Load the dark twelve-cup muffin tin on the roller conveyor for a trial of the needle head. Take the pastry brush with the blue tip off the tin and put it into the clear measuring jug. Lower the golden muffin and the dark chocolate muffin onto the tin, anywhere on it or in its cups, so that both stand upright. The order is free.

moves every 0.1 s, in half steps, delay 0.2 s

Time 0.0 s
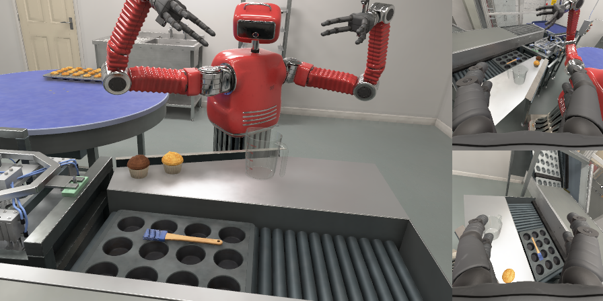C525 R477526507571543444456464418126t518426647i518574647m482574647r482426647e402574557 L601528572422528443439493579126t518574647i518426647m482426647r482574647e657589630

R498498501 L498498501
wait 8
R500500500
R501516490503496501500t500504500i500496500m500496500r500504500
R501536480505494504500t500507500i500493500m500493500r500507500
R501560466509490506500t500510500i500490500m500490500r500510500
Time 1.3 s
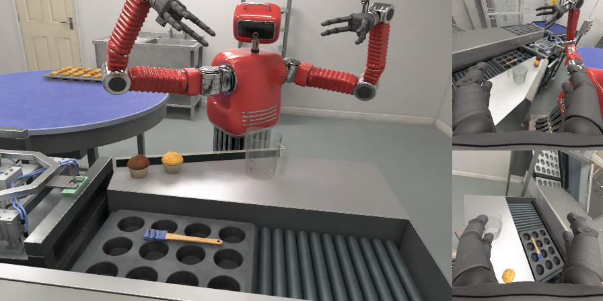C525 R477527507571543444457464417126t518426647i518574647m482574647r482426647e401574557 L601528572422528443439493579126t518574647i518426647m482426647r482574647e657589630

R501580454510486508500t500510500i500490500m500490500r500510500
R503592446513484508500t500509500i500490500m500490500r500510500
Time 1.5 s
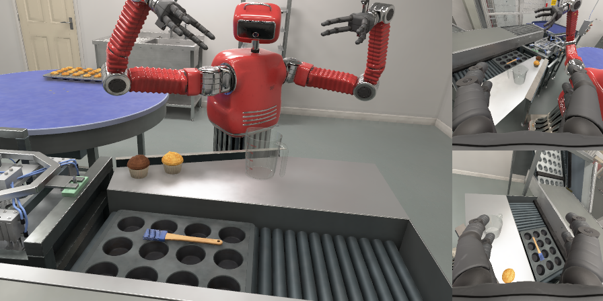C525 R477532504572545447460465415120t518432647i518568647m482568647r482432647e401576559 L601528572422528443439493579126t518574647i518426647m482426647r482574647e657589630

R502596444514484510500t500507500i500490500m500490500r500510500
R504596445514484510500t500505500i500489500m500489500r500511500
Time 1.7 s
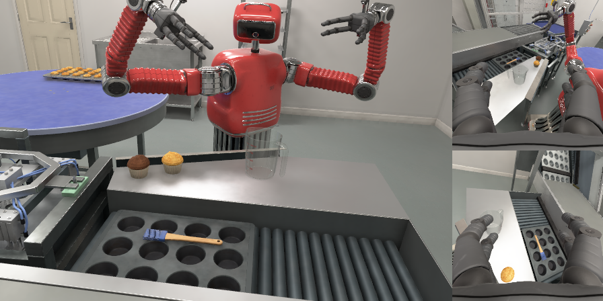C525 R478541499573549453466468412107t518438647i518562647m482562647r482438647e400578561 L601528572422528443439493579126t518574647i518426647m482426647r482574647e657589630

R504596445514486510500t500505500i500489500m500489500r500511500
R505596442515486512500t500506500i500489499m500489499r500511499
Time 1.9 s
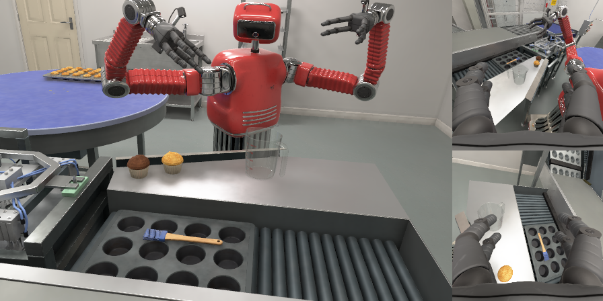C525 R478552493574554460472471408097t518443647i518556647m482556647r482444647e400579561 L601528572423528443439493579126t518574647i518426647m482426647r482574647e657589630

R507596441514488515500t500507500i500489494m500489494r500511494
R508592440513490516500t500508499i500489489m500489489r500511489
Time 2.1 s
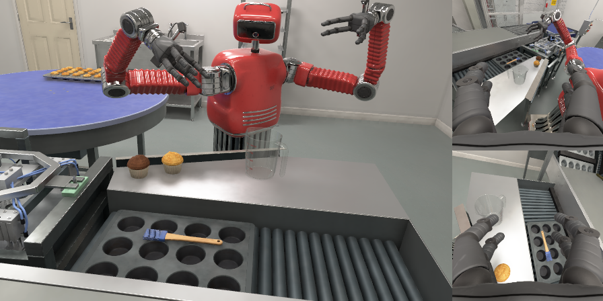C525 R479562487574559467478475406087t518446647i518549647m482549647r482451647e400578559 L601528572423528443439493579126t518574647i518426647m482426647r482574647e657589630

R511592440512490518500t500508497i500489486m500489486r500511486
R513594436513492520500t500509494i500490489m500490489r500510489
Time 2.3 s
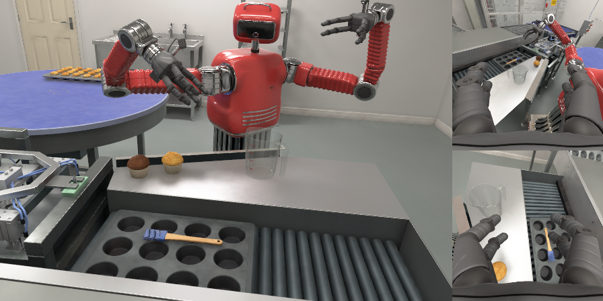C525 R480573481572564474484479404075t518450647i518541644m482541644r482459644e402578555 L601528572423528443439493579126t518574647i518426647m482426647r482574647e657589630

R515592435513494523500t500509491i500490494m500490494r500510494
R517590434512496526500t500510488i500490498m500490498r500510498
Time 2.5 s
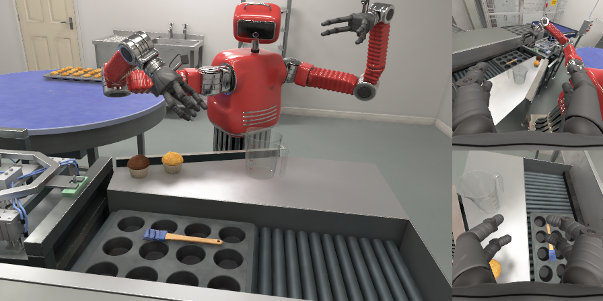C525 R481583475569570480489483402061t518456645i518534635m482534635r482466635e405577550 L601528572423528443439493579126t518574647i518426647m482426647r482574647e657589630

R519586435511498528500t500510489i500494499m500494499r500506499
R523586433511500531500t500509493i500496499m500496499r500504499
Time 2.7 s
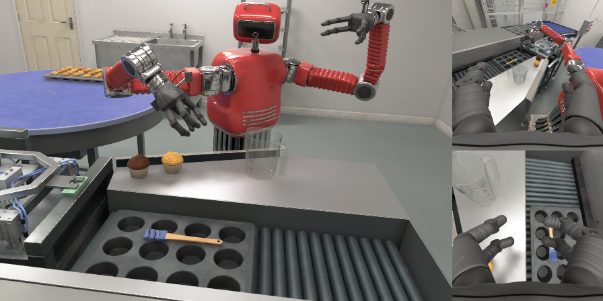C525 R482593468563576485492487401050t518462639i518528631m482528631r482472631e409577542 L601528572423528443439493579126t518574647i518426647m482426647r482574647e657589630

R523586430510500534500t500507498i500498500m500498500r500502500
R526582430509502535500t500506500i500499500m500499500r500501500
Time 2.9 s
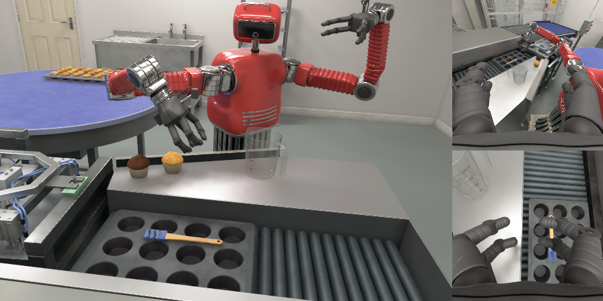C525 R484602461555583489494491401039t518469632i518524631m482524631r482476631e416579534 L601528572423528443439493579126t518574647i518426647m482426647r482574647e657589630

R528580429508504538500t500502501
R529572431506506539500t500503500e596514428
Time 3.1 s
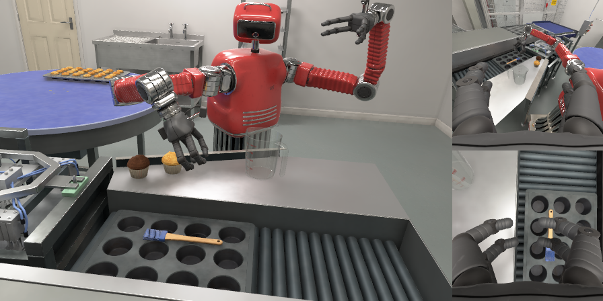C525 R486612454545589493495494400034t518473631i518523631m482523631r482477631e424581525 L601528572423528443439493579126t518574647i518426647m482426647r482574647e657589630

R528566434506508539500
R529560438505508537500 L499496503
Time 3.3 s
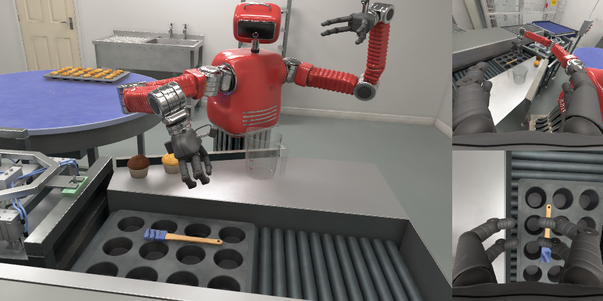C525 R488619448536593495495497400031t518475631i518523631m482523631r482477631e429583521 L601528572423528443439493579126t518574647i518426647m482426647r482574647e657589630

R524554446503506534500
R519542456501504528500
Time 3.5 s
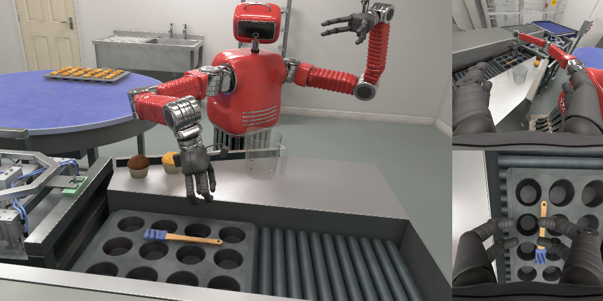C525 R491628439519598498493499400030t518477631i518523631m482523631r482477631e445584511 L601528572423528443439493579126t518574647i518426647m482426647r482574647e657589630

R512526471500504519500
R508512483500502512500
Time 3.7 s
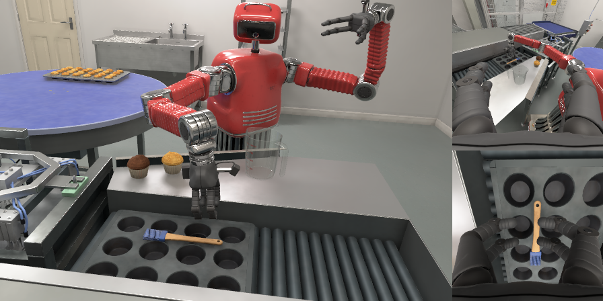C525 R493634434508600500491500400030t518477631i518523631m482523631r482477631e455585507 L601528572423528443439493579126t518574647i518426647m482426647r482574647e657589630

R503504491500502507500
hold
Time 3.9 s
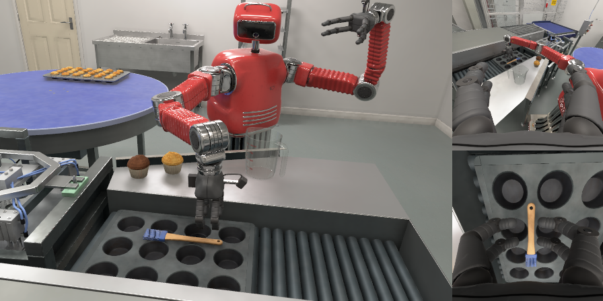C525 R494637431502600500490501401030t518477631i518523631m482523631r482477631e461585506 L601528572423528443439493579126t518574647i518426647m482426647r482574647e657589630

R500498500
hold
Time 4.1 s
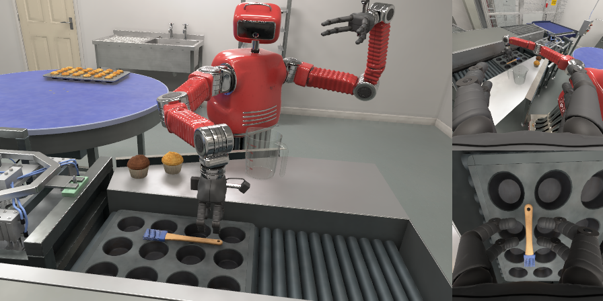C525 R495638430500600501489501401030t518477631i518523631m482523631r482477631e462585505 L601528572423528443439493579126t518574647i518426647m482426647r482574647e657589630

hold
hold
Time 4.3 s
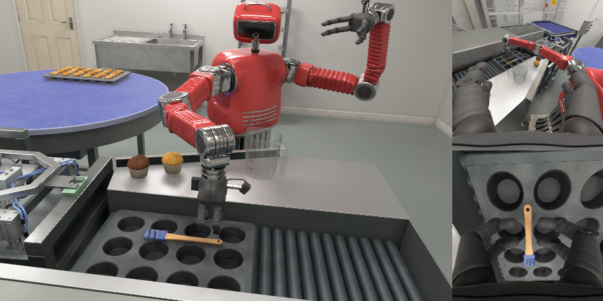C525 R495638430500600500489500401030t518477631i518523631m482523631r482477631e462585505 L601528572423528443439493579126t518574647i518426647m482426647r482574647e657589630

hold
R499494503
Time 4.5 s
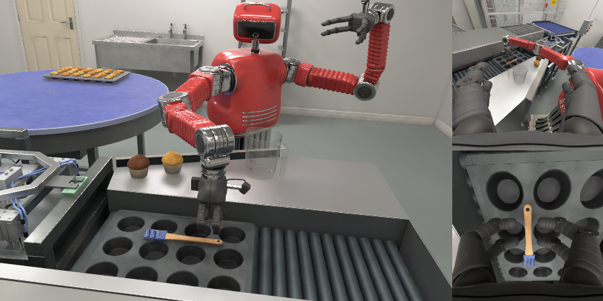C525 R495638430500600500489500401030t518477631i518523631m482523631r482477631e462585505 L601528572422528443439493579126t518574647i518426647m482426647r482574647e657589630

hold
hold
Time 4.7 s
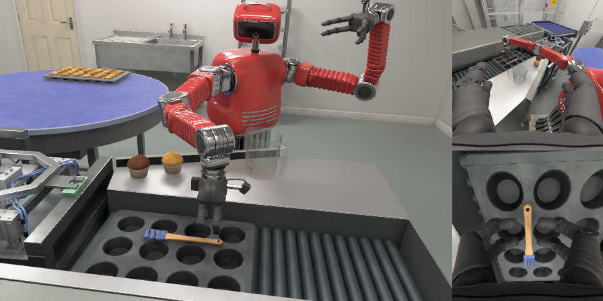C525 R495638430500600500489500401030t518477631i518523631m482523631r482477631e462585505 L601528572422528443439493579126t518574647i518426647m482426647r482574647e657589630

R498496501
hold
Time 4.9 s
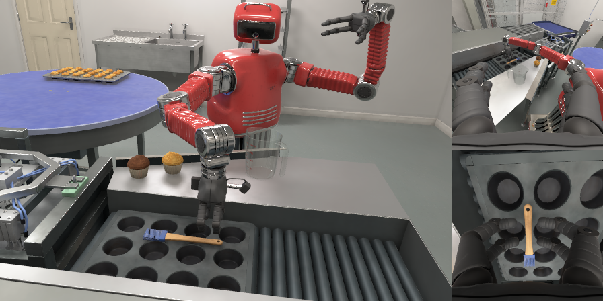C525 R495637431500600500489500401030t518477631i518523631m482523631r482477631e462585505 L601528572422528443439493579126t518574647i518426647m482426647r482574647e657589630

hold
R497518502
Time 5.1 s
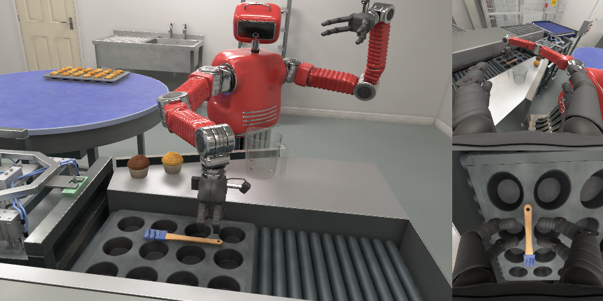C525 R495637431500600500489500401030t518477631i518523631m482523631r482477631e462585505 L601528572422528443439493579126t518574647i518426647m482426647r482574647e657589630

R497538502
R497556502 L498498501
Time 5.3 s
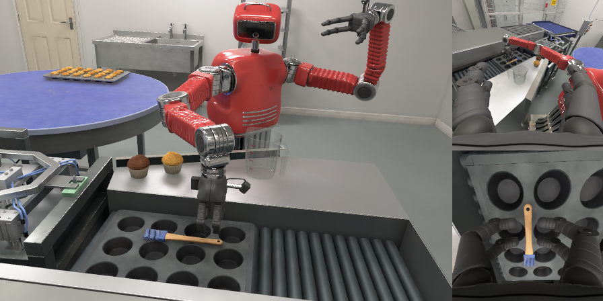C525 R495637430500600500489500401030t518477631i518523631m482523631r482477631e462585505 L601528572422528443439493579126t518574647i518426647m482426647r482574647e657589630

R496558501
R497548502
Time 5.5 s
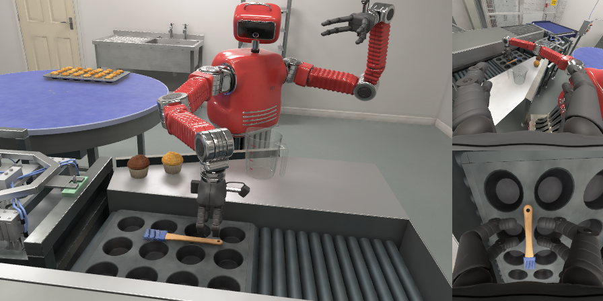C525 R494643431500600500489500401030t518477631i518523631m482523631r482477631e461588506 L601528572422528443439493579126t518574647i518426647m482426647r482574647e657589630

R498530501
R498512501
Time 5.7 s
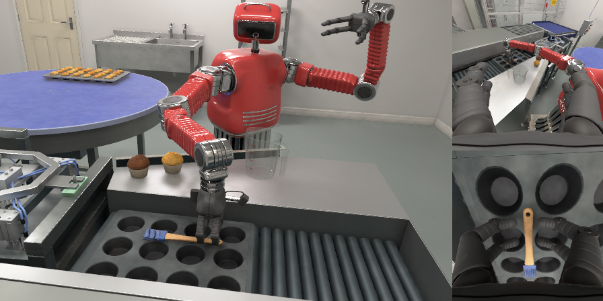C525 R494648431500600500489500401030t518477631i518523631m482523631r482477631e461589506 L601528572422528443439493579126t518574647i518426647m482426647r482574647e657589630

hold
hold
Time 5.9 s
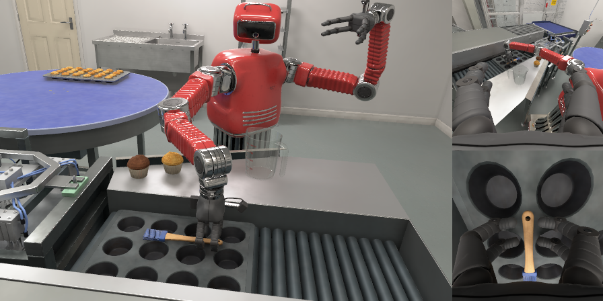C525 R494652431500600500489500401030t518477631i518523631m482523631r482477631e462591506 L601528572422528443439493579126t518574647i518426647m482426647r482574647e657589630

hold
Rt500501500i500498500m500498500r500502500
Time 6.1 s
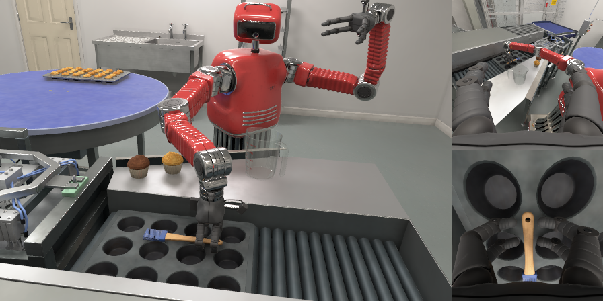C525 R494652431500600500489500401030t518477631i518523631m482523631r482477631e461591506 L601528572422528443439493579126t518574647i518426647m482426647r482574647e657589630

Rt500505500i500495500m500495500r500505500
hold
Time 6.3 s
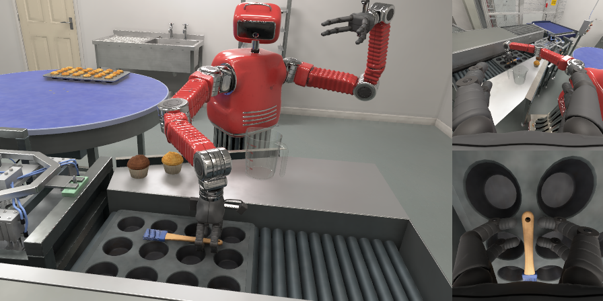C525 R494652431500600500489500401029t518477631i518523631m482523631r482477631e461591506 L601528572422528443439493579126t518574647i518426647m482426647r482574647e657589630

Rt500504500i500495500m500495500r500505500
Rt500503500i500495500m500495500r500505500
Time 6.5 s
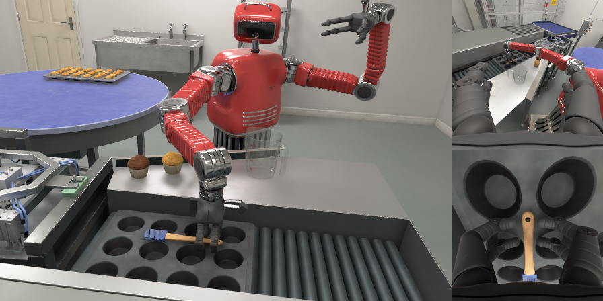C525 R494652431500600500489500401024t518480631i518520631m482520631r482480631e461591506 L601528572422528443439493579126t518574647i518426647m482426647r482574647e657589630

Ri500495500m500495500r500505500
Rt500503500i500495500m500495500r500505500
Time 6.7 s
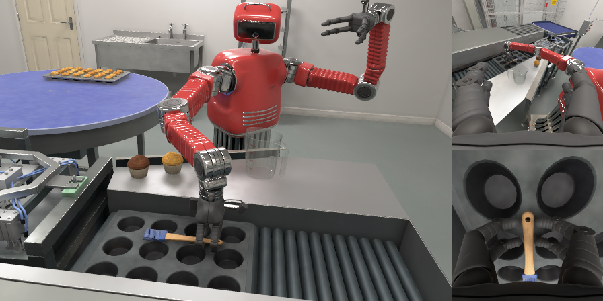C525 R494652431500600500489500401019t518482631i518517631m482517631r482483631e461591506 L601528572422528443439493579126t518574647i518426647m482426647r482574647e657589630

Rt500504500i500499500m500499500r500500499
Rt500500499i500499499m500498499r500502499
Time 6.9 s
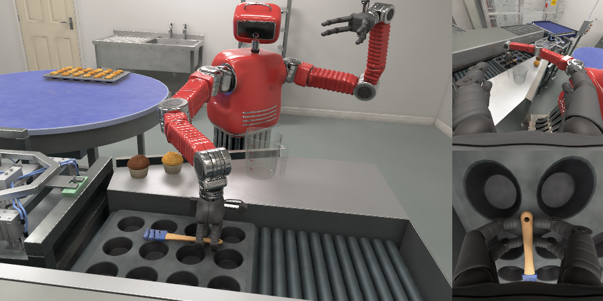C525 R494652431500600500489500401015t518483631i518515631m482515631r482485631e461591506 L601528572422528443439493579126t518574647i518426647m482426647r482574647e657589630

Rt500501498i500495497m500495497r500505497
Rt500504497i500491495m500491495r500509496
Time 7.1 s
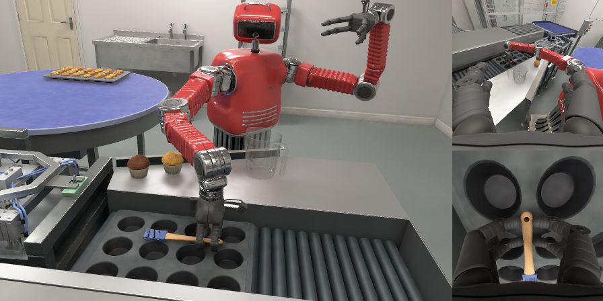C525 R494652431500600500489500401014t518484632i518515631m482515631r482485631e461591506 L601528572422528443439493579126t518574647i518426647m482426647r482574647e657589630

Rt500505497i500490495m500490495r500511495
Rt500505497r500510495
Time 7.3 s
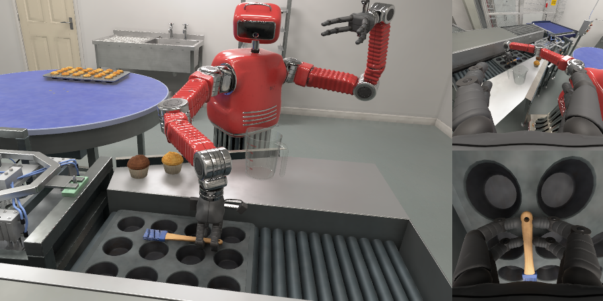C525 R494652431500600500489500401014t518484630i518514630m482514631r482485631e461591506 L601528572422528443439493579126t518574647i518426647m482426647r482574647e657589630

Ri500492496
hold
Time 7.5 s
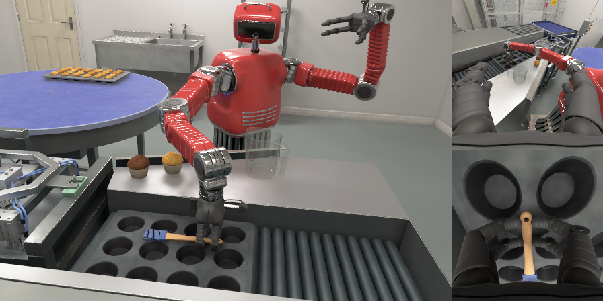C525 R494652431500600500489500401012t518485630i518513630m482513630r482486630e461591506 L601528572422528443439493579126t518574647i518426647m482426647r482574647e657589630

hold
R501486502
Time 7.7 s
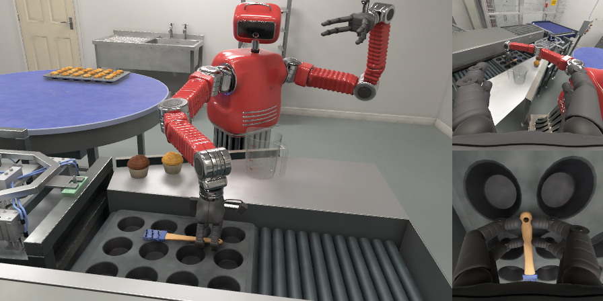C525 R494652431500600500489500401012t518485630i518513630m482513630r482486630e461591506 L601528572422528443439493579126t518574647i518426647m482426647r482574647e657589630

R501472502
R499450503
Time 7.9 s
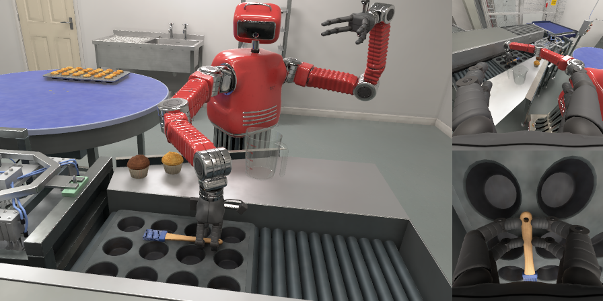C525 R494652431500600500489500401012t518485630i518513630m482513630r482486630e461591506 L601528572422528443439493579126t518574647i518426647m482426647r482574647e657589630

R499432503499500498500
R504410509498500494500
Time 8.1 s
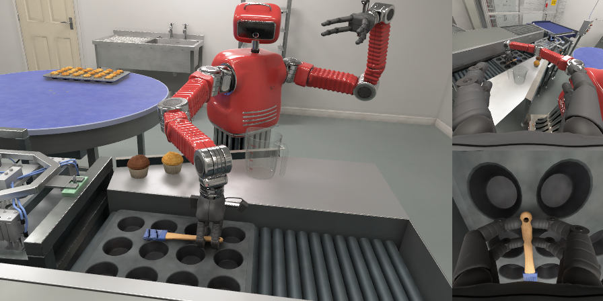C525 R494650431500600500489500401012t518485630i518513630m482513630r482486630e461590506 L601528572422528443439493579126t518574647i518426647m482426647r482574647e657589630

R509396518498500487500
R516392528498500479500
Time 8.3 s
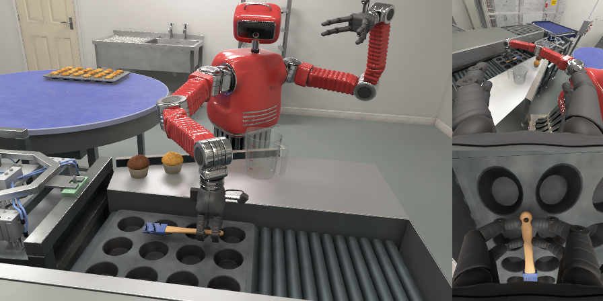C525 R494641431501600500489500401012t518485630i518513630m482513630r482486630e459586506 L601528572422528443439493579126t518574647i518426647m482426647r482574647e657589630

R519392533499500477500
R520394535498500475500
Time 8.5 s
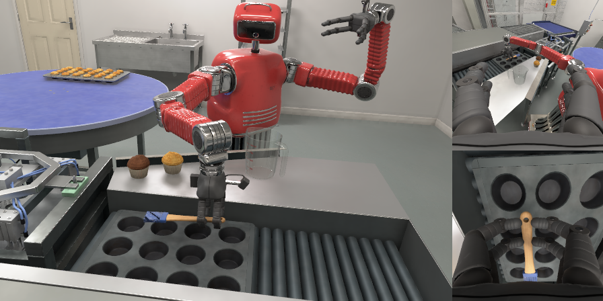C525 R496630433507600499489500401012t518485630i518513630m482513630r482486630e455583507 L601528572422528443439493579126t518574647i518426647m482426647r482574647e657589630

R521394536498500475500
R521396536498500475500
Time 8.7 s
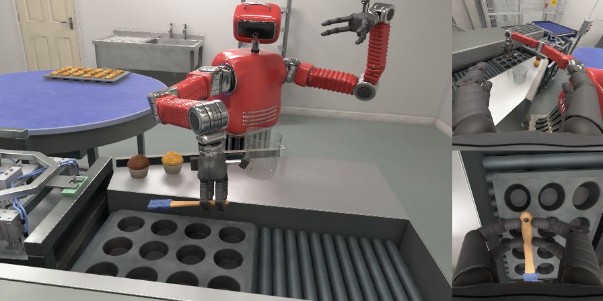C525 R498619436515599498489500401012t518485630i518513630m482513630r482486630e452580508 L601528572422528443439493579126t518574647i518426647m482426647r482574647e657589630

R521396536497498473500
R524400537499500472500
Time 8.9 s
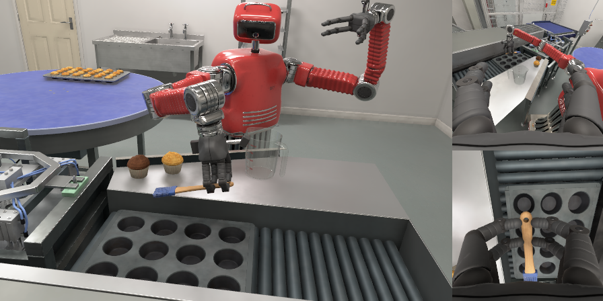C525 R501608440524597497489500401012t518485630i518513630m482513630r482486630e449578510 L601528572422528443439493579126t518574647i518426647m482426647r482574647e657589630

R526402540499500472500
R531406547499500472500
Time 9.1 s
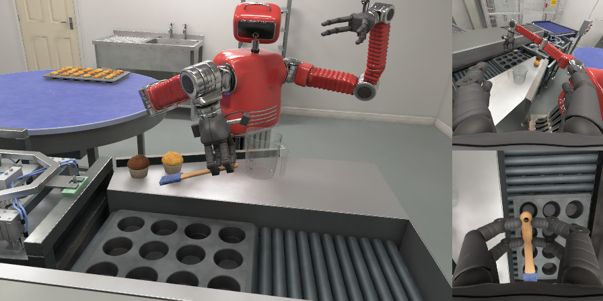C525 R504598444534594496489499401012t518485630i518513630m482513630r482486630e446577511 L601528572422528443439493579126t518574647i518426647m482426647r482574647e657589630

R535410554499500472500
R541416562497500471500e472490519
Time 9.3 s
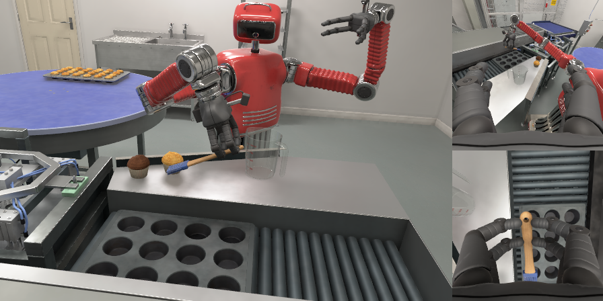C525 R507588448543590495489500401012t518485630i518513630m482513630r482486630e444575512 L601528572422528443439493579126t518574647i518426647m482426647r482574647e657589630

R544424567497498471500
R549434575497498471500
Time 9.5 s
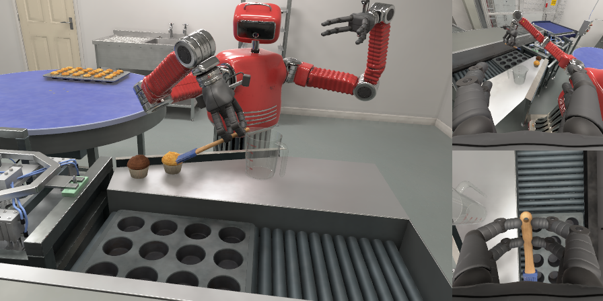C525 R511579453551586494489500401012t518485630i518513630m482513630r482486630e442574513 L601528572422528443439493579126t518574647i518426647m482426647r482574647e657589630

R553446578499500472500
R558456581499500472500
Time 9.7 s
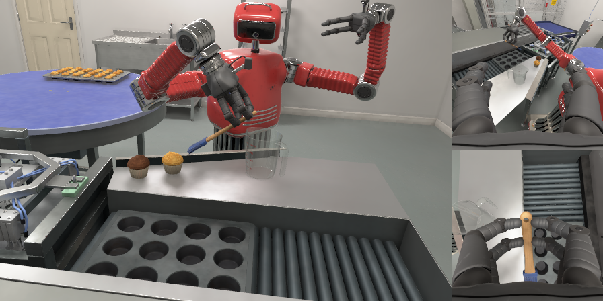C525 R517571461560580493489500401012t518485630i518513630m482513630r482486630e439574515 L601528572422528443439493579126t518574647i518426647m482426647r482574647e657589630

R559466583497498473500
R560474585498498475500
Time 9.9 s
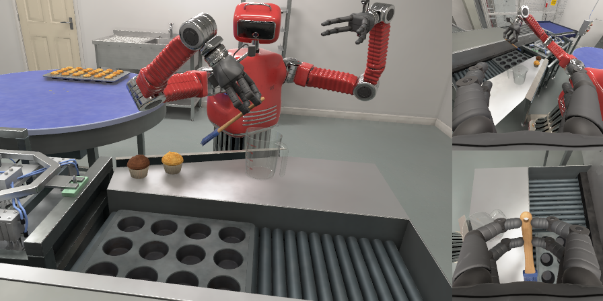C525 R523566469568573492489500401012t518485630i518513630m482513630r482486630e436575517 L601528572422528443439493579126t518574647i518426647m482426647r482574647e657589630

R563480588498500475500
R564484590498500475500
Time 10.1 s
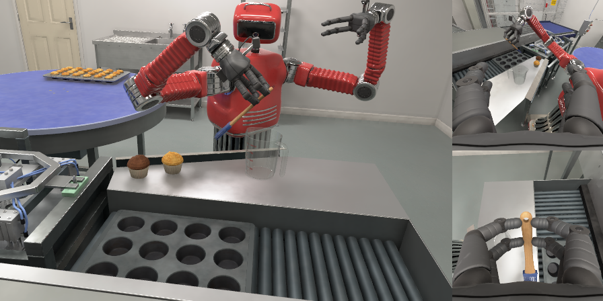C525 R529563478574567492489499401012t518485630i518513630m482513630r482486630e433576518 L601528572422528443439493579126t518574647i518426647m482426647r482574647e657589630

R564484590498498475500
R561484586498498475500
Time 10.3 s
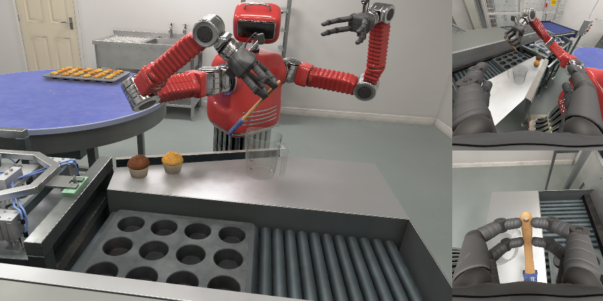C525 R536561487579560491489500401012t518485630i518513630m482513630r482486630e431576520 L601528572422528443439493579126t518574647i518426647m482426647r482574647e657589630

R556486578497500478500
R544490564498500482500e498498504
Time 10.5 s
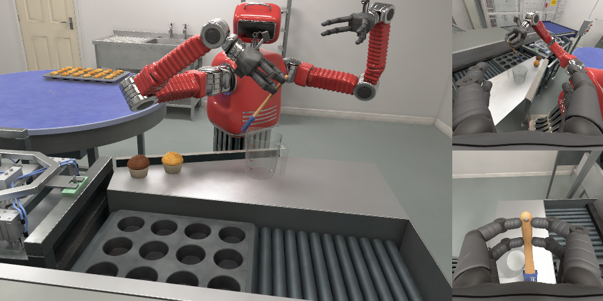C525 R543559496584553491489500401012t518485630i518513630m482513630r482486630e430577520 L601528572422528443439493579126t518574647i518426647m482426647r482574647e657589630

R530492542498498487500e499498503
R514494522500498493500e500500500
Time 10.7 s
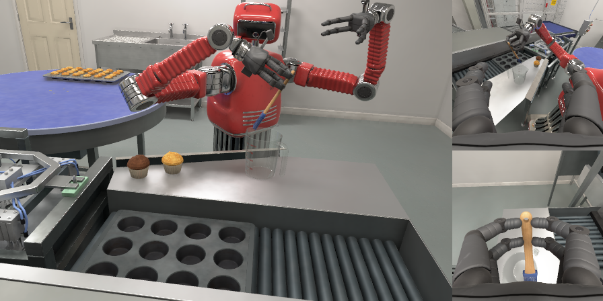C525 R549558504588546490489500401012t518485630i518513630m482513630r482486630e430577520 L601528572422528443439493579126t518574647i518426647m482426647r482574647e657589630

hold
hold
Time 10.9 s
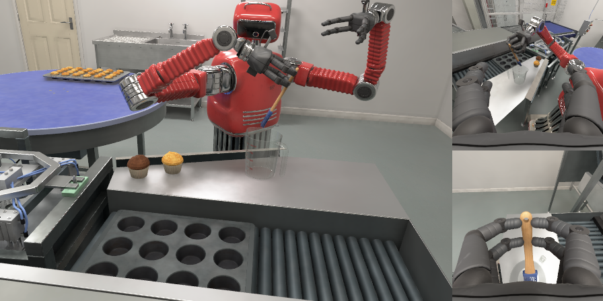C525 R552557507590543490489500401012t518485630i518513630m482513630r482486630e430577520 L601528572422528443439493579126t518574647i518426647m482426647r482574647e657589630

hold
R495514503t500504499i500493497m500491495r500510495
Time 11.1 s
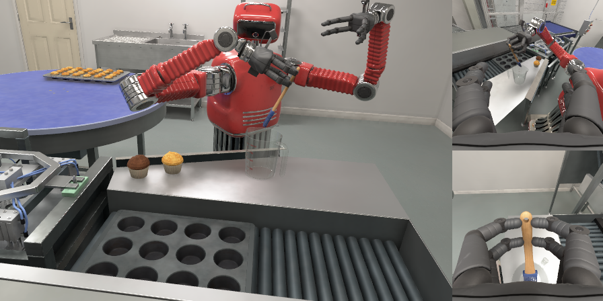C525 R552557508590543491490500401012t518485630i518513630m482513630r482486630e431577520 L601528572422528443439493579126t518574647i518426647m482426647r482574647e657589630

R492536503
R488560503
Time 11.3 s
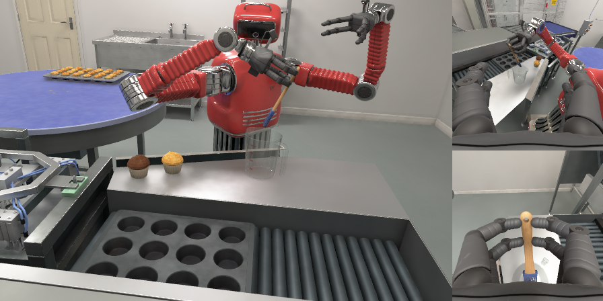C525 R552557508590542491490500401012t518485630i518513630m482513630r482486630e430577521 L601528572422528443439493579126t518574647i518426647m482426647r482574647e657589630

R484576505
R481586508
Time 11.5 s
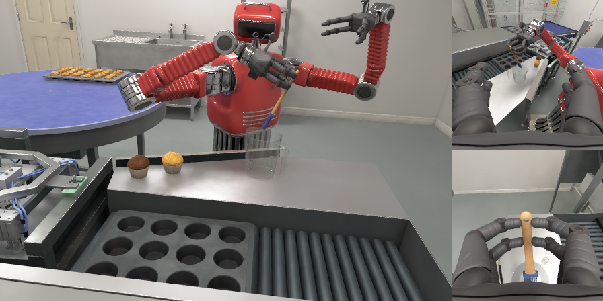C525 R551562508590542491490500401012t518485630i518513630m482513630r482486630e426578523 L601528572422528443439493579126t518574647i518426647m482426647r482574647e657589630

R481588508
R483588507
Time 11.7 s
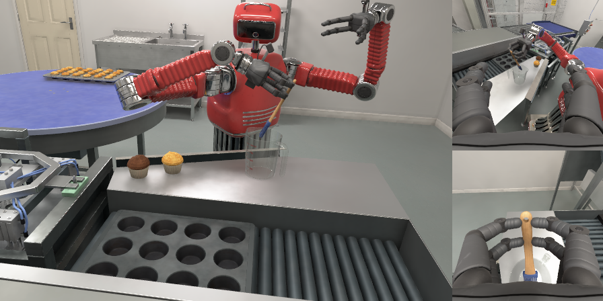C525 R550571508590542491490500401012t518485630i518513630m482513630r482486630e421579528 L601528572422528443439493579126t518574647i518426647m482426647r482574647e657589630

R483588507
R484574505
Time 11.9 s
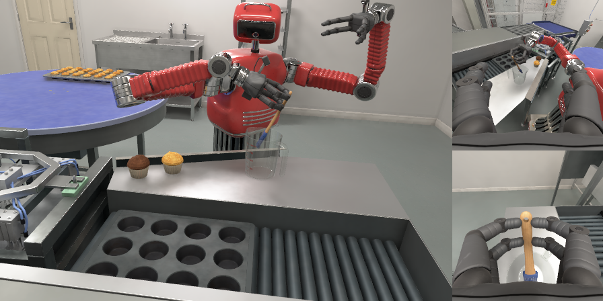C525 R548581509590542491490500401012t518485630i518513630m482513630r482486630e417578532 L601528572422528443439493579126t518574647i518426647m482426647r482574647e657589630

R488554503
R492538503
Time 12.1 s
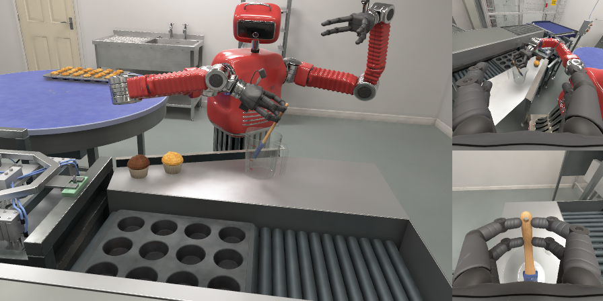C525 R546590509590542491490500401012t518485630i518513630m482513630r482486630e414578536 L601528572422528443439493579126t518574647i518426647m482426647r482574647e657589630

R494524502
R496512501
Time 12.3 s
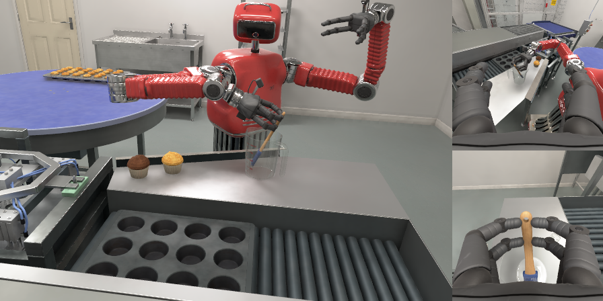C525 R545595510590542491490500401012t518485630i518513630m482513630r482486630e413578537 L601528572422528443439493579126t518574647i518426647m482426647r482574647e657589630

R497502502
hold
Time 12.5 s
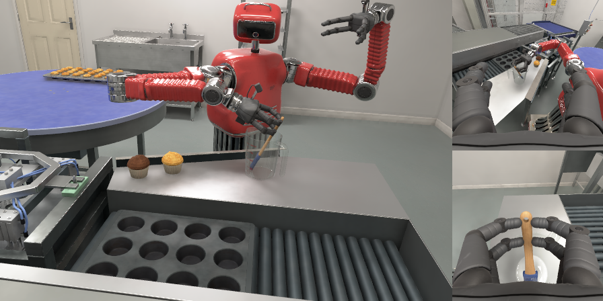C525 R545598510590542491490500401012t518485630i518513630m482513630r482486630e413577538 L601528572422528443439493579126t518574647i518426647m482426647r482574647e657589630

hold
Rt500503498i500495497m500493496r500508496
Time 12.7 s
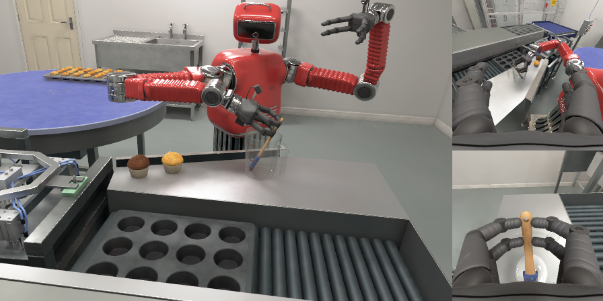C525 R544598510590542491490500401012t518485630i518513630m482513630r482486630e412577538 L601528572422528443439493579126t518574647i518426647m482426647r482574647e657589630

Rt500501499i500498499m500497499r500503499
Rt500499500i500501500m500501500r500499500
hold
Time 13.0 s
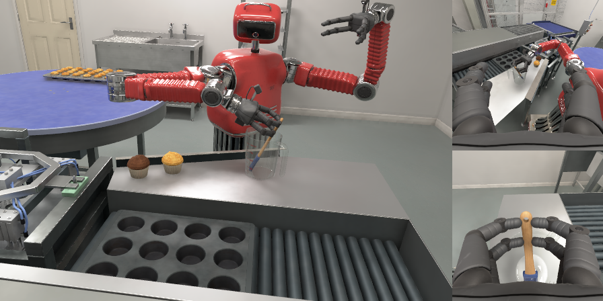C525 R544598510590542491490500401012t518484630i518513630m482514630r482486630e412577538 L601528572422528443439493579126t518574647i518426647m482426647r482574647e657589630

Rt500499500i500501500
Rt500499500i500501500m500501500r500499500
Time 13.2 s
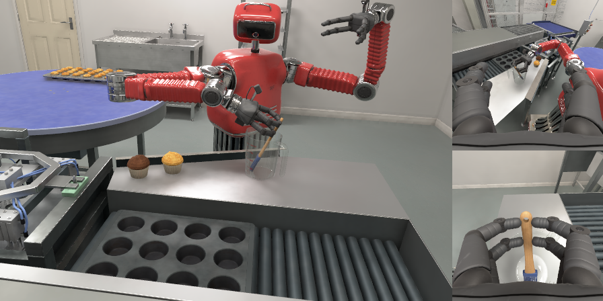C525 R544598510590542491490500401014t518483631i518514630m482515631r482484631e412577538 L601528572422528443439493579126t518574647i518426647m482426647r482574647e657589630

Rt500497500i500504500m500504500r500497500
Rt500494500i500507500m500507500r500494500
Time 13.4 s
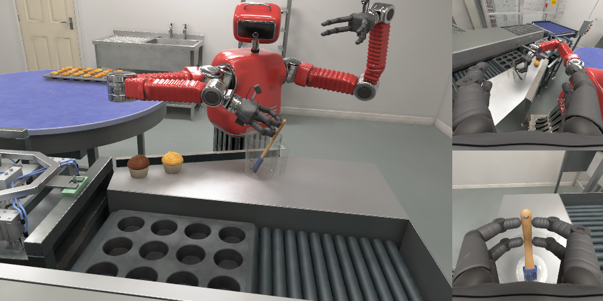C525 R544598510590542491490500401015t518483631i518514630m482515630r482485630e412577538 L601528572422528443439493579126t518574647i518426647m482426647r482574647e657589630

Rt500496500i500507500r500494500
hold
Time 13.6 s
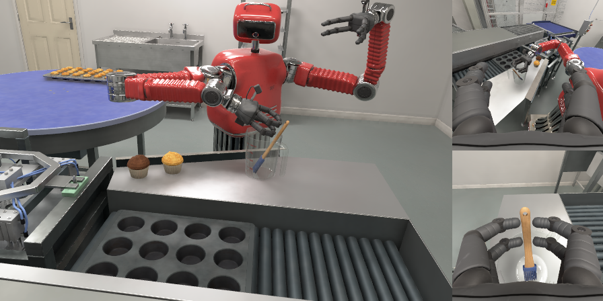C525 R544598510590542491490500401021t518480631i518517630m482518630r482482631e412577538 L601528572422528443439493579126t518574647i518426647m482426647r482574647e657589630

hold
hold
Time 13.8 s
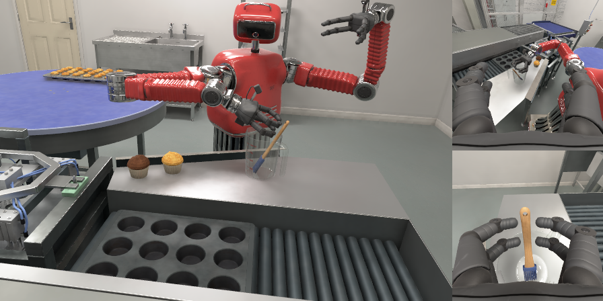C525 R544598510590542491490500401027t518478631i518521630m482521630r482479631e412577538 L601528572422528443439493579126t518574647i518426647m482426647r482574647e657589630

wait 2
R488482503t500499500i500501500m500501500r500499500
R473464503t500495500i500505500m500505500r500495500e482496524
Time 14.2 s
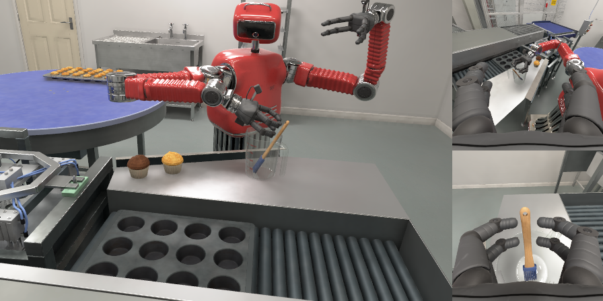C525 R544598510590542491490500401027t518478631i518522630m482522630r482478631e412577538 L601528572422528443439493579126t518574647i518426647m482426647r482574647e657589630

R453444505500502500500t500492500i500508500m500508500r500492500e470498541
R433436503501502502500t500490502i500510502m500511502r500490502e463494557
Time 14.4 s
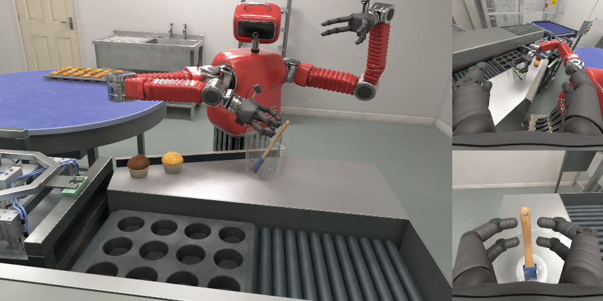C525 R544597510590542491490500401028t518478631i518522630m482522630r482478631e412577538 L601528572422528443439493579126t518574647i518426647m482426647r482574647e657589630

R413452502502504506500t500489507i500511507m500512507r500489507e457494573
R398478498503508512500t500490510i500512511m500512511r500488511
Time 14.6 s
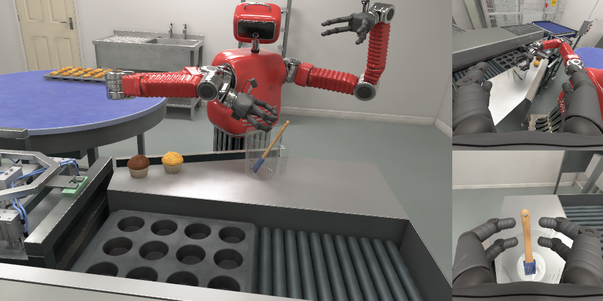C525 R538590510590543490489500401039t518472631i518527631m482527631r482473631e407576546 L601528572422528443439493579126t518574647i518426647m482426647r482574647e657589630

R393500494504512514500t500489514i500510513m500510513r500490513
R394518491505512516500t500489509i500511509m500511509r500489509
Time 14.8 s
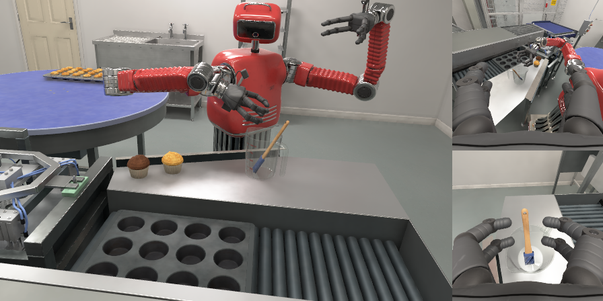C525 R528586510588545488487500401053t518465635i518534635m482535635r482465635e402576555 L601528572422528443439493579126t518574647i518426647m482426647r482574647e657589630

R392526489505512516500t500489505i500511505m500510505r500490505
R392526489505512516500t500489501i500511502m500511502r500489502
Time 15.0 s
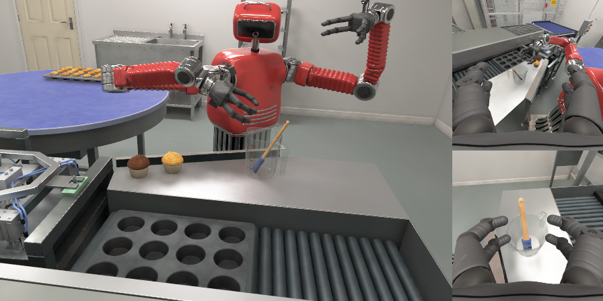C525 R517587509585550485482501402068t518458644i518542643m482542643r482458644e399576564 L601528572422528443439493579126t518574647i518426647m482426647r482574647e657589630

R392524489505512516500t500489501i500511501m500511501r500489501
R391526490507512517500t500489500i500511500m500511500r500488500
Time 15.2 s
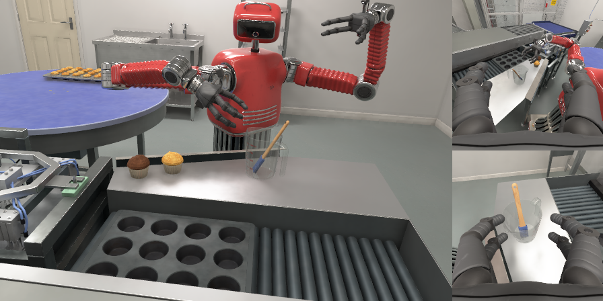C525 R506590508582554483478502402081t518451647i518549646m482549646r482452646e396576573 L601528572422528443439493579126t518574647i518426647m482426647r482574647e657589630

R395526490507512517500t500491500i500509500m500509500r500491500
R394526488507514517500
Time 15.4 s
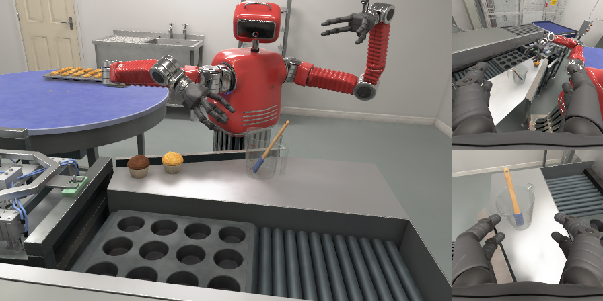C525 R494593507578559480474503404095t518444647i518555647m482555647r482445647e395576581 L601528572422528443439493579126t518574647i518426647m482426647r482574647e657589630

R394526488507514517500i500503500
R392526489504512517500
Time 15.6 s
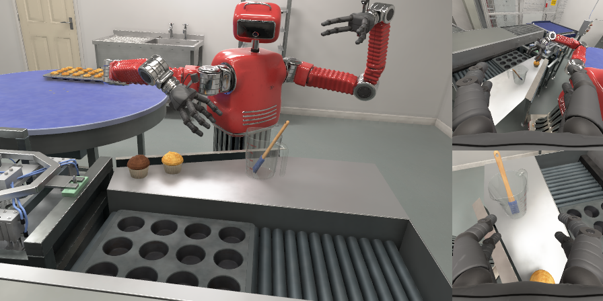C525 R483596506574564478469503405106t518438647i518561647m482561647r482439647e395575587 L601528572422528443439493579126t518574647i518426647m482426647r482574647e657589630

R395526490504512517500
R395526490505512516500
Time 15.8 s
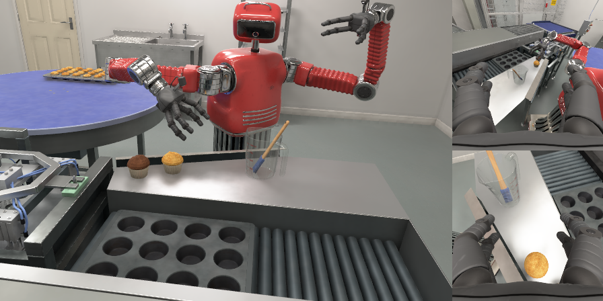C525 R474599505570568476465503406109t518437647i518562647m482562647r482438647e394574589 L601528572422528443439493579126t518574647i518426647m482426647r482574647e657589630

R394526491507512517500
R395526490507512517500
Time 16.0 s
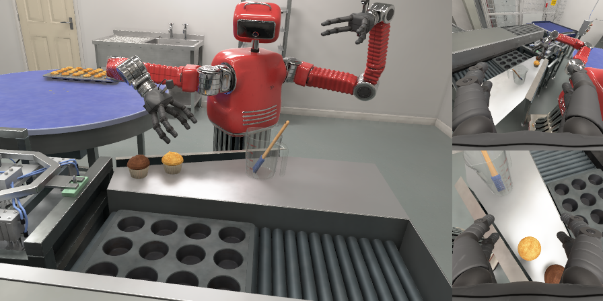C525 R460602503564573474460502408110t518437647i518563647m482562647r482438647e395573595 L601528572422528443439493579126t518574647i518426647m482426647r482574647e657589630

R398524490504514517500
R404522489504512517500
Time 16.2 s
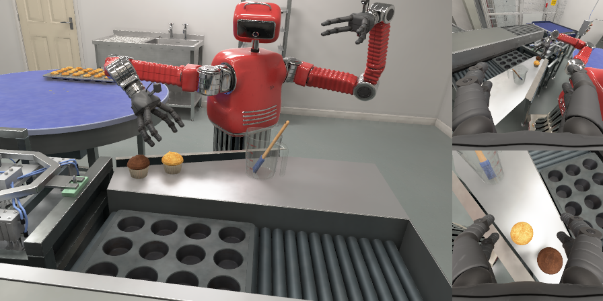C525 R449605502559577473456502410110t518437647i518563647m482562647r482438647e395572597 L601528572422528443439493579126t518574647i518426647m482426647r482574647e657589630

R426518493503510512500
R451512494503506508500
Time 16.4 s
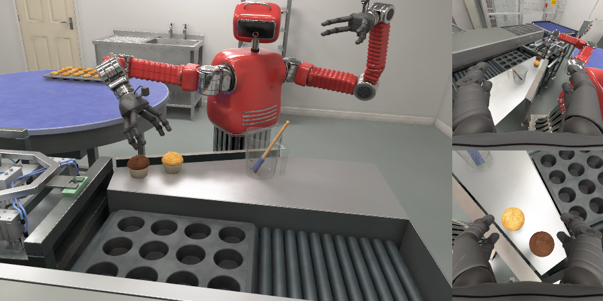C525 R439608501553580472452501412110t518437647i518563647m482562647r482438647e395571598 L601528572422528443439493579126t518574647i518426647m482426647r482574647e657589630

R475506498
R490500499
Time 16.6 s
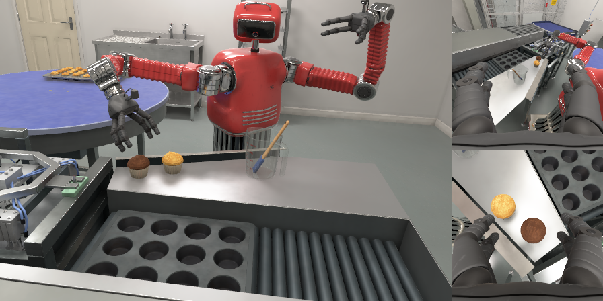C525 R433610500550582471450500413110t518437647i518563647m482562647r482438647e395571598 L601528572422528443439493579126t518574647i518426647m482426647r482574647e657589630

hold
hold
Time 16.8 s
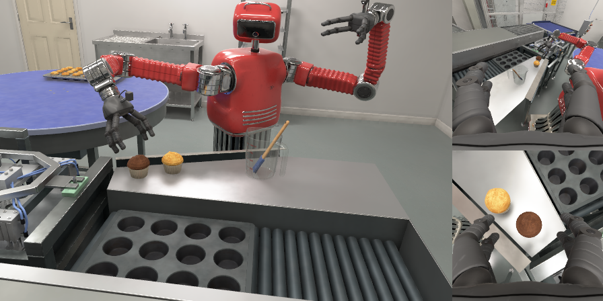C525 R429611500548583471449500414110t518437647i518563647m482562647r482438647e395570598 L601528572422528443439493579126t518574647i518426647m482426647r482574647e657589630

hold
Rt500498500i500502500m500502500r500498500
Rt500495500i500506500m500506500r500494500
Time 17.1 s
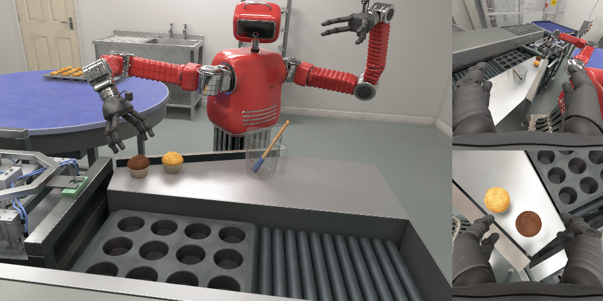C525 R429611500548583471449500414110t518436647i518563647m482563647r482437647e395570598 L601528572422528443439493579126t518574647i518426647m482426647r482574647e657589630

Rt500492500i500509500m500509500r500491500
Rt500492500i500509500m500509500r500491500
Rt500494500
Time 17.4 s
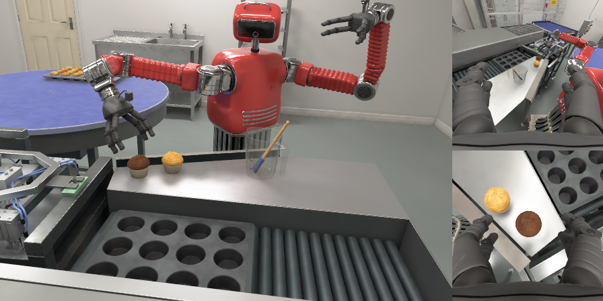C525 R429611500548583471449500414121t518432647i518569647m482568647r482432647e395570598 L601528572422528443439493579126t518574647i518426647m482426647r482574647e657589630

hold
hold
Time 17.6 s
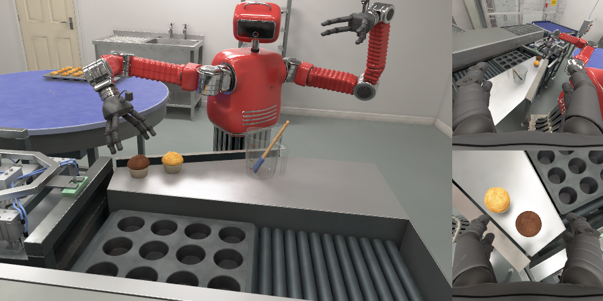C525 R429611500548583471449500414126t518428647i518573647m482573647r482427647e395570598 L601528572422528443439493579126t518574647i518426647m482426647r482574647e657589630

hold
R502512499t500502500i500498500m500498500r500502500e500508500
R503528498t500506500i500495500m500495500r500505500e499514498
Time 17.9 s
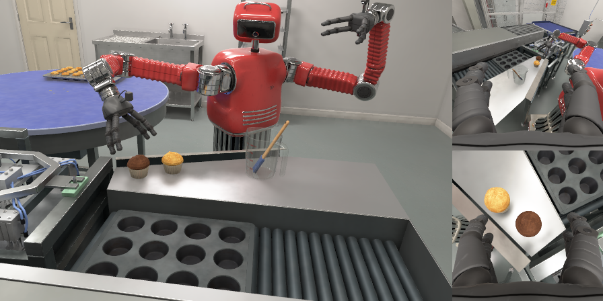C525 R429611500548583471449500414126t518426647i518574647m482574647r482426647e395570598 L601528572422528443439493579126t518574647i518426647m482426647r482574647e657589630

R503538498t500509500i500492500m500492500r500508500e499516498
R503542498t500510500i500490500m500490500r500510500e498514501
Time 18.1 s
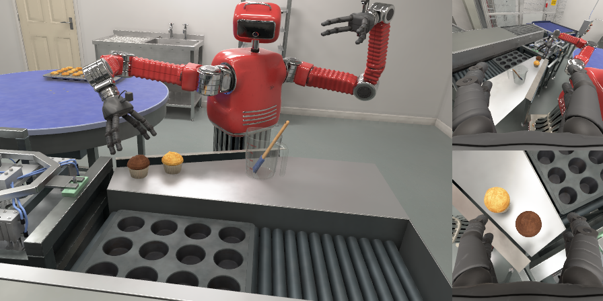C525 R429613500548583471449500414126t518427647i518573647m482573647r482428647e395572598 L601528572423528443439493579126t518574647i518426647m482426647r482574647e657589630

R503542498t500509499i500489499m500490499r500510499e499510498
R507538496t500507499i500489499m500489499r500510499e498512494
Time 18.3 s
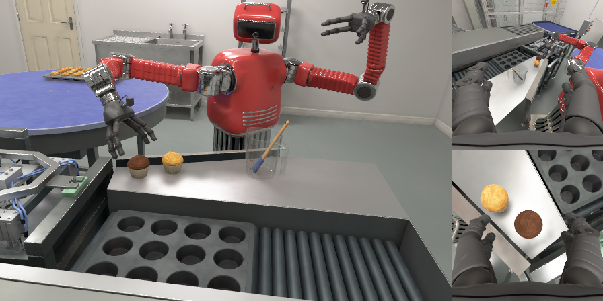C525 R430617500548583471449500414118t518433647i518567647m482567647r482433647e395573598 L601528572422528443439493579126t518574647i518426647m482426647r482574647e657589630

R507536496t500506500i500490500m500490500r500510500
R507534496t500506500i500495500m500495500r500510500
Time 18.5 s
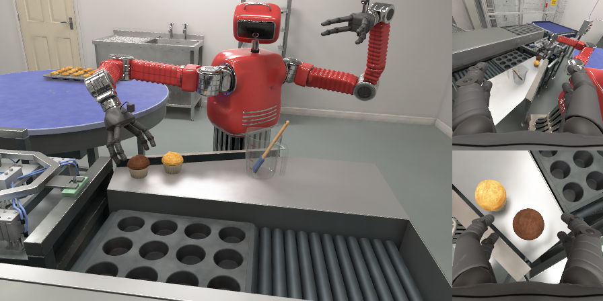C525 R430622499548583471449500414104t518439647i518560647m482560647r482440647e395574597 L601528572422528443439493579126t518574647i518426647m482426647r482574647e657589630

R507530496t500506500i500494500m500494500r500505500
R509526496t500507500r500504500
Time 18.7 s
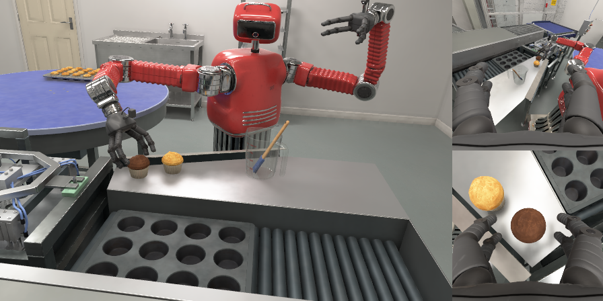C525 R431626499548583471449500414095t518443647i518554647m482554647r482446647e395575597 L601528572422528443439493579126t518574647i518426647m482426647r482574647e657589630

R509524496t500500501i500492500m500492500r500506500
R508522497t500497500i500499500m500499500r500501500
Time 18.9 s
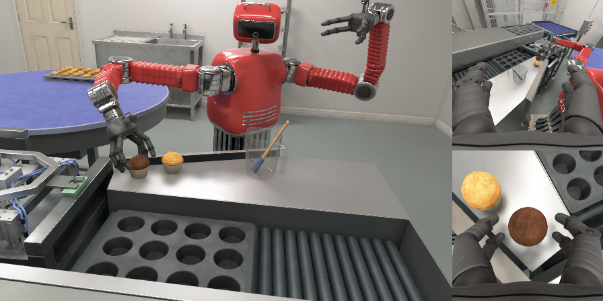C525 R432629498548583471449500414089t518447647i518552646m482552646r482450647e395576596 L601528572422528443439493579126t518574647i518426647m482426647r482574647e657589630

R503512498t500499500i500500501m500499500
Ri500499500m500499500r500501500
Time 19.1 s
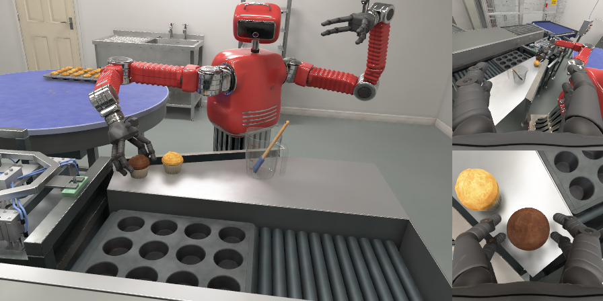C525 R433632498548583471449500414084t518448647i518548646m482548646r482452647e394576595 L601528572422528443439493579126t518574647i518426647m482426647r482574647e657589630

Rt500509500i500489500m500489500r500511500
Rt500504500i500500499m500501500r500499500
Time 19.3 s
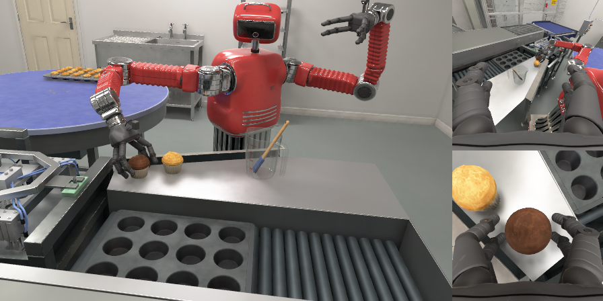C525 R433633497548583471449500414086t518447647i518549647m482548646r482452647e394577595 L601528572423528443439493579126t518574647i518426647m482426647r482574647e657589630

Ri500501500m500499500r500499500
Rt500503500i500499500m500499500r500500499
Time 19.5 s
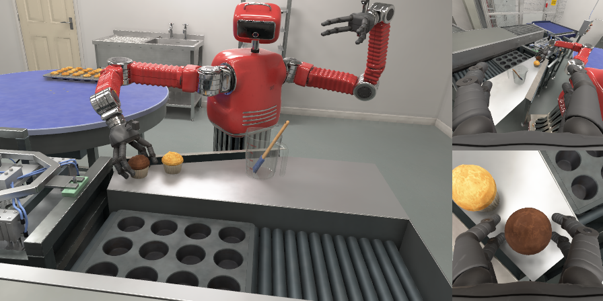C525 R433633497548583471449500414076t518451647i518543647m482543647r482457647e394577595 L601528572422528443439493579126t518574647i518426647m482426647r482574647e657589630

Rt500507500i500494500m500493500r500507500
Rt500510500i500490500m500490500r500510500
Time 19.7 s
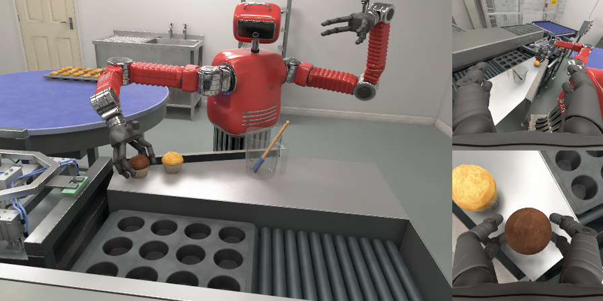C525 R433633497548583471449500414078t518452647i518546646m482545647r482454647e394577595 L601528572422528443439493579126t518574647i518426647m482426647r482574647e657589630

Rt500511500i500489500m500489500r500511500
Rt500510500i500495500m500495500r500505500
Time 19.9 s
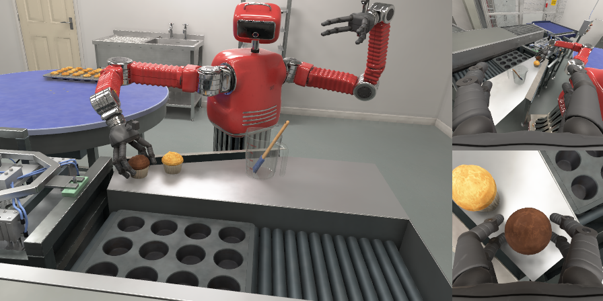C525 R433633497548583471449500414069t518456647i518542647m482541647r482458647e394577595 L601528572422528443439493579126t518574647i518426647m482426647r482574647e657589630

Rt500505500i500495500m500495500r500505500
Rt500501500i500499500m500499500r500501500
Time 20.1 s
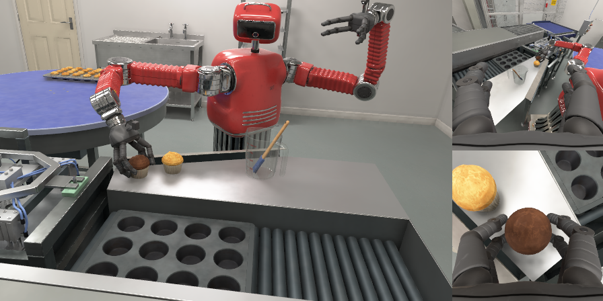C525 R433633497548583471449500414056t518463647i518536647m482535647r482464647e394577595 L601528572422528443439493579126t518574647i518426647m482426647r482574647e657589630

Rt500502499i500495499m500495499r500505499
Rt500503499
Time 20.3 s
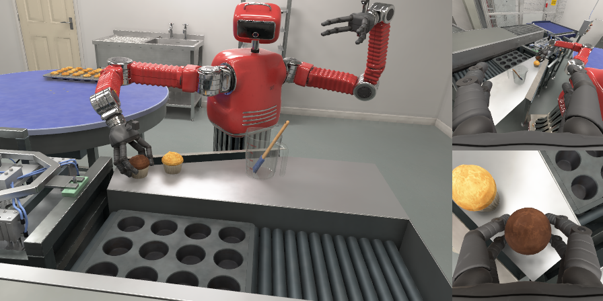C525 R433633497548583471449500414050t518467647i518533646m482532646r482468646e394577595 L601528572422528443439493579126t518574647i518426647m482426647r482574647e657589630

hold
Ri500497500m500497500r500503500
Rt500502500i500497500m500497500
R500494500
R500480500t500502500m500497500
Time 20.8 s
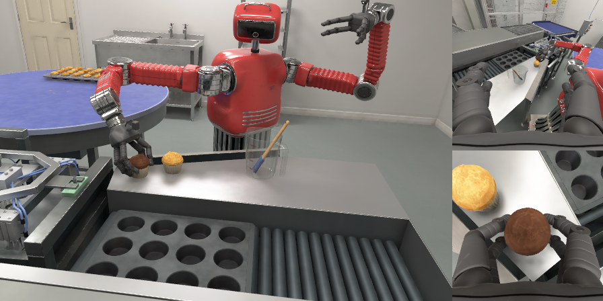C525 R433633497548583471449500414047t518468646i518531646m482531646r482470646e394577595 L601528572422528443439493579126t518574647i518426647m482426647r482574647e657589630

R501462497500502500500t500502500i500497500m500497500r500502500
R503444479500504500500i500498500
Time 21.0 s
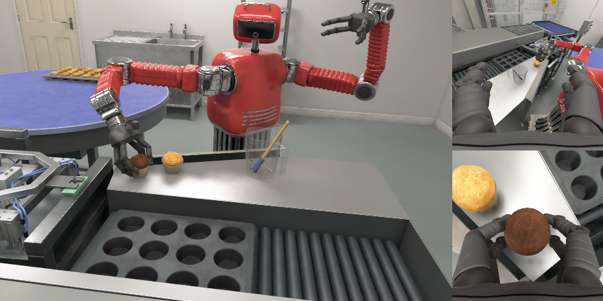C525 R434632497548583471449500414045t518469646i518530646m482530646r482470646e394576595 L601528572422528443439493579126t518574647i518426647m482426647r482574647e657589630

R507438452500506500500m500498500
R512456420500510500500
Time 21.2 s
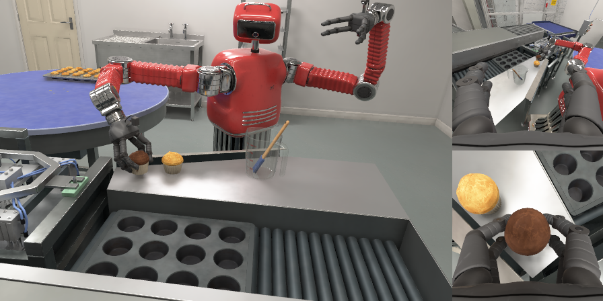C525 R434626496547583471447500415044t518469646i518530646m482530646r482470646e395574594 L601528572423528443439493579126t518574647i518426647m482426647r482574647e657589630

R515482399500512500500i500499500
R518498388500514500500r500501500e512504399
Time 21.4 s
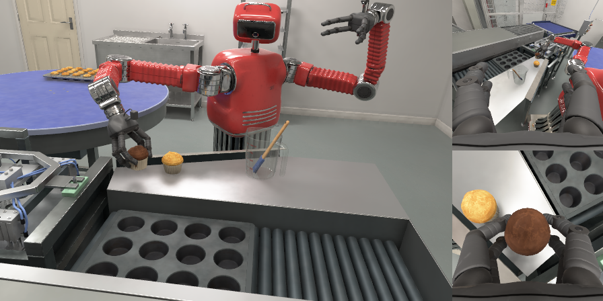C525 R435621488546583469445500417044t518469646i518530646m482530647r482470646e395572587 L601528572423528443439493579126t518574647i518426647m482426647r482574647e657589630

R517502384500516500500e519508397
R517500384498516501500m500499500e526508397
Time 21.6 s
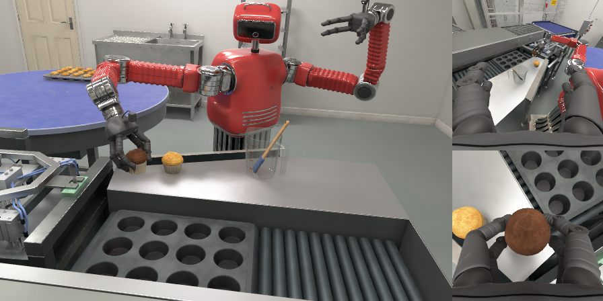C525 R437621476545583468441501419044t518470646i518530646m482530647r482470646e396572576 L601528572423528443439493579126t518574647i518426647m482426647r482574647e657589630

R518500388498514501500e532508403
R518500385498516501500i500499500e538516401
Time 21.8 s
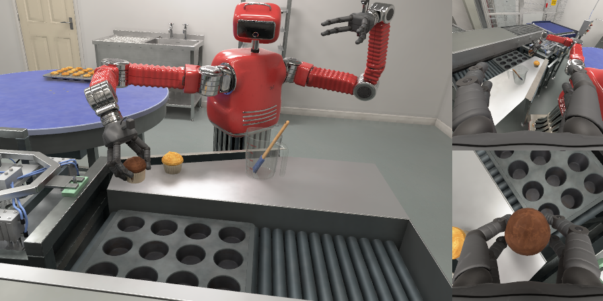C525 R438622464543583466437501423044t518470646i518530646m482530647r482470646e399573565 L601528572423528443439493579126t518574647i518426647m482426647r482574647e657589630

R517502384498516501500
R515500388498516501500
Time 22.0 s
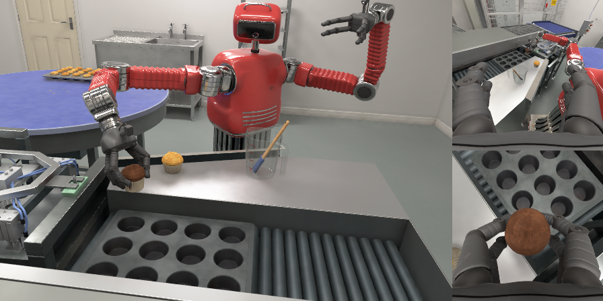C525 R440622452541583464433501426044t518470646i518530646m482530647r482470646e403575554 L601528572423528443439493579126t518574647i518426647m482426647r482574647e657589630

R516504389498516501500
R516512389498514501500
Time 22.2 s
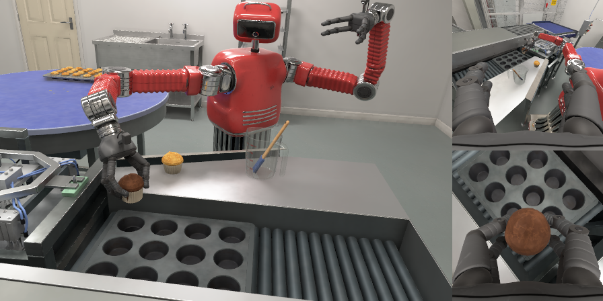C525 R442622440539583461429501430044t518470646i518530646m482530647r482470646e408577544 L601528572423528443439493579126t518574647i518426647m482426647r482574647e657589630

R515524392498512501500
R512542409497510502500
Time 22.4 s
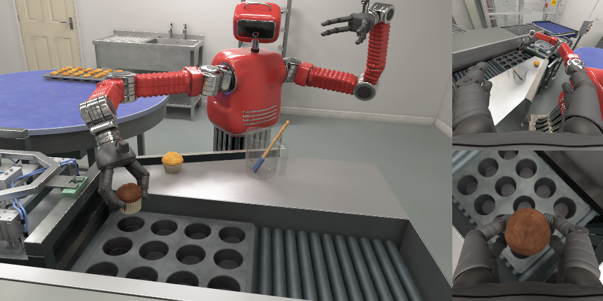C525 R444624428538583460426501433044t518470646i518530646m482530647r482470646e416580533 L601528572423528443439493579126t518574647i518426647m482426647r482574647e657589630

R509556427497508502500
R503554453
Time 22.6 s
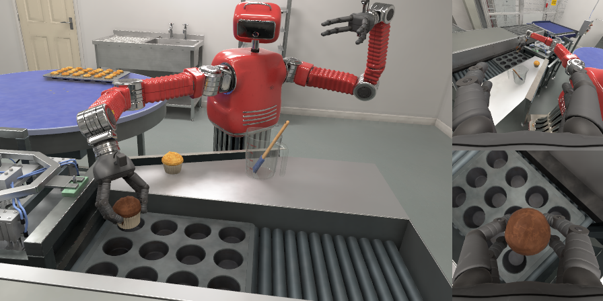C525 R446628418536583458424501436044t518470646i518530646m482530647r482470646e425582524 L601528572423528443439493579126t518574647i518426647m482426647r482574647e657589630

R500542474
R497524488
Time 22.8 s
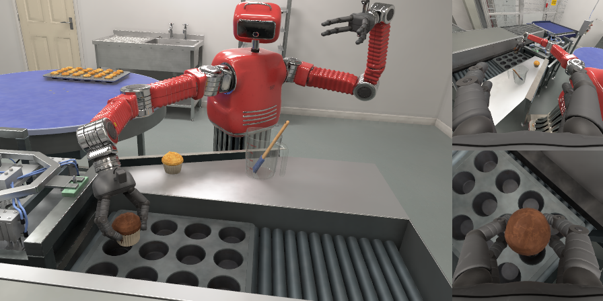C525 R446634412535583458423501437044t518470646i518530646m482530647r482470646e432585519 L601528572423528443439493579126t518574647i518426647m482426647r482574647e657589630

R498512494
hold
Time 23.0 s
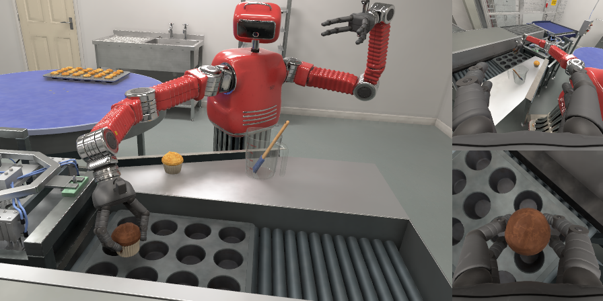C525 R446637411535583457422500437044t518470646i518530646m482530647r482470646e433586518 L601528572423528443439493579126t518574647i518426647m482426647r482574647e657589630

hold
hold
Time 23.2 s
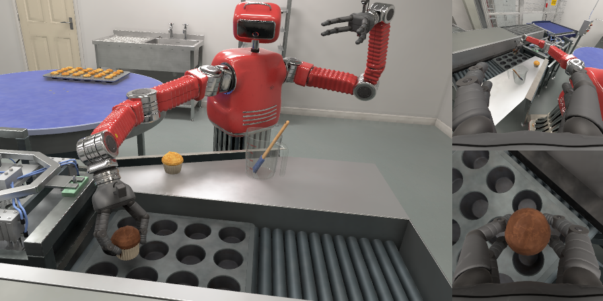C525 R446638410535583457422500437044t518470646i518530646m482530647r482470646e435587517 L601528572423528443439493579126t518574647i518426647m482426647r482574647e657589630

hold
R498504501
R499512503
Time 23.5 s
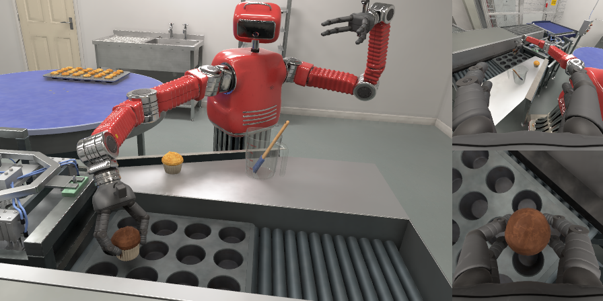C525 R446638410535583457422500437044t518470646i518530646m482530647r482470646e435587517 L601528572422528443439493579126t518574647i518426647m482426647r482574647e657589630

R499516503
R499516503
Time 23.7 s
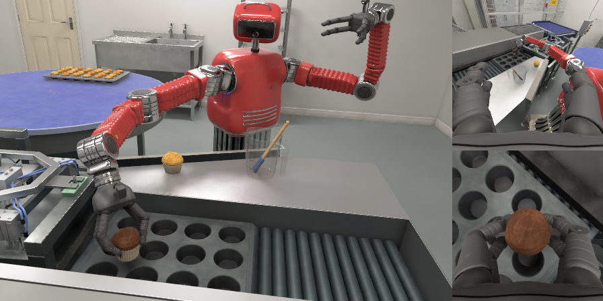C525 R446640410535583457422500437044t518470646i518530646m482530647r482470646e435587517 L601528572422528443439493579126t518574647i518426647m482426647r482574647e657589630

R499516503
R498514501
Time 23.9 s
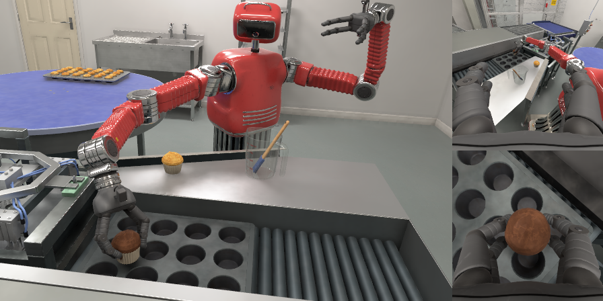C525 R446642410535583457422500437044t518470646i518530646m482530647r482470646e435588517 L601528572422528443439493579126t518574647i518426647m482426647r482574647e657589630

R498508501
hold
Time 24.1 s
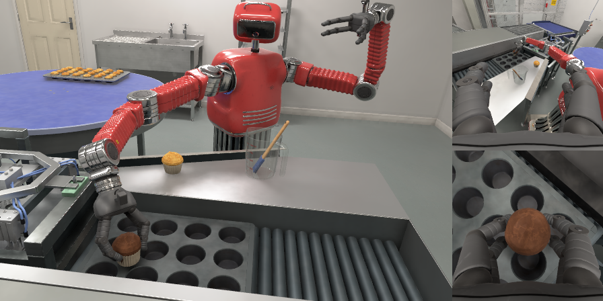C525 R446644410535583457422500437044t518470646i518530646m482530647r482470646e435589517 L601528572422528443439493579126t518574647i518426647m482426647r482574647e657589630

hold
hold
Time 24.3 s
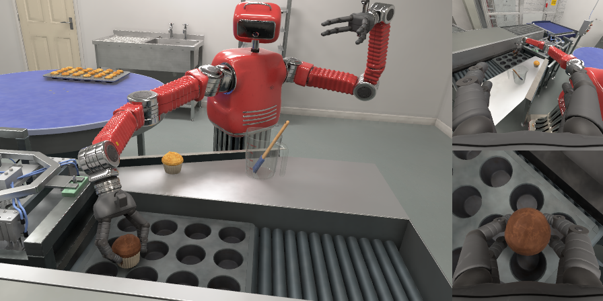C525 R446644410535583457422500437044t518470646i518530646m482530647r482470646e435589517 L601528572422528443439493579126t518574647i518426647m482426647r482574647e657589630

Rt500499500i500501500m500501500r500499500
Rt500492501i500508501m500508501r500492501
Rt500484500i500516500m500516500r500484500
Rt500483500i500517500m500517500r500483500
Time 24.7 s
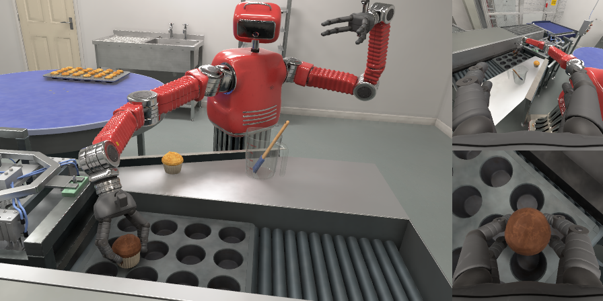C525 R446644410535583457422500437046t518469646i518531646m482531647r482469647e435589517 L601528572422528443439493579126t518574647i518426647m482426647r482574647e657589630

hold
Rt500495500
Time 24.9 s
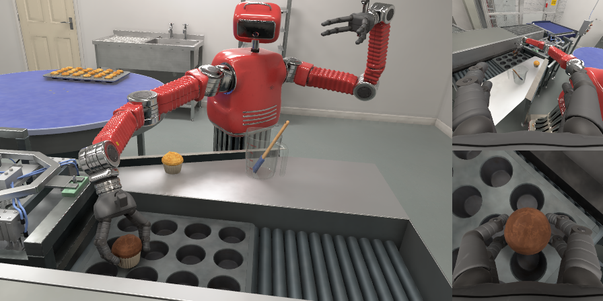C525 R446644410535583457422500437071t518456647i518543647m482543647r482457647e435589517 L601528572422528443439493579126t518574647i518426647m482426647r482574647e657589630

hold
hold
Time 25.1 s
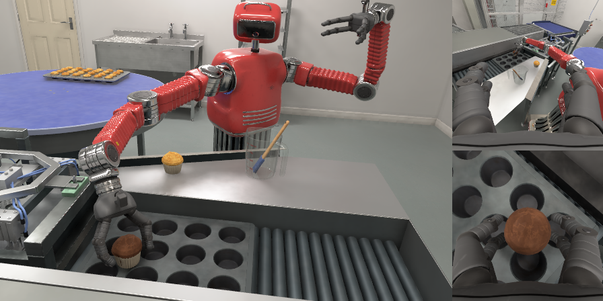C525 R446644410535583457422500437082t518451647i518549647m482548647r482452647e435589517 L601528572422528443439493579126t518574647i518426647m482426647r482574647e657589630

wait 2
R494476506
R490454514
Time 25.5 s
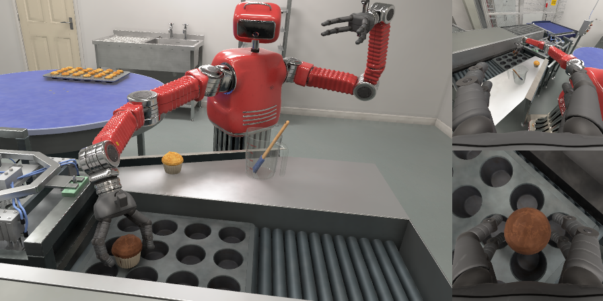C525 R446644410535583457422500437082t518451647i518549647m482549647r482452647e435589517 L601528572422528443439493579126t518574647i518426647m482426647r482574647e657589630

R481426522
R479408533
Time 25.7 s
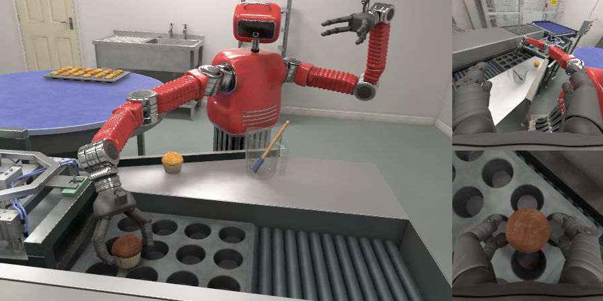C525 R445640412534583457422500437082t518451647i518549647m482549647r482452647e432587519 L601528572422528443439493579126t518574647i518426647m482426647r482574647e657589630

R481404551
R488412570
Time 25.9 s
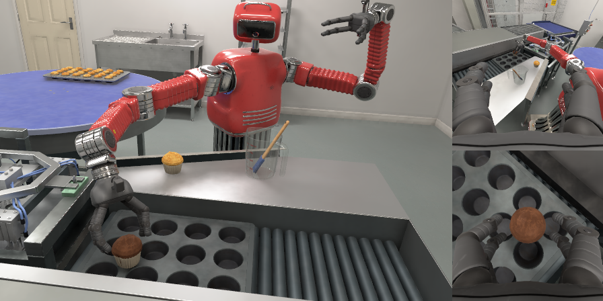C525 R443631415534583457422499437082t518451647i518549647m482549647r482452647e428584522 L601528572422528443439493579126t518574647i518426647m482426647r482574647e657589630

R500436588503500501500
R511458600e427480586
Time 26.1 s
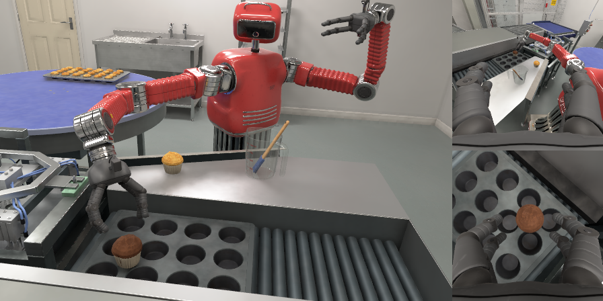C525 R442622421534583457422499437082t518451647i518549647m482549647r482452647e420581529 L601528572422528443440493579126t518574647i518426647m482426647r482574647e657589630

R517472611
R517476613503498501500
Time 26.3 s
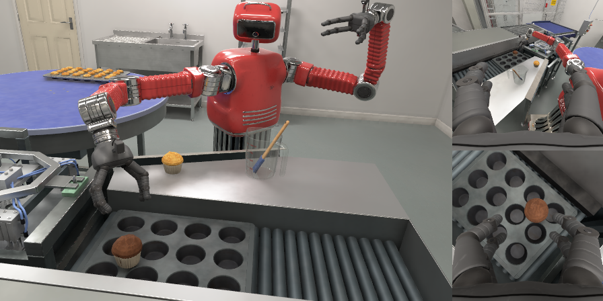C525 R443618432533584457422499438082t518451647i518549647m482549647r482452647e412578538 L601528572422528443440493579126t518574647i518426647m482426647r482574647e657589630

R518478615
R519480617504498499500
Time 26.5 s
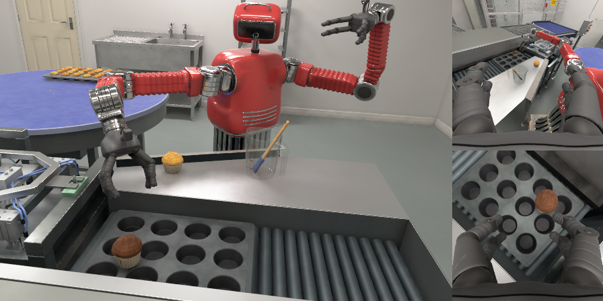C525 R445615443533584457422499438082t518451647i518549647m482549647r482452647e406576548 L601528572422528443440493579126t518574647i518426647m482426647r482574647e657589630

R518482615506500501500e467486584
R519484612e473490582
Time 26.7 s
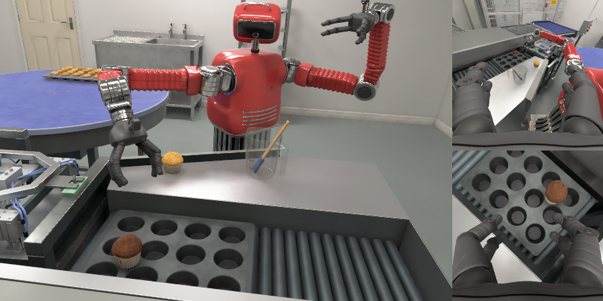C525 R447613456533585458422499437082t518451647i518549647m482549647r482452647e401573558 L601528572422528443440493579126t518574647i518426647m482426647r482574647e657589630

R519490612e476492587
R519492617504498499500e482488589
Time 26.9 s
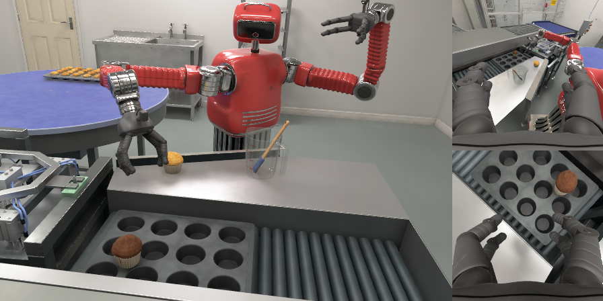C525 R449612467532585458422499438082t518451647i518549647m482549647r482452647e398572566 L601528572422528443440493579126t518574647i518426647m482426647r482574647e657589630

R519494617506498501500e486492588
R519498617e491494592
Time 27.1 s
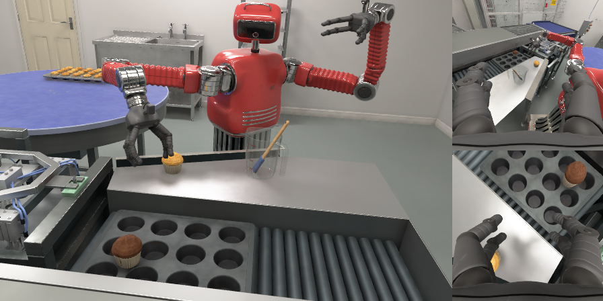C525 R451611479532586459422499438082t518451647i518549647m482549647r482452647e396571576 L601528572422528443440493579126t518574647i518426647m482426647r482574647e657589630

R519500609e496500589
R516500602504498499500e499502582
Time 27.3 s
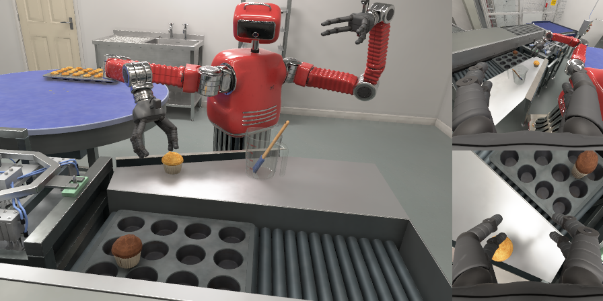C525 R452611488531586460422499437082t518451647i518549647m482549647r482452647e396571581 L601528572422528443440493579126t518574647i518426647m482426647r482574647e657589630

R512500581e503504563
R508500557503500501500
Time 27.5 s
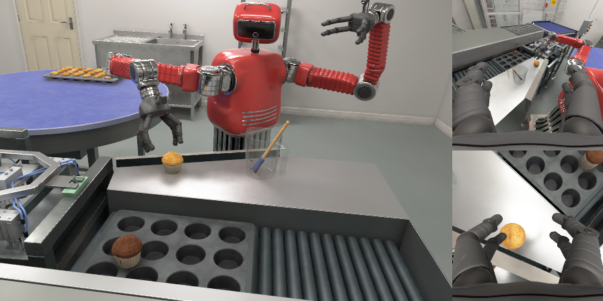C525 R454611502531587461422499437082t518451647i518549647m482549647r482452647e395571595 L601528572422528443440493579126t518574647i518426647m482426647r482574647e657589630

R506500534
R503498519
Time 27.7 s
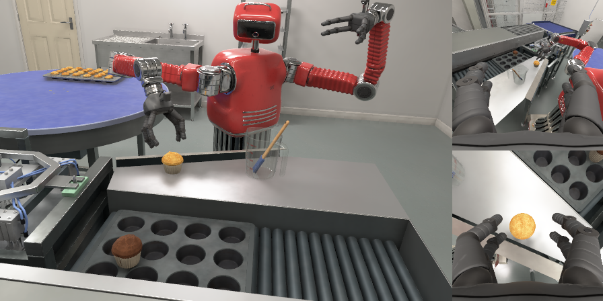C525 R455611508530587461422499437082t518451647i518549647m482549647r482452647e395571600 L601528572422528443439493579126t518574647i518426647m482426647r482574647e657589630

hold
hold
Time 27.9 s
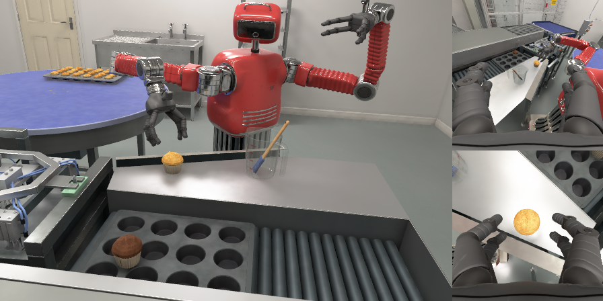C525 R456611510530587461422499438082t518451647i518549647m482549647r482452647e396571603 L601528572422528443439493579126t518574647i518426647m482426647r482574647e657589630

R500498500
hold
R500500500
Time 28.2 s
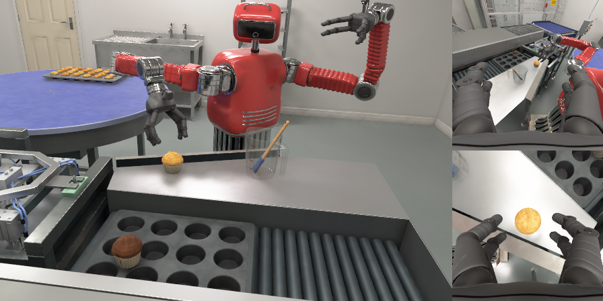C525 R456611511530587462422500437082t518451647i518549647m482549647r482452647e396571603 L601528572422528443439493579126t518574647i518426647m482426647r482574647e657589630

R502516499
R502536496
R506556494
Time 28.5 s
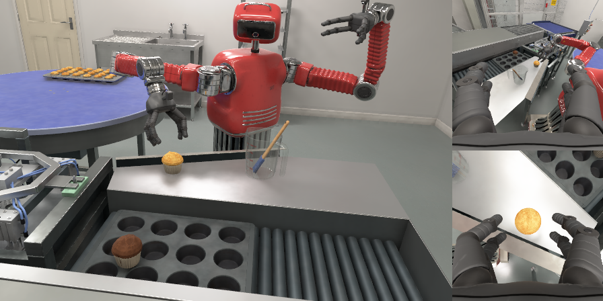C525 R456612510530587462422500437082t518451647i518549647m482549647r482452647e396571602 L601528572422528443439493579126t518574647i518426647m482426647r482574647e657589630

R506566491
R508564490e498512482
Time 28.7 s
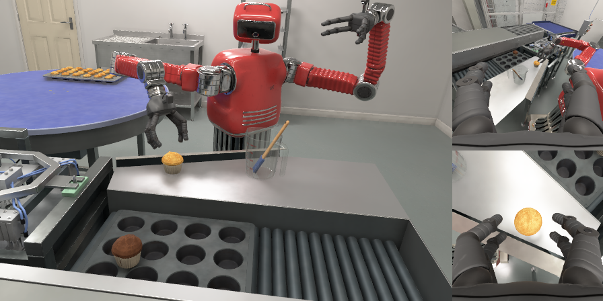C525 R456617510531587462422500437082t518451647i518549647m482549647r482452647e395572602 L601528572423528443439493579126t518574647i518426647m482426647r482574647e657589630

R510554489
R510542489
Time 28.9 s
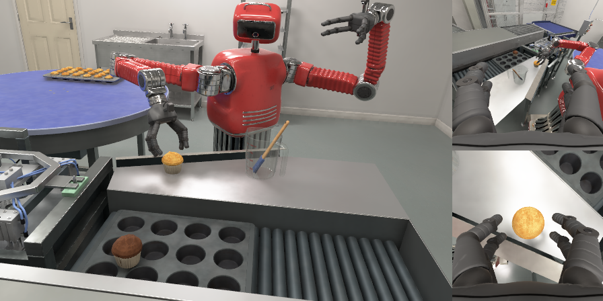C525 R457624509531587462422500437082t518451647i518549647m482549647r482452647e395573600 L601528572423528443439493579126t518574647i518426647m482426647r482574647e657589630

R508532490
R504518495
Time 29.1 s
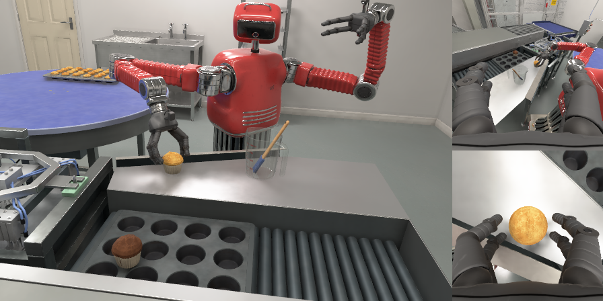C525 R458630508531587462422500437082t518451647i518549647m482549647r482452647e395573598 L601528572423528443439493579126t518574647i518426647m482426647r482574647e657589630

R502506499
hold
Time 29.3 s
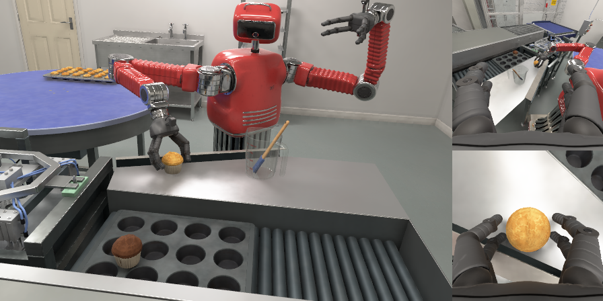C525 R459633506531587462422500437082t518451647i518549647m482549647r482452647e395573596 L601528572423528443439493579126t518574647i518426647m482426647r482574647e657589630

hold
Rt500503500i500499500r500501500
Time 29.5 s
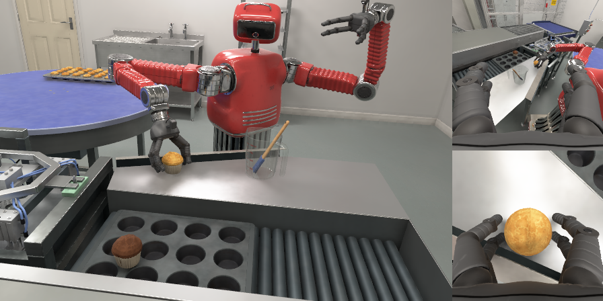C525 R459633506531587462422500437082t518451647i518549647m482549647r482452647e395573596 L601528572423528443439493579126t518574647i518426647m482426647r482574647e657589630

Rt500506500i500495500m500496500r500505500
R498498501t500509500i500492500m500493500r500508500
Rt500510500i500489500m500490500r500511500
Rt500509500i500489500m500489500r500511500
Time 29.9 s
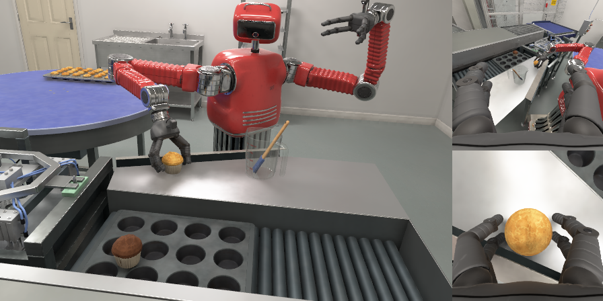C525 R459633506531587462422500437075t518455647i518546647m482547647r482454647e395573596 L601528572422528443439493579126t518574647i518426647m482426647r482574647e657589630

Rt500501500i500494500m500493500r500501500
Rt500502499i500496499m500496499r500504499
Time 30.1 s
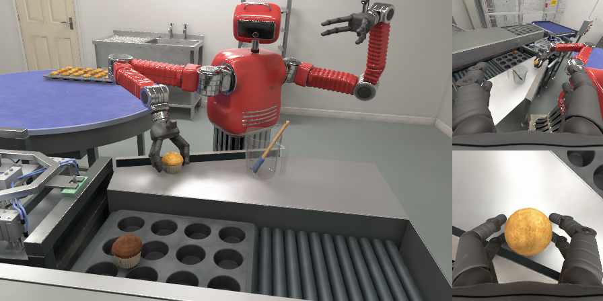C525 R459633507531587462422500437063t518461647i518540647m482541647r482460647e395573596 L601528572422528443439493579126t518574647i518426647m482426647r482574647e657589630

Rt500501500i500499500r500501500
Rt500505500i500497500m500496500r500505500
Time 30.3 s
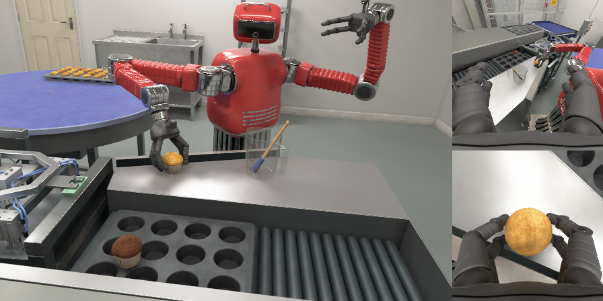C525 R459633506531587462422500437057t518463647i518536647m482536647r482463647e395573596 L601528572422528443439493579126t518574647i518426647m482426647r482574647e657589630

Rt500501500i500498500m500498500r500502500
Rt500502500i500496500m500496500r500504500
Rt500502500i500495500m500496500r500504500
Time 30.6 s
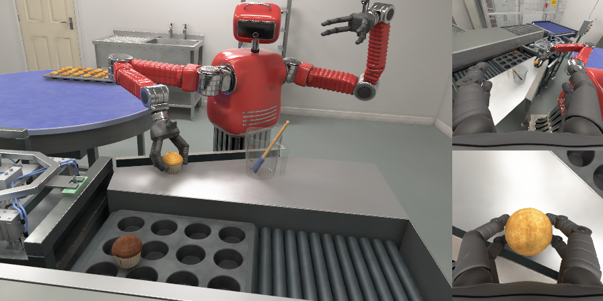C525 R459633506531587462422500437052t518465647i518533646m482533647r482466646e395573596 L601528572422528443439493579126t518574647i518426647m482426647r482574647e657589630

hold
Rt500503500m500496500
Ri500497499m500496499r500503499
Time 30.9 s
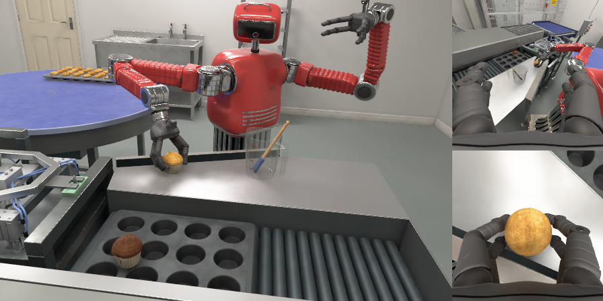C525 R459633506531587462422500437047t518467647i518530647m482531647r482469647e395573596 L601528572422528443439493579126t518574647i518426647m482426647r482574647e657589630

Rt500502500
Rt500502500i500498500m500498500r500502500
R500496500
R500482500
R499464498
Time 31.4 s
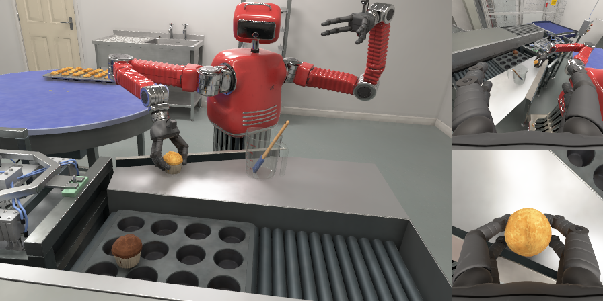C525 R459633506531587462422500437044t518469647i518529646m482529646r482470646e395573596 L601528572422528443439493579126t518574647i518426647m482426647r482574647e657589630

R495446482500506500500e500496486
R494436458500512500500e501492461
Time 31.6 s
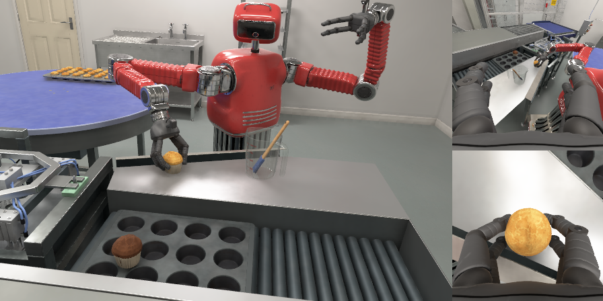C525 R459631506531587462422500437044t518469647i518529647m482530647r482470647e395573596 L601528572422528443439493579126t518574647i518426647m482426647r482574647e657589630

R489452426500522500500e503490431
R489480402500530500500e505492413
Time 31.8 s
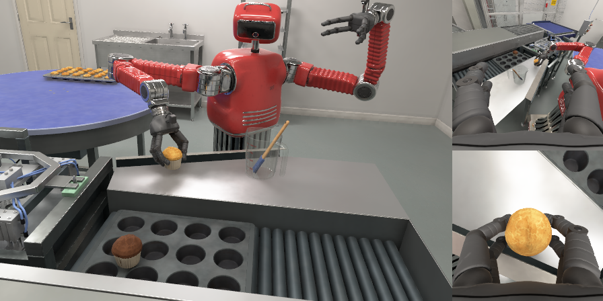C525 R459625504529587461420500440044t518469647i518529647m482530647r482470647e395572593 L601528572422528443439493579126t518574647i518426647m482426647r482574647e657589630

R485498390500534500500
R484502388500534500500
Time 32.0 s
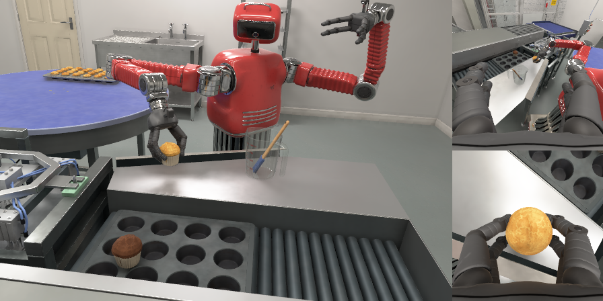C525 R457621495526587459415500447044t518469647i518529647m482529647r482470647e395571584 L601528572423528443439493579126t518574647i518426647m482426647r482574647e657589630

R484502388500534500500
R484500388498534501500
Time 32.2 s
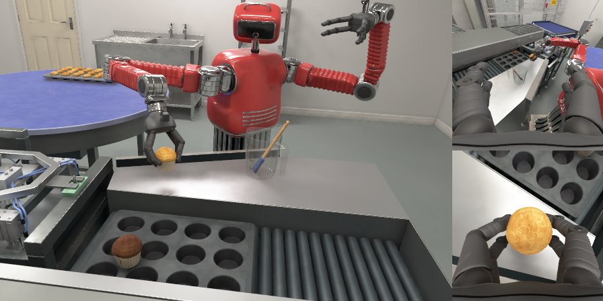C525 R456622483521588456410500457044t518469647i518529647m482529647r482470647e397571574 L601528572423528443439493579126t518574647i518426647m482426647r482574647e657589630

R484502388498534501500
R484502388497534499500e535522410
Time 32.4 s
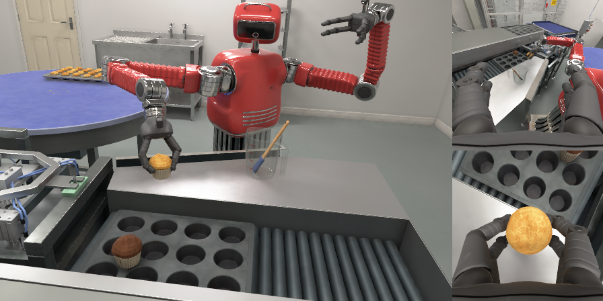C525 R454622471515588455405501469044t518469647i518529647m482529647r482470647e399571563 L601528572423528443439493579126t518574647i518426647m482426647r482574647e657589630

R484512388498534501500e541530409
R484522391498532501500
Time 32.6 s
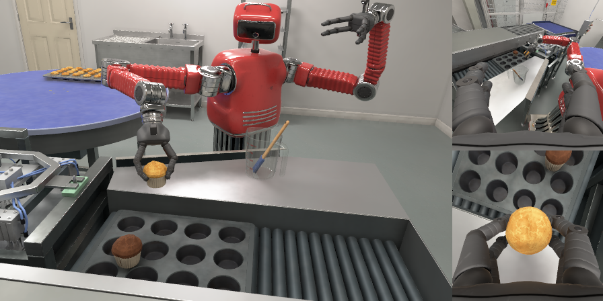C525 R452623460510588453402501480044t518469647i518529647m482529647r482470647e403573554 L601528572423528443439493579126t518574647i518426647m482426647r482574647e657589630

R487542411497522502500
R488558431497514502500
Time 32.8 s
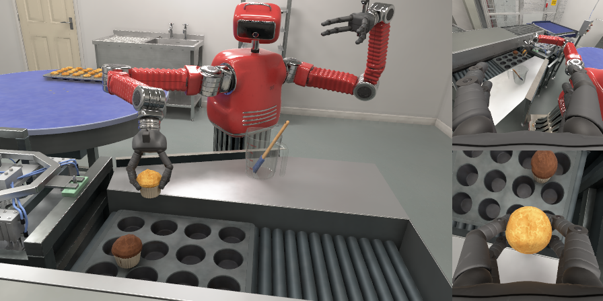C525 R451624448504588453400501492044t518469647i518529647m482529647r482470647e408576545 L601528572423528443439493579126t518574647i518426647m482426647r482574647e657589630

R490558456498508501500
R494544473
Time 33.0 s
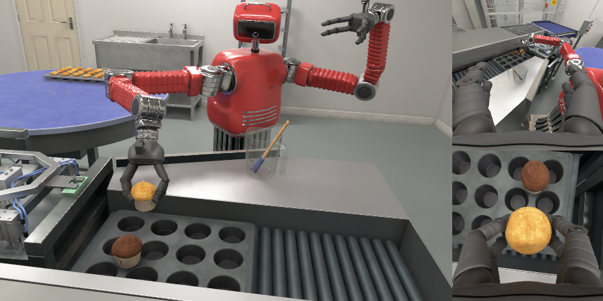C525 R450629439501588452400500499044t518469647i518529647m482529647r482470647e411578539 L601528572423528443439493579126t518574647i518426647m482426647r482574647e657589630

R497526488
R498512497
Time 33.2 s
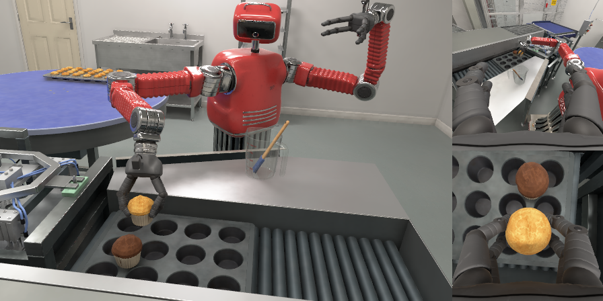C525 R449634435500588452400500501044t518469647i518529647m482529647r482470647e413579537 L601528572423528443439493579126t518574647i518426647m482426647r482574647e657589630

R497504499
hold
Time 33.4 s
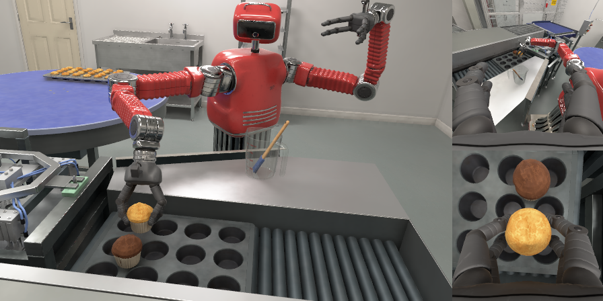C525 R448638434499588452400500502044t518469647i518529647m482529647r482470647e414579536 L601528572423528443439493579126t518574647i518426647m482426647r482574647e657589630

hold
hold
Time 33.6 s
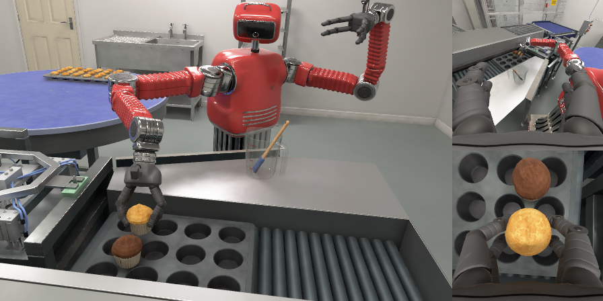C525 R448639433499587452400500502044t518469647i518529647m482529647r482470647e414579536 L601528572423528443439493579126t518574647i518426647m482426647r482574647e657589630

R499504503
R499512503
R501518502
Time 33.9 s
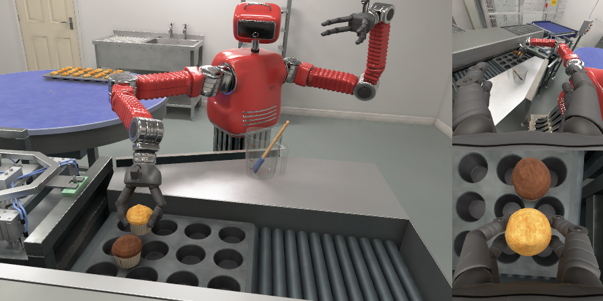C525 R448639433499587451400500502044t518469647i518529647m482529647r482470647e414579536 L601528572422528443439493579126t518574647i518426647m482426647r482574647e657589630

R501518502
R502518503
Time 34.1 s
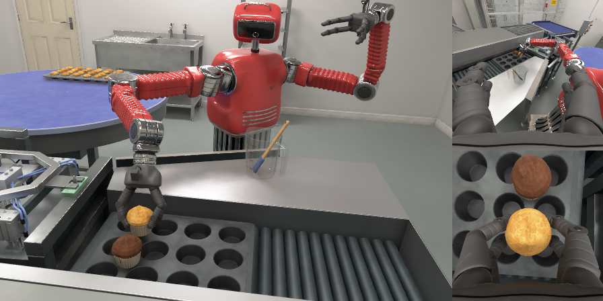C525 R448641434499587452400500502044t518469647i518529647m482529647r482470647e414580536 L601528572422528443439493579126t518574647i518426647m482426647r482574647e657589630

R502514503
R499506503
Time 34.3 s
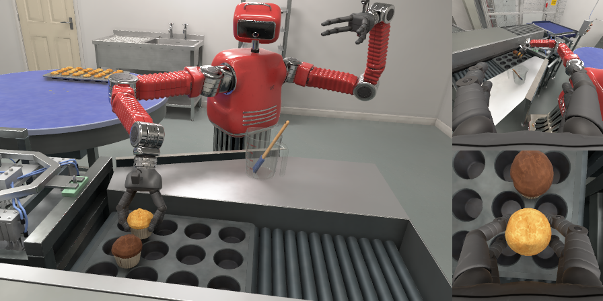C525 R449643434499587452400500502044t518469647i518529647m482529647r482470647e414580536 L601528572422528443439493579126t518574647i518426647m482426647r482574647e657589630

R498500501
R498498501
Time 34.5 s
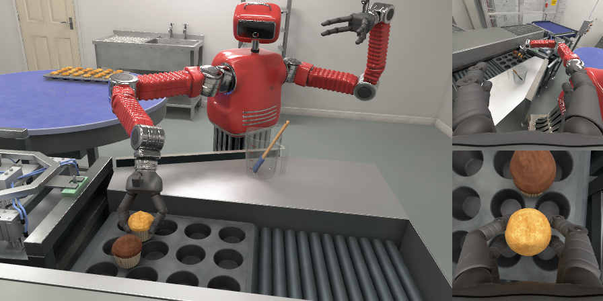C525 R449645434499587451400500502044t518469647i518529647m482529647r482470647e414580536 L601528572422528443439493579126t518574647i518426647m482426647r482574647e657589630

hold
hold
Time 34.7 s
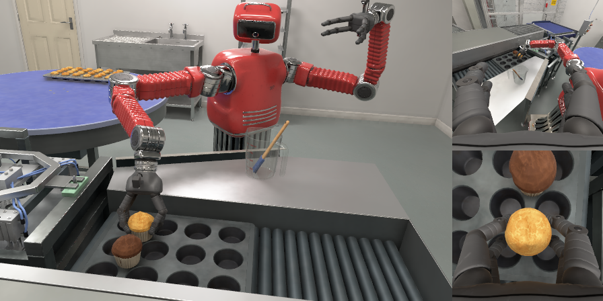C525 R449645434499587451400500502044t518469647i518529647m482529647r482470647e414580536 L601528572422528443439493579126t518574647i518426647m482426647r482574647e657589630

Rt500496500i500504500m500504500r500496500
Rt500488500i500513500m500513500r500488500
Rt500483500i500519500m500518500r500482500
Rt500486500i500516500m500516500
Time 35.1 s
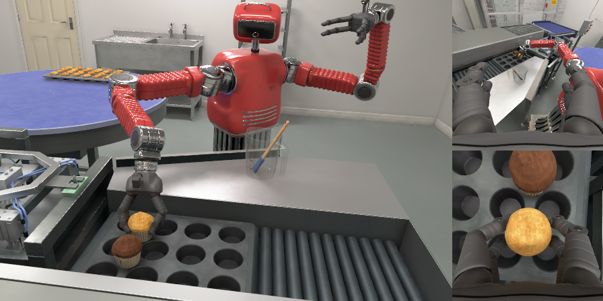C525 R449645434499587452400500502047t518467647i518531647m482531647r482468647e414580536 L601528572422528443439493579126t518574647i518426647m482426647r482574647e657589630

hold
hold
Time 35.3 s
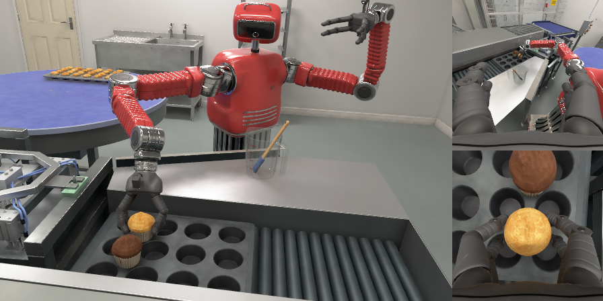C525 R449645434499587452400500502071t518456647i518543647m482542647r482457647e414580536 L601528572422528443439493579126t518574647i518426647m482426647r482574647e657589630

hold
Rr500499500
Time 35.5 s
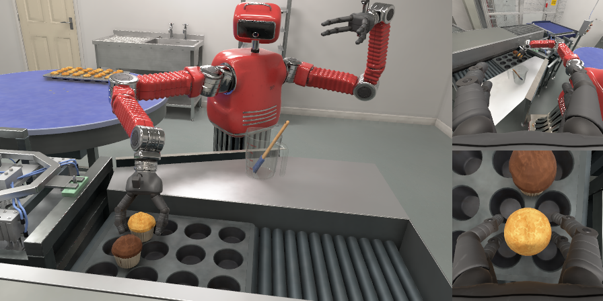C525 R449645434499587452400500502080t518451647i518548647m482548647r482452647e414580536 L601528572422528443439493579126t518574647i518426647m482426647r482574647e657589630

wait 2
R499482506
R499462513
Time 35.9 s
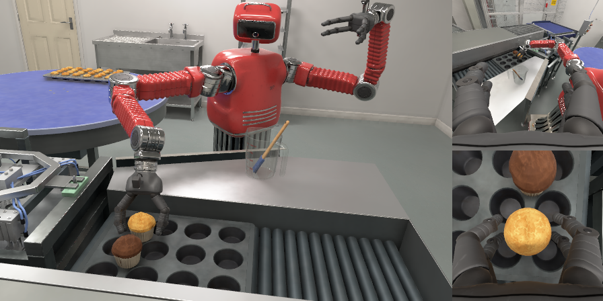C525 R449645434499587452400500502081t518451647i518548647m482549647r482451647e414580536 L601528572422528443439493579126t518574647i518426647m482426647r482574647e657589630

R500436522
R500420526
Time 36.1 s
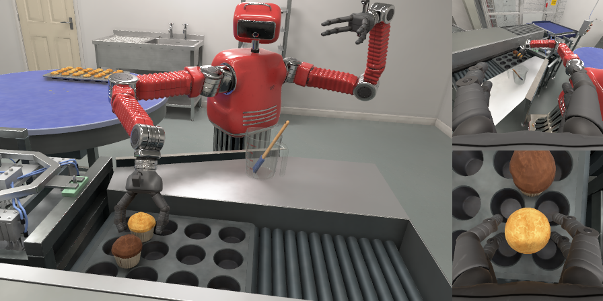C525 R449641435499587451400500502081t518451647i518548647m482549647r482451647e413579537 L601528572422528443439493579126t518574647i518426647m482426647r482574647e657589630

R500408529
R500402529
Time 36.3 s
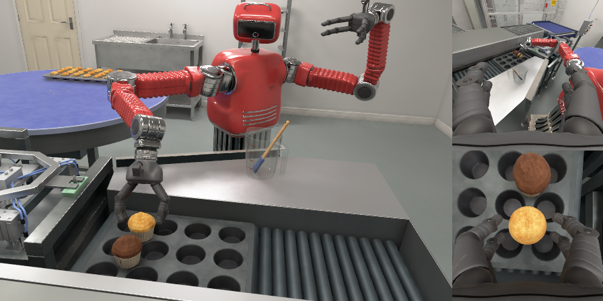C525 R449634438499587451400500502081t518451647i518548647m482549647r482451647e411578539 L601528572422528443439493579126t518574647i518426647m482426647r482574647e657589630

R500398526500500500500
R500398522e498504501
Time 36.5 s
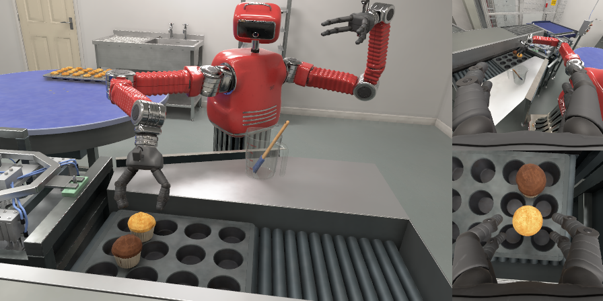C525 R449624441499587451400500502081t518451647i518548647m482549647r482451647e410576541 L601528572422528443439493579126t518574647i518426647m482426647r482574647e657589630

R498402516
R500412512
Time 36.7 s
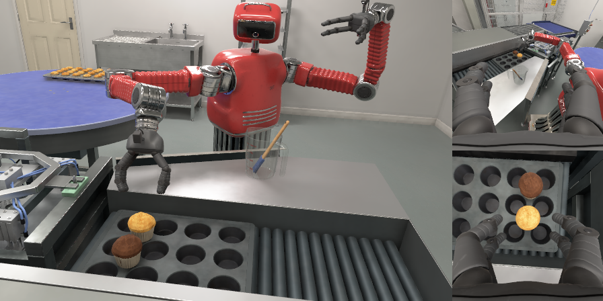C525 R449613443499587451400500502081t518451647i518549647m482549647r482451647e409576542 L601528572422528443439493579126t518574647i518426647m482426647r482574647e657589630

R499432510
R500452507
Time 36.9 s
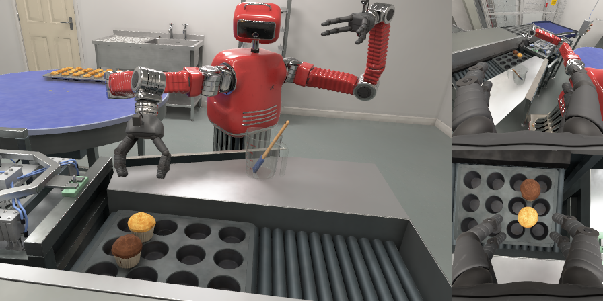C525 R449604444499587451400500502081t518451647i518549647m482549647r482451647e410577541 L601528572422528443439493579126t518574647i518426647m482426647r482574647e657589630

R499474503
hold
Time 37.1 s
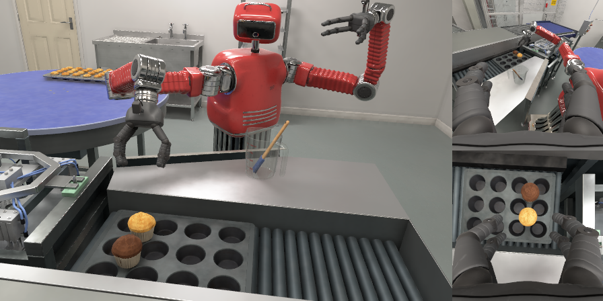C525 R449599445499587451400500502081t518451647i518549647m482549647r482451647e411577540 L601528572422528443439493579126t518574647i518426647m482426647r482574647e657589630

hold
hold
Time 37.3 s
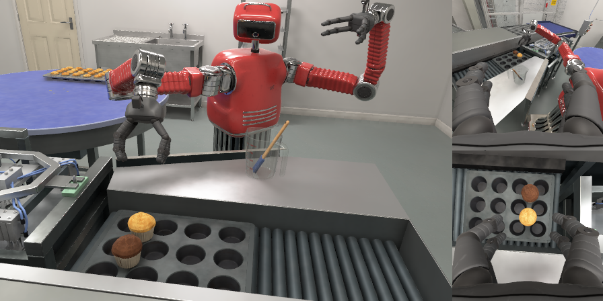C525 R449598445499587451400500502081t518451647i518549647m482549647r482451647e411577539 L601528572422528443439493579126t518574647i518426647m482426647r482574647e657589630

hold
hold
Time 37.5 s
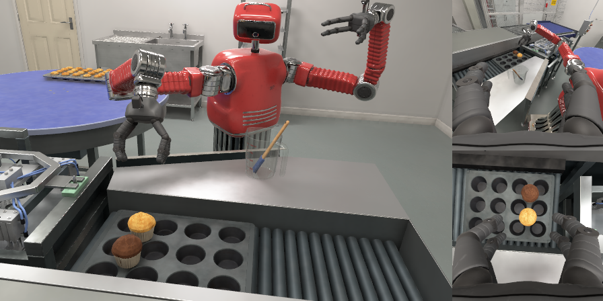C525 R449598445499587451400500502081t518451647i518549647m482549647r482451647e411577539 L601528572422528443439493579126t518574647i518426647m482426647r482574647e657589630

hold
hold
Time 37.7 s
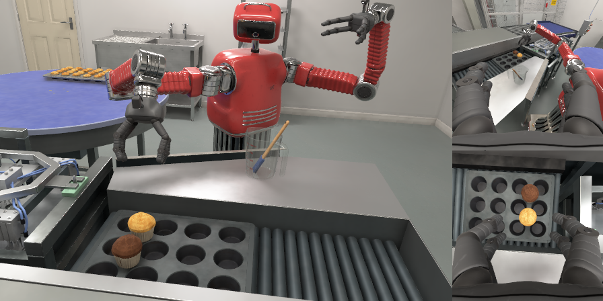C525 R449598445499587451400500502081t518451647i518549647m482549647r482451647e411577539 L601528572422528443439493579126t518574647i518426647m482426647r482574647e657589630

hold
hold
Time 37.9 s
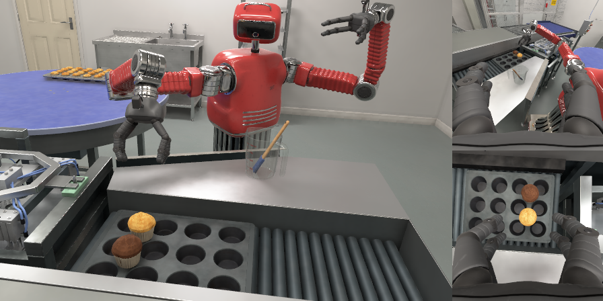C525 R449598445499587451400500502081t518451647i518549647m482549647r482451647e411577539 L601528572422528443439493579126t518574647i518426647m482426647r482574647e657589630

done
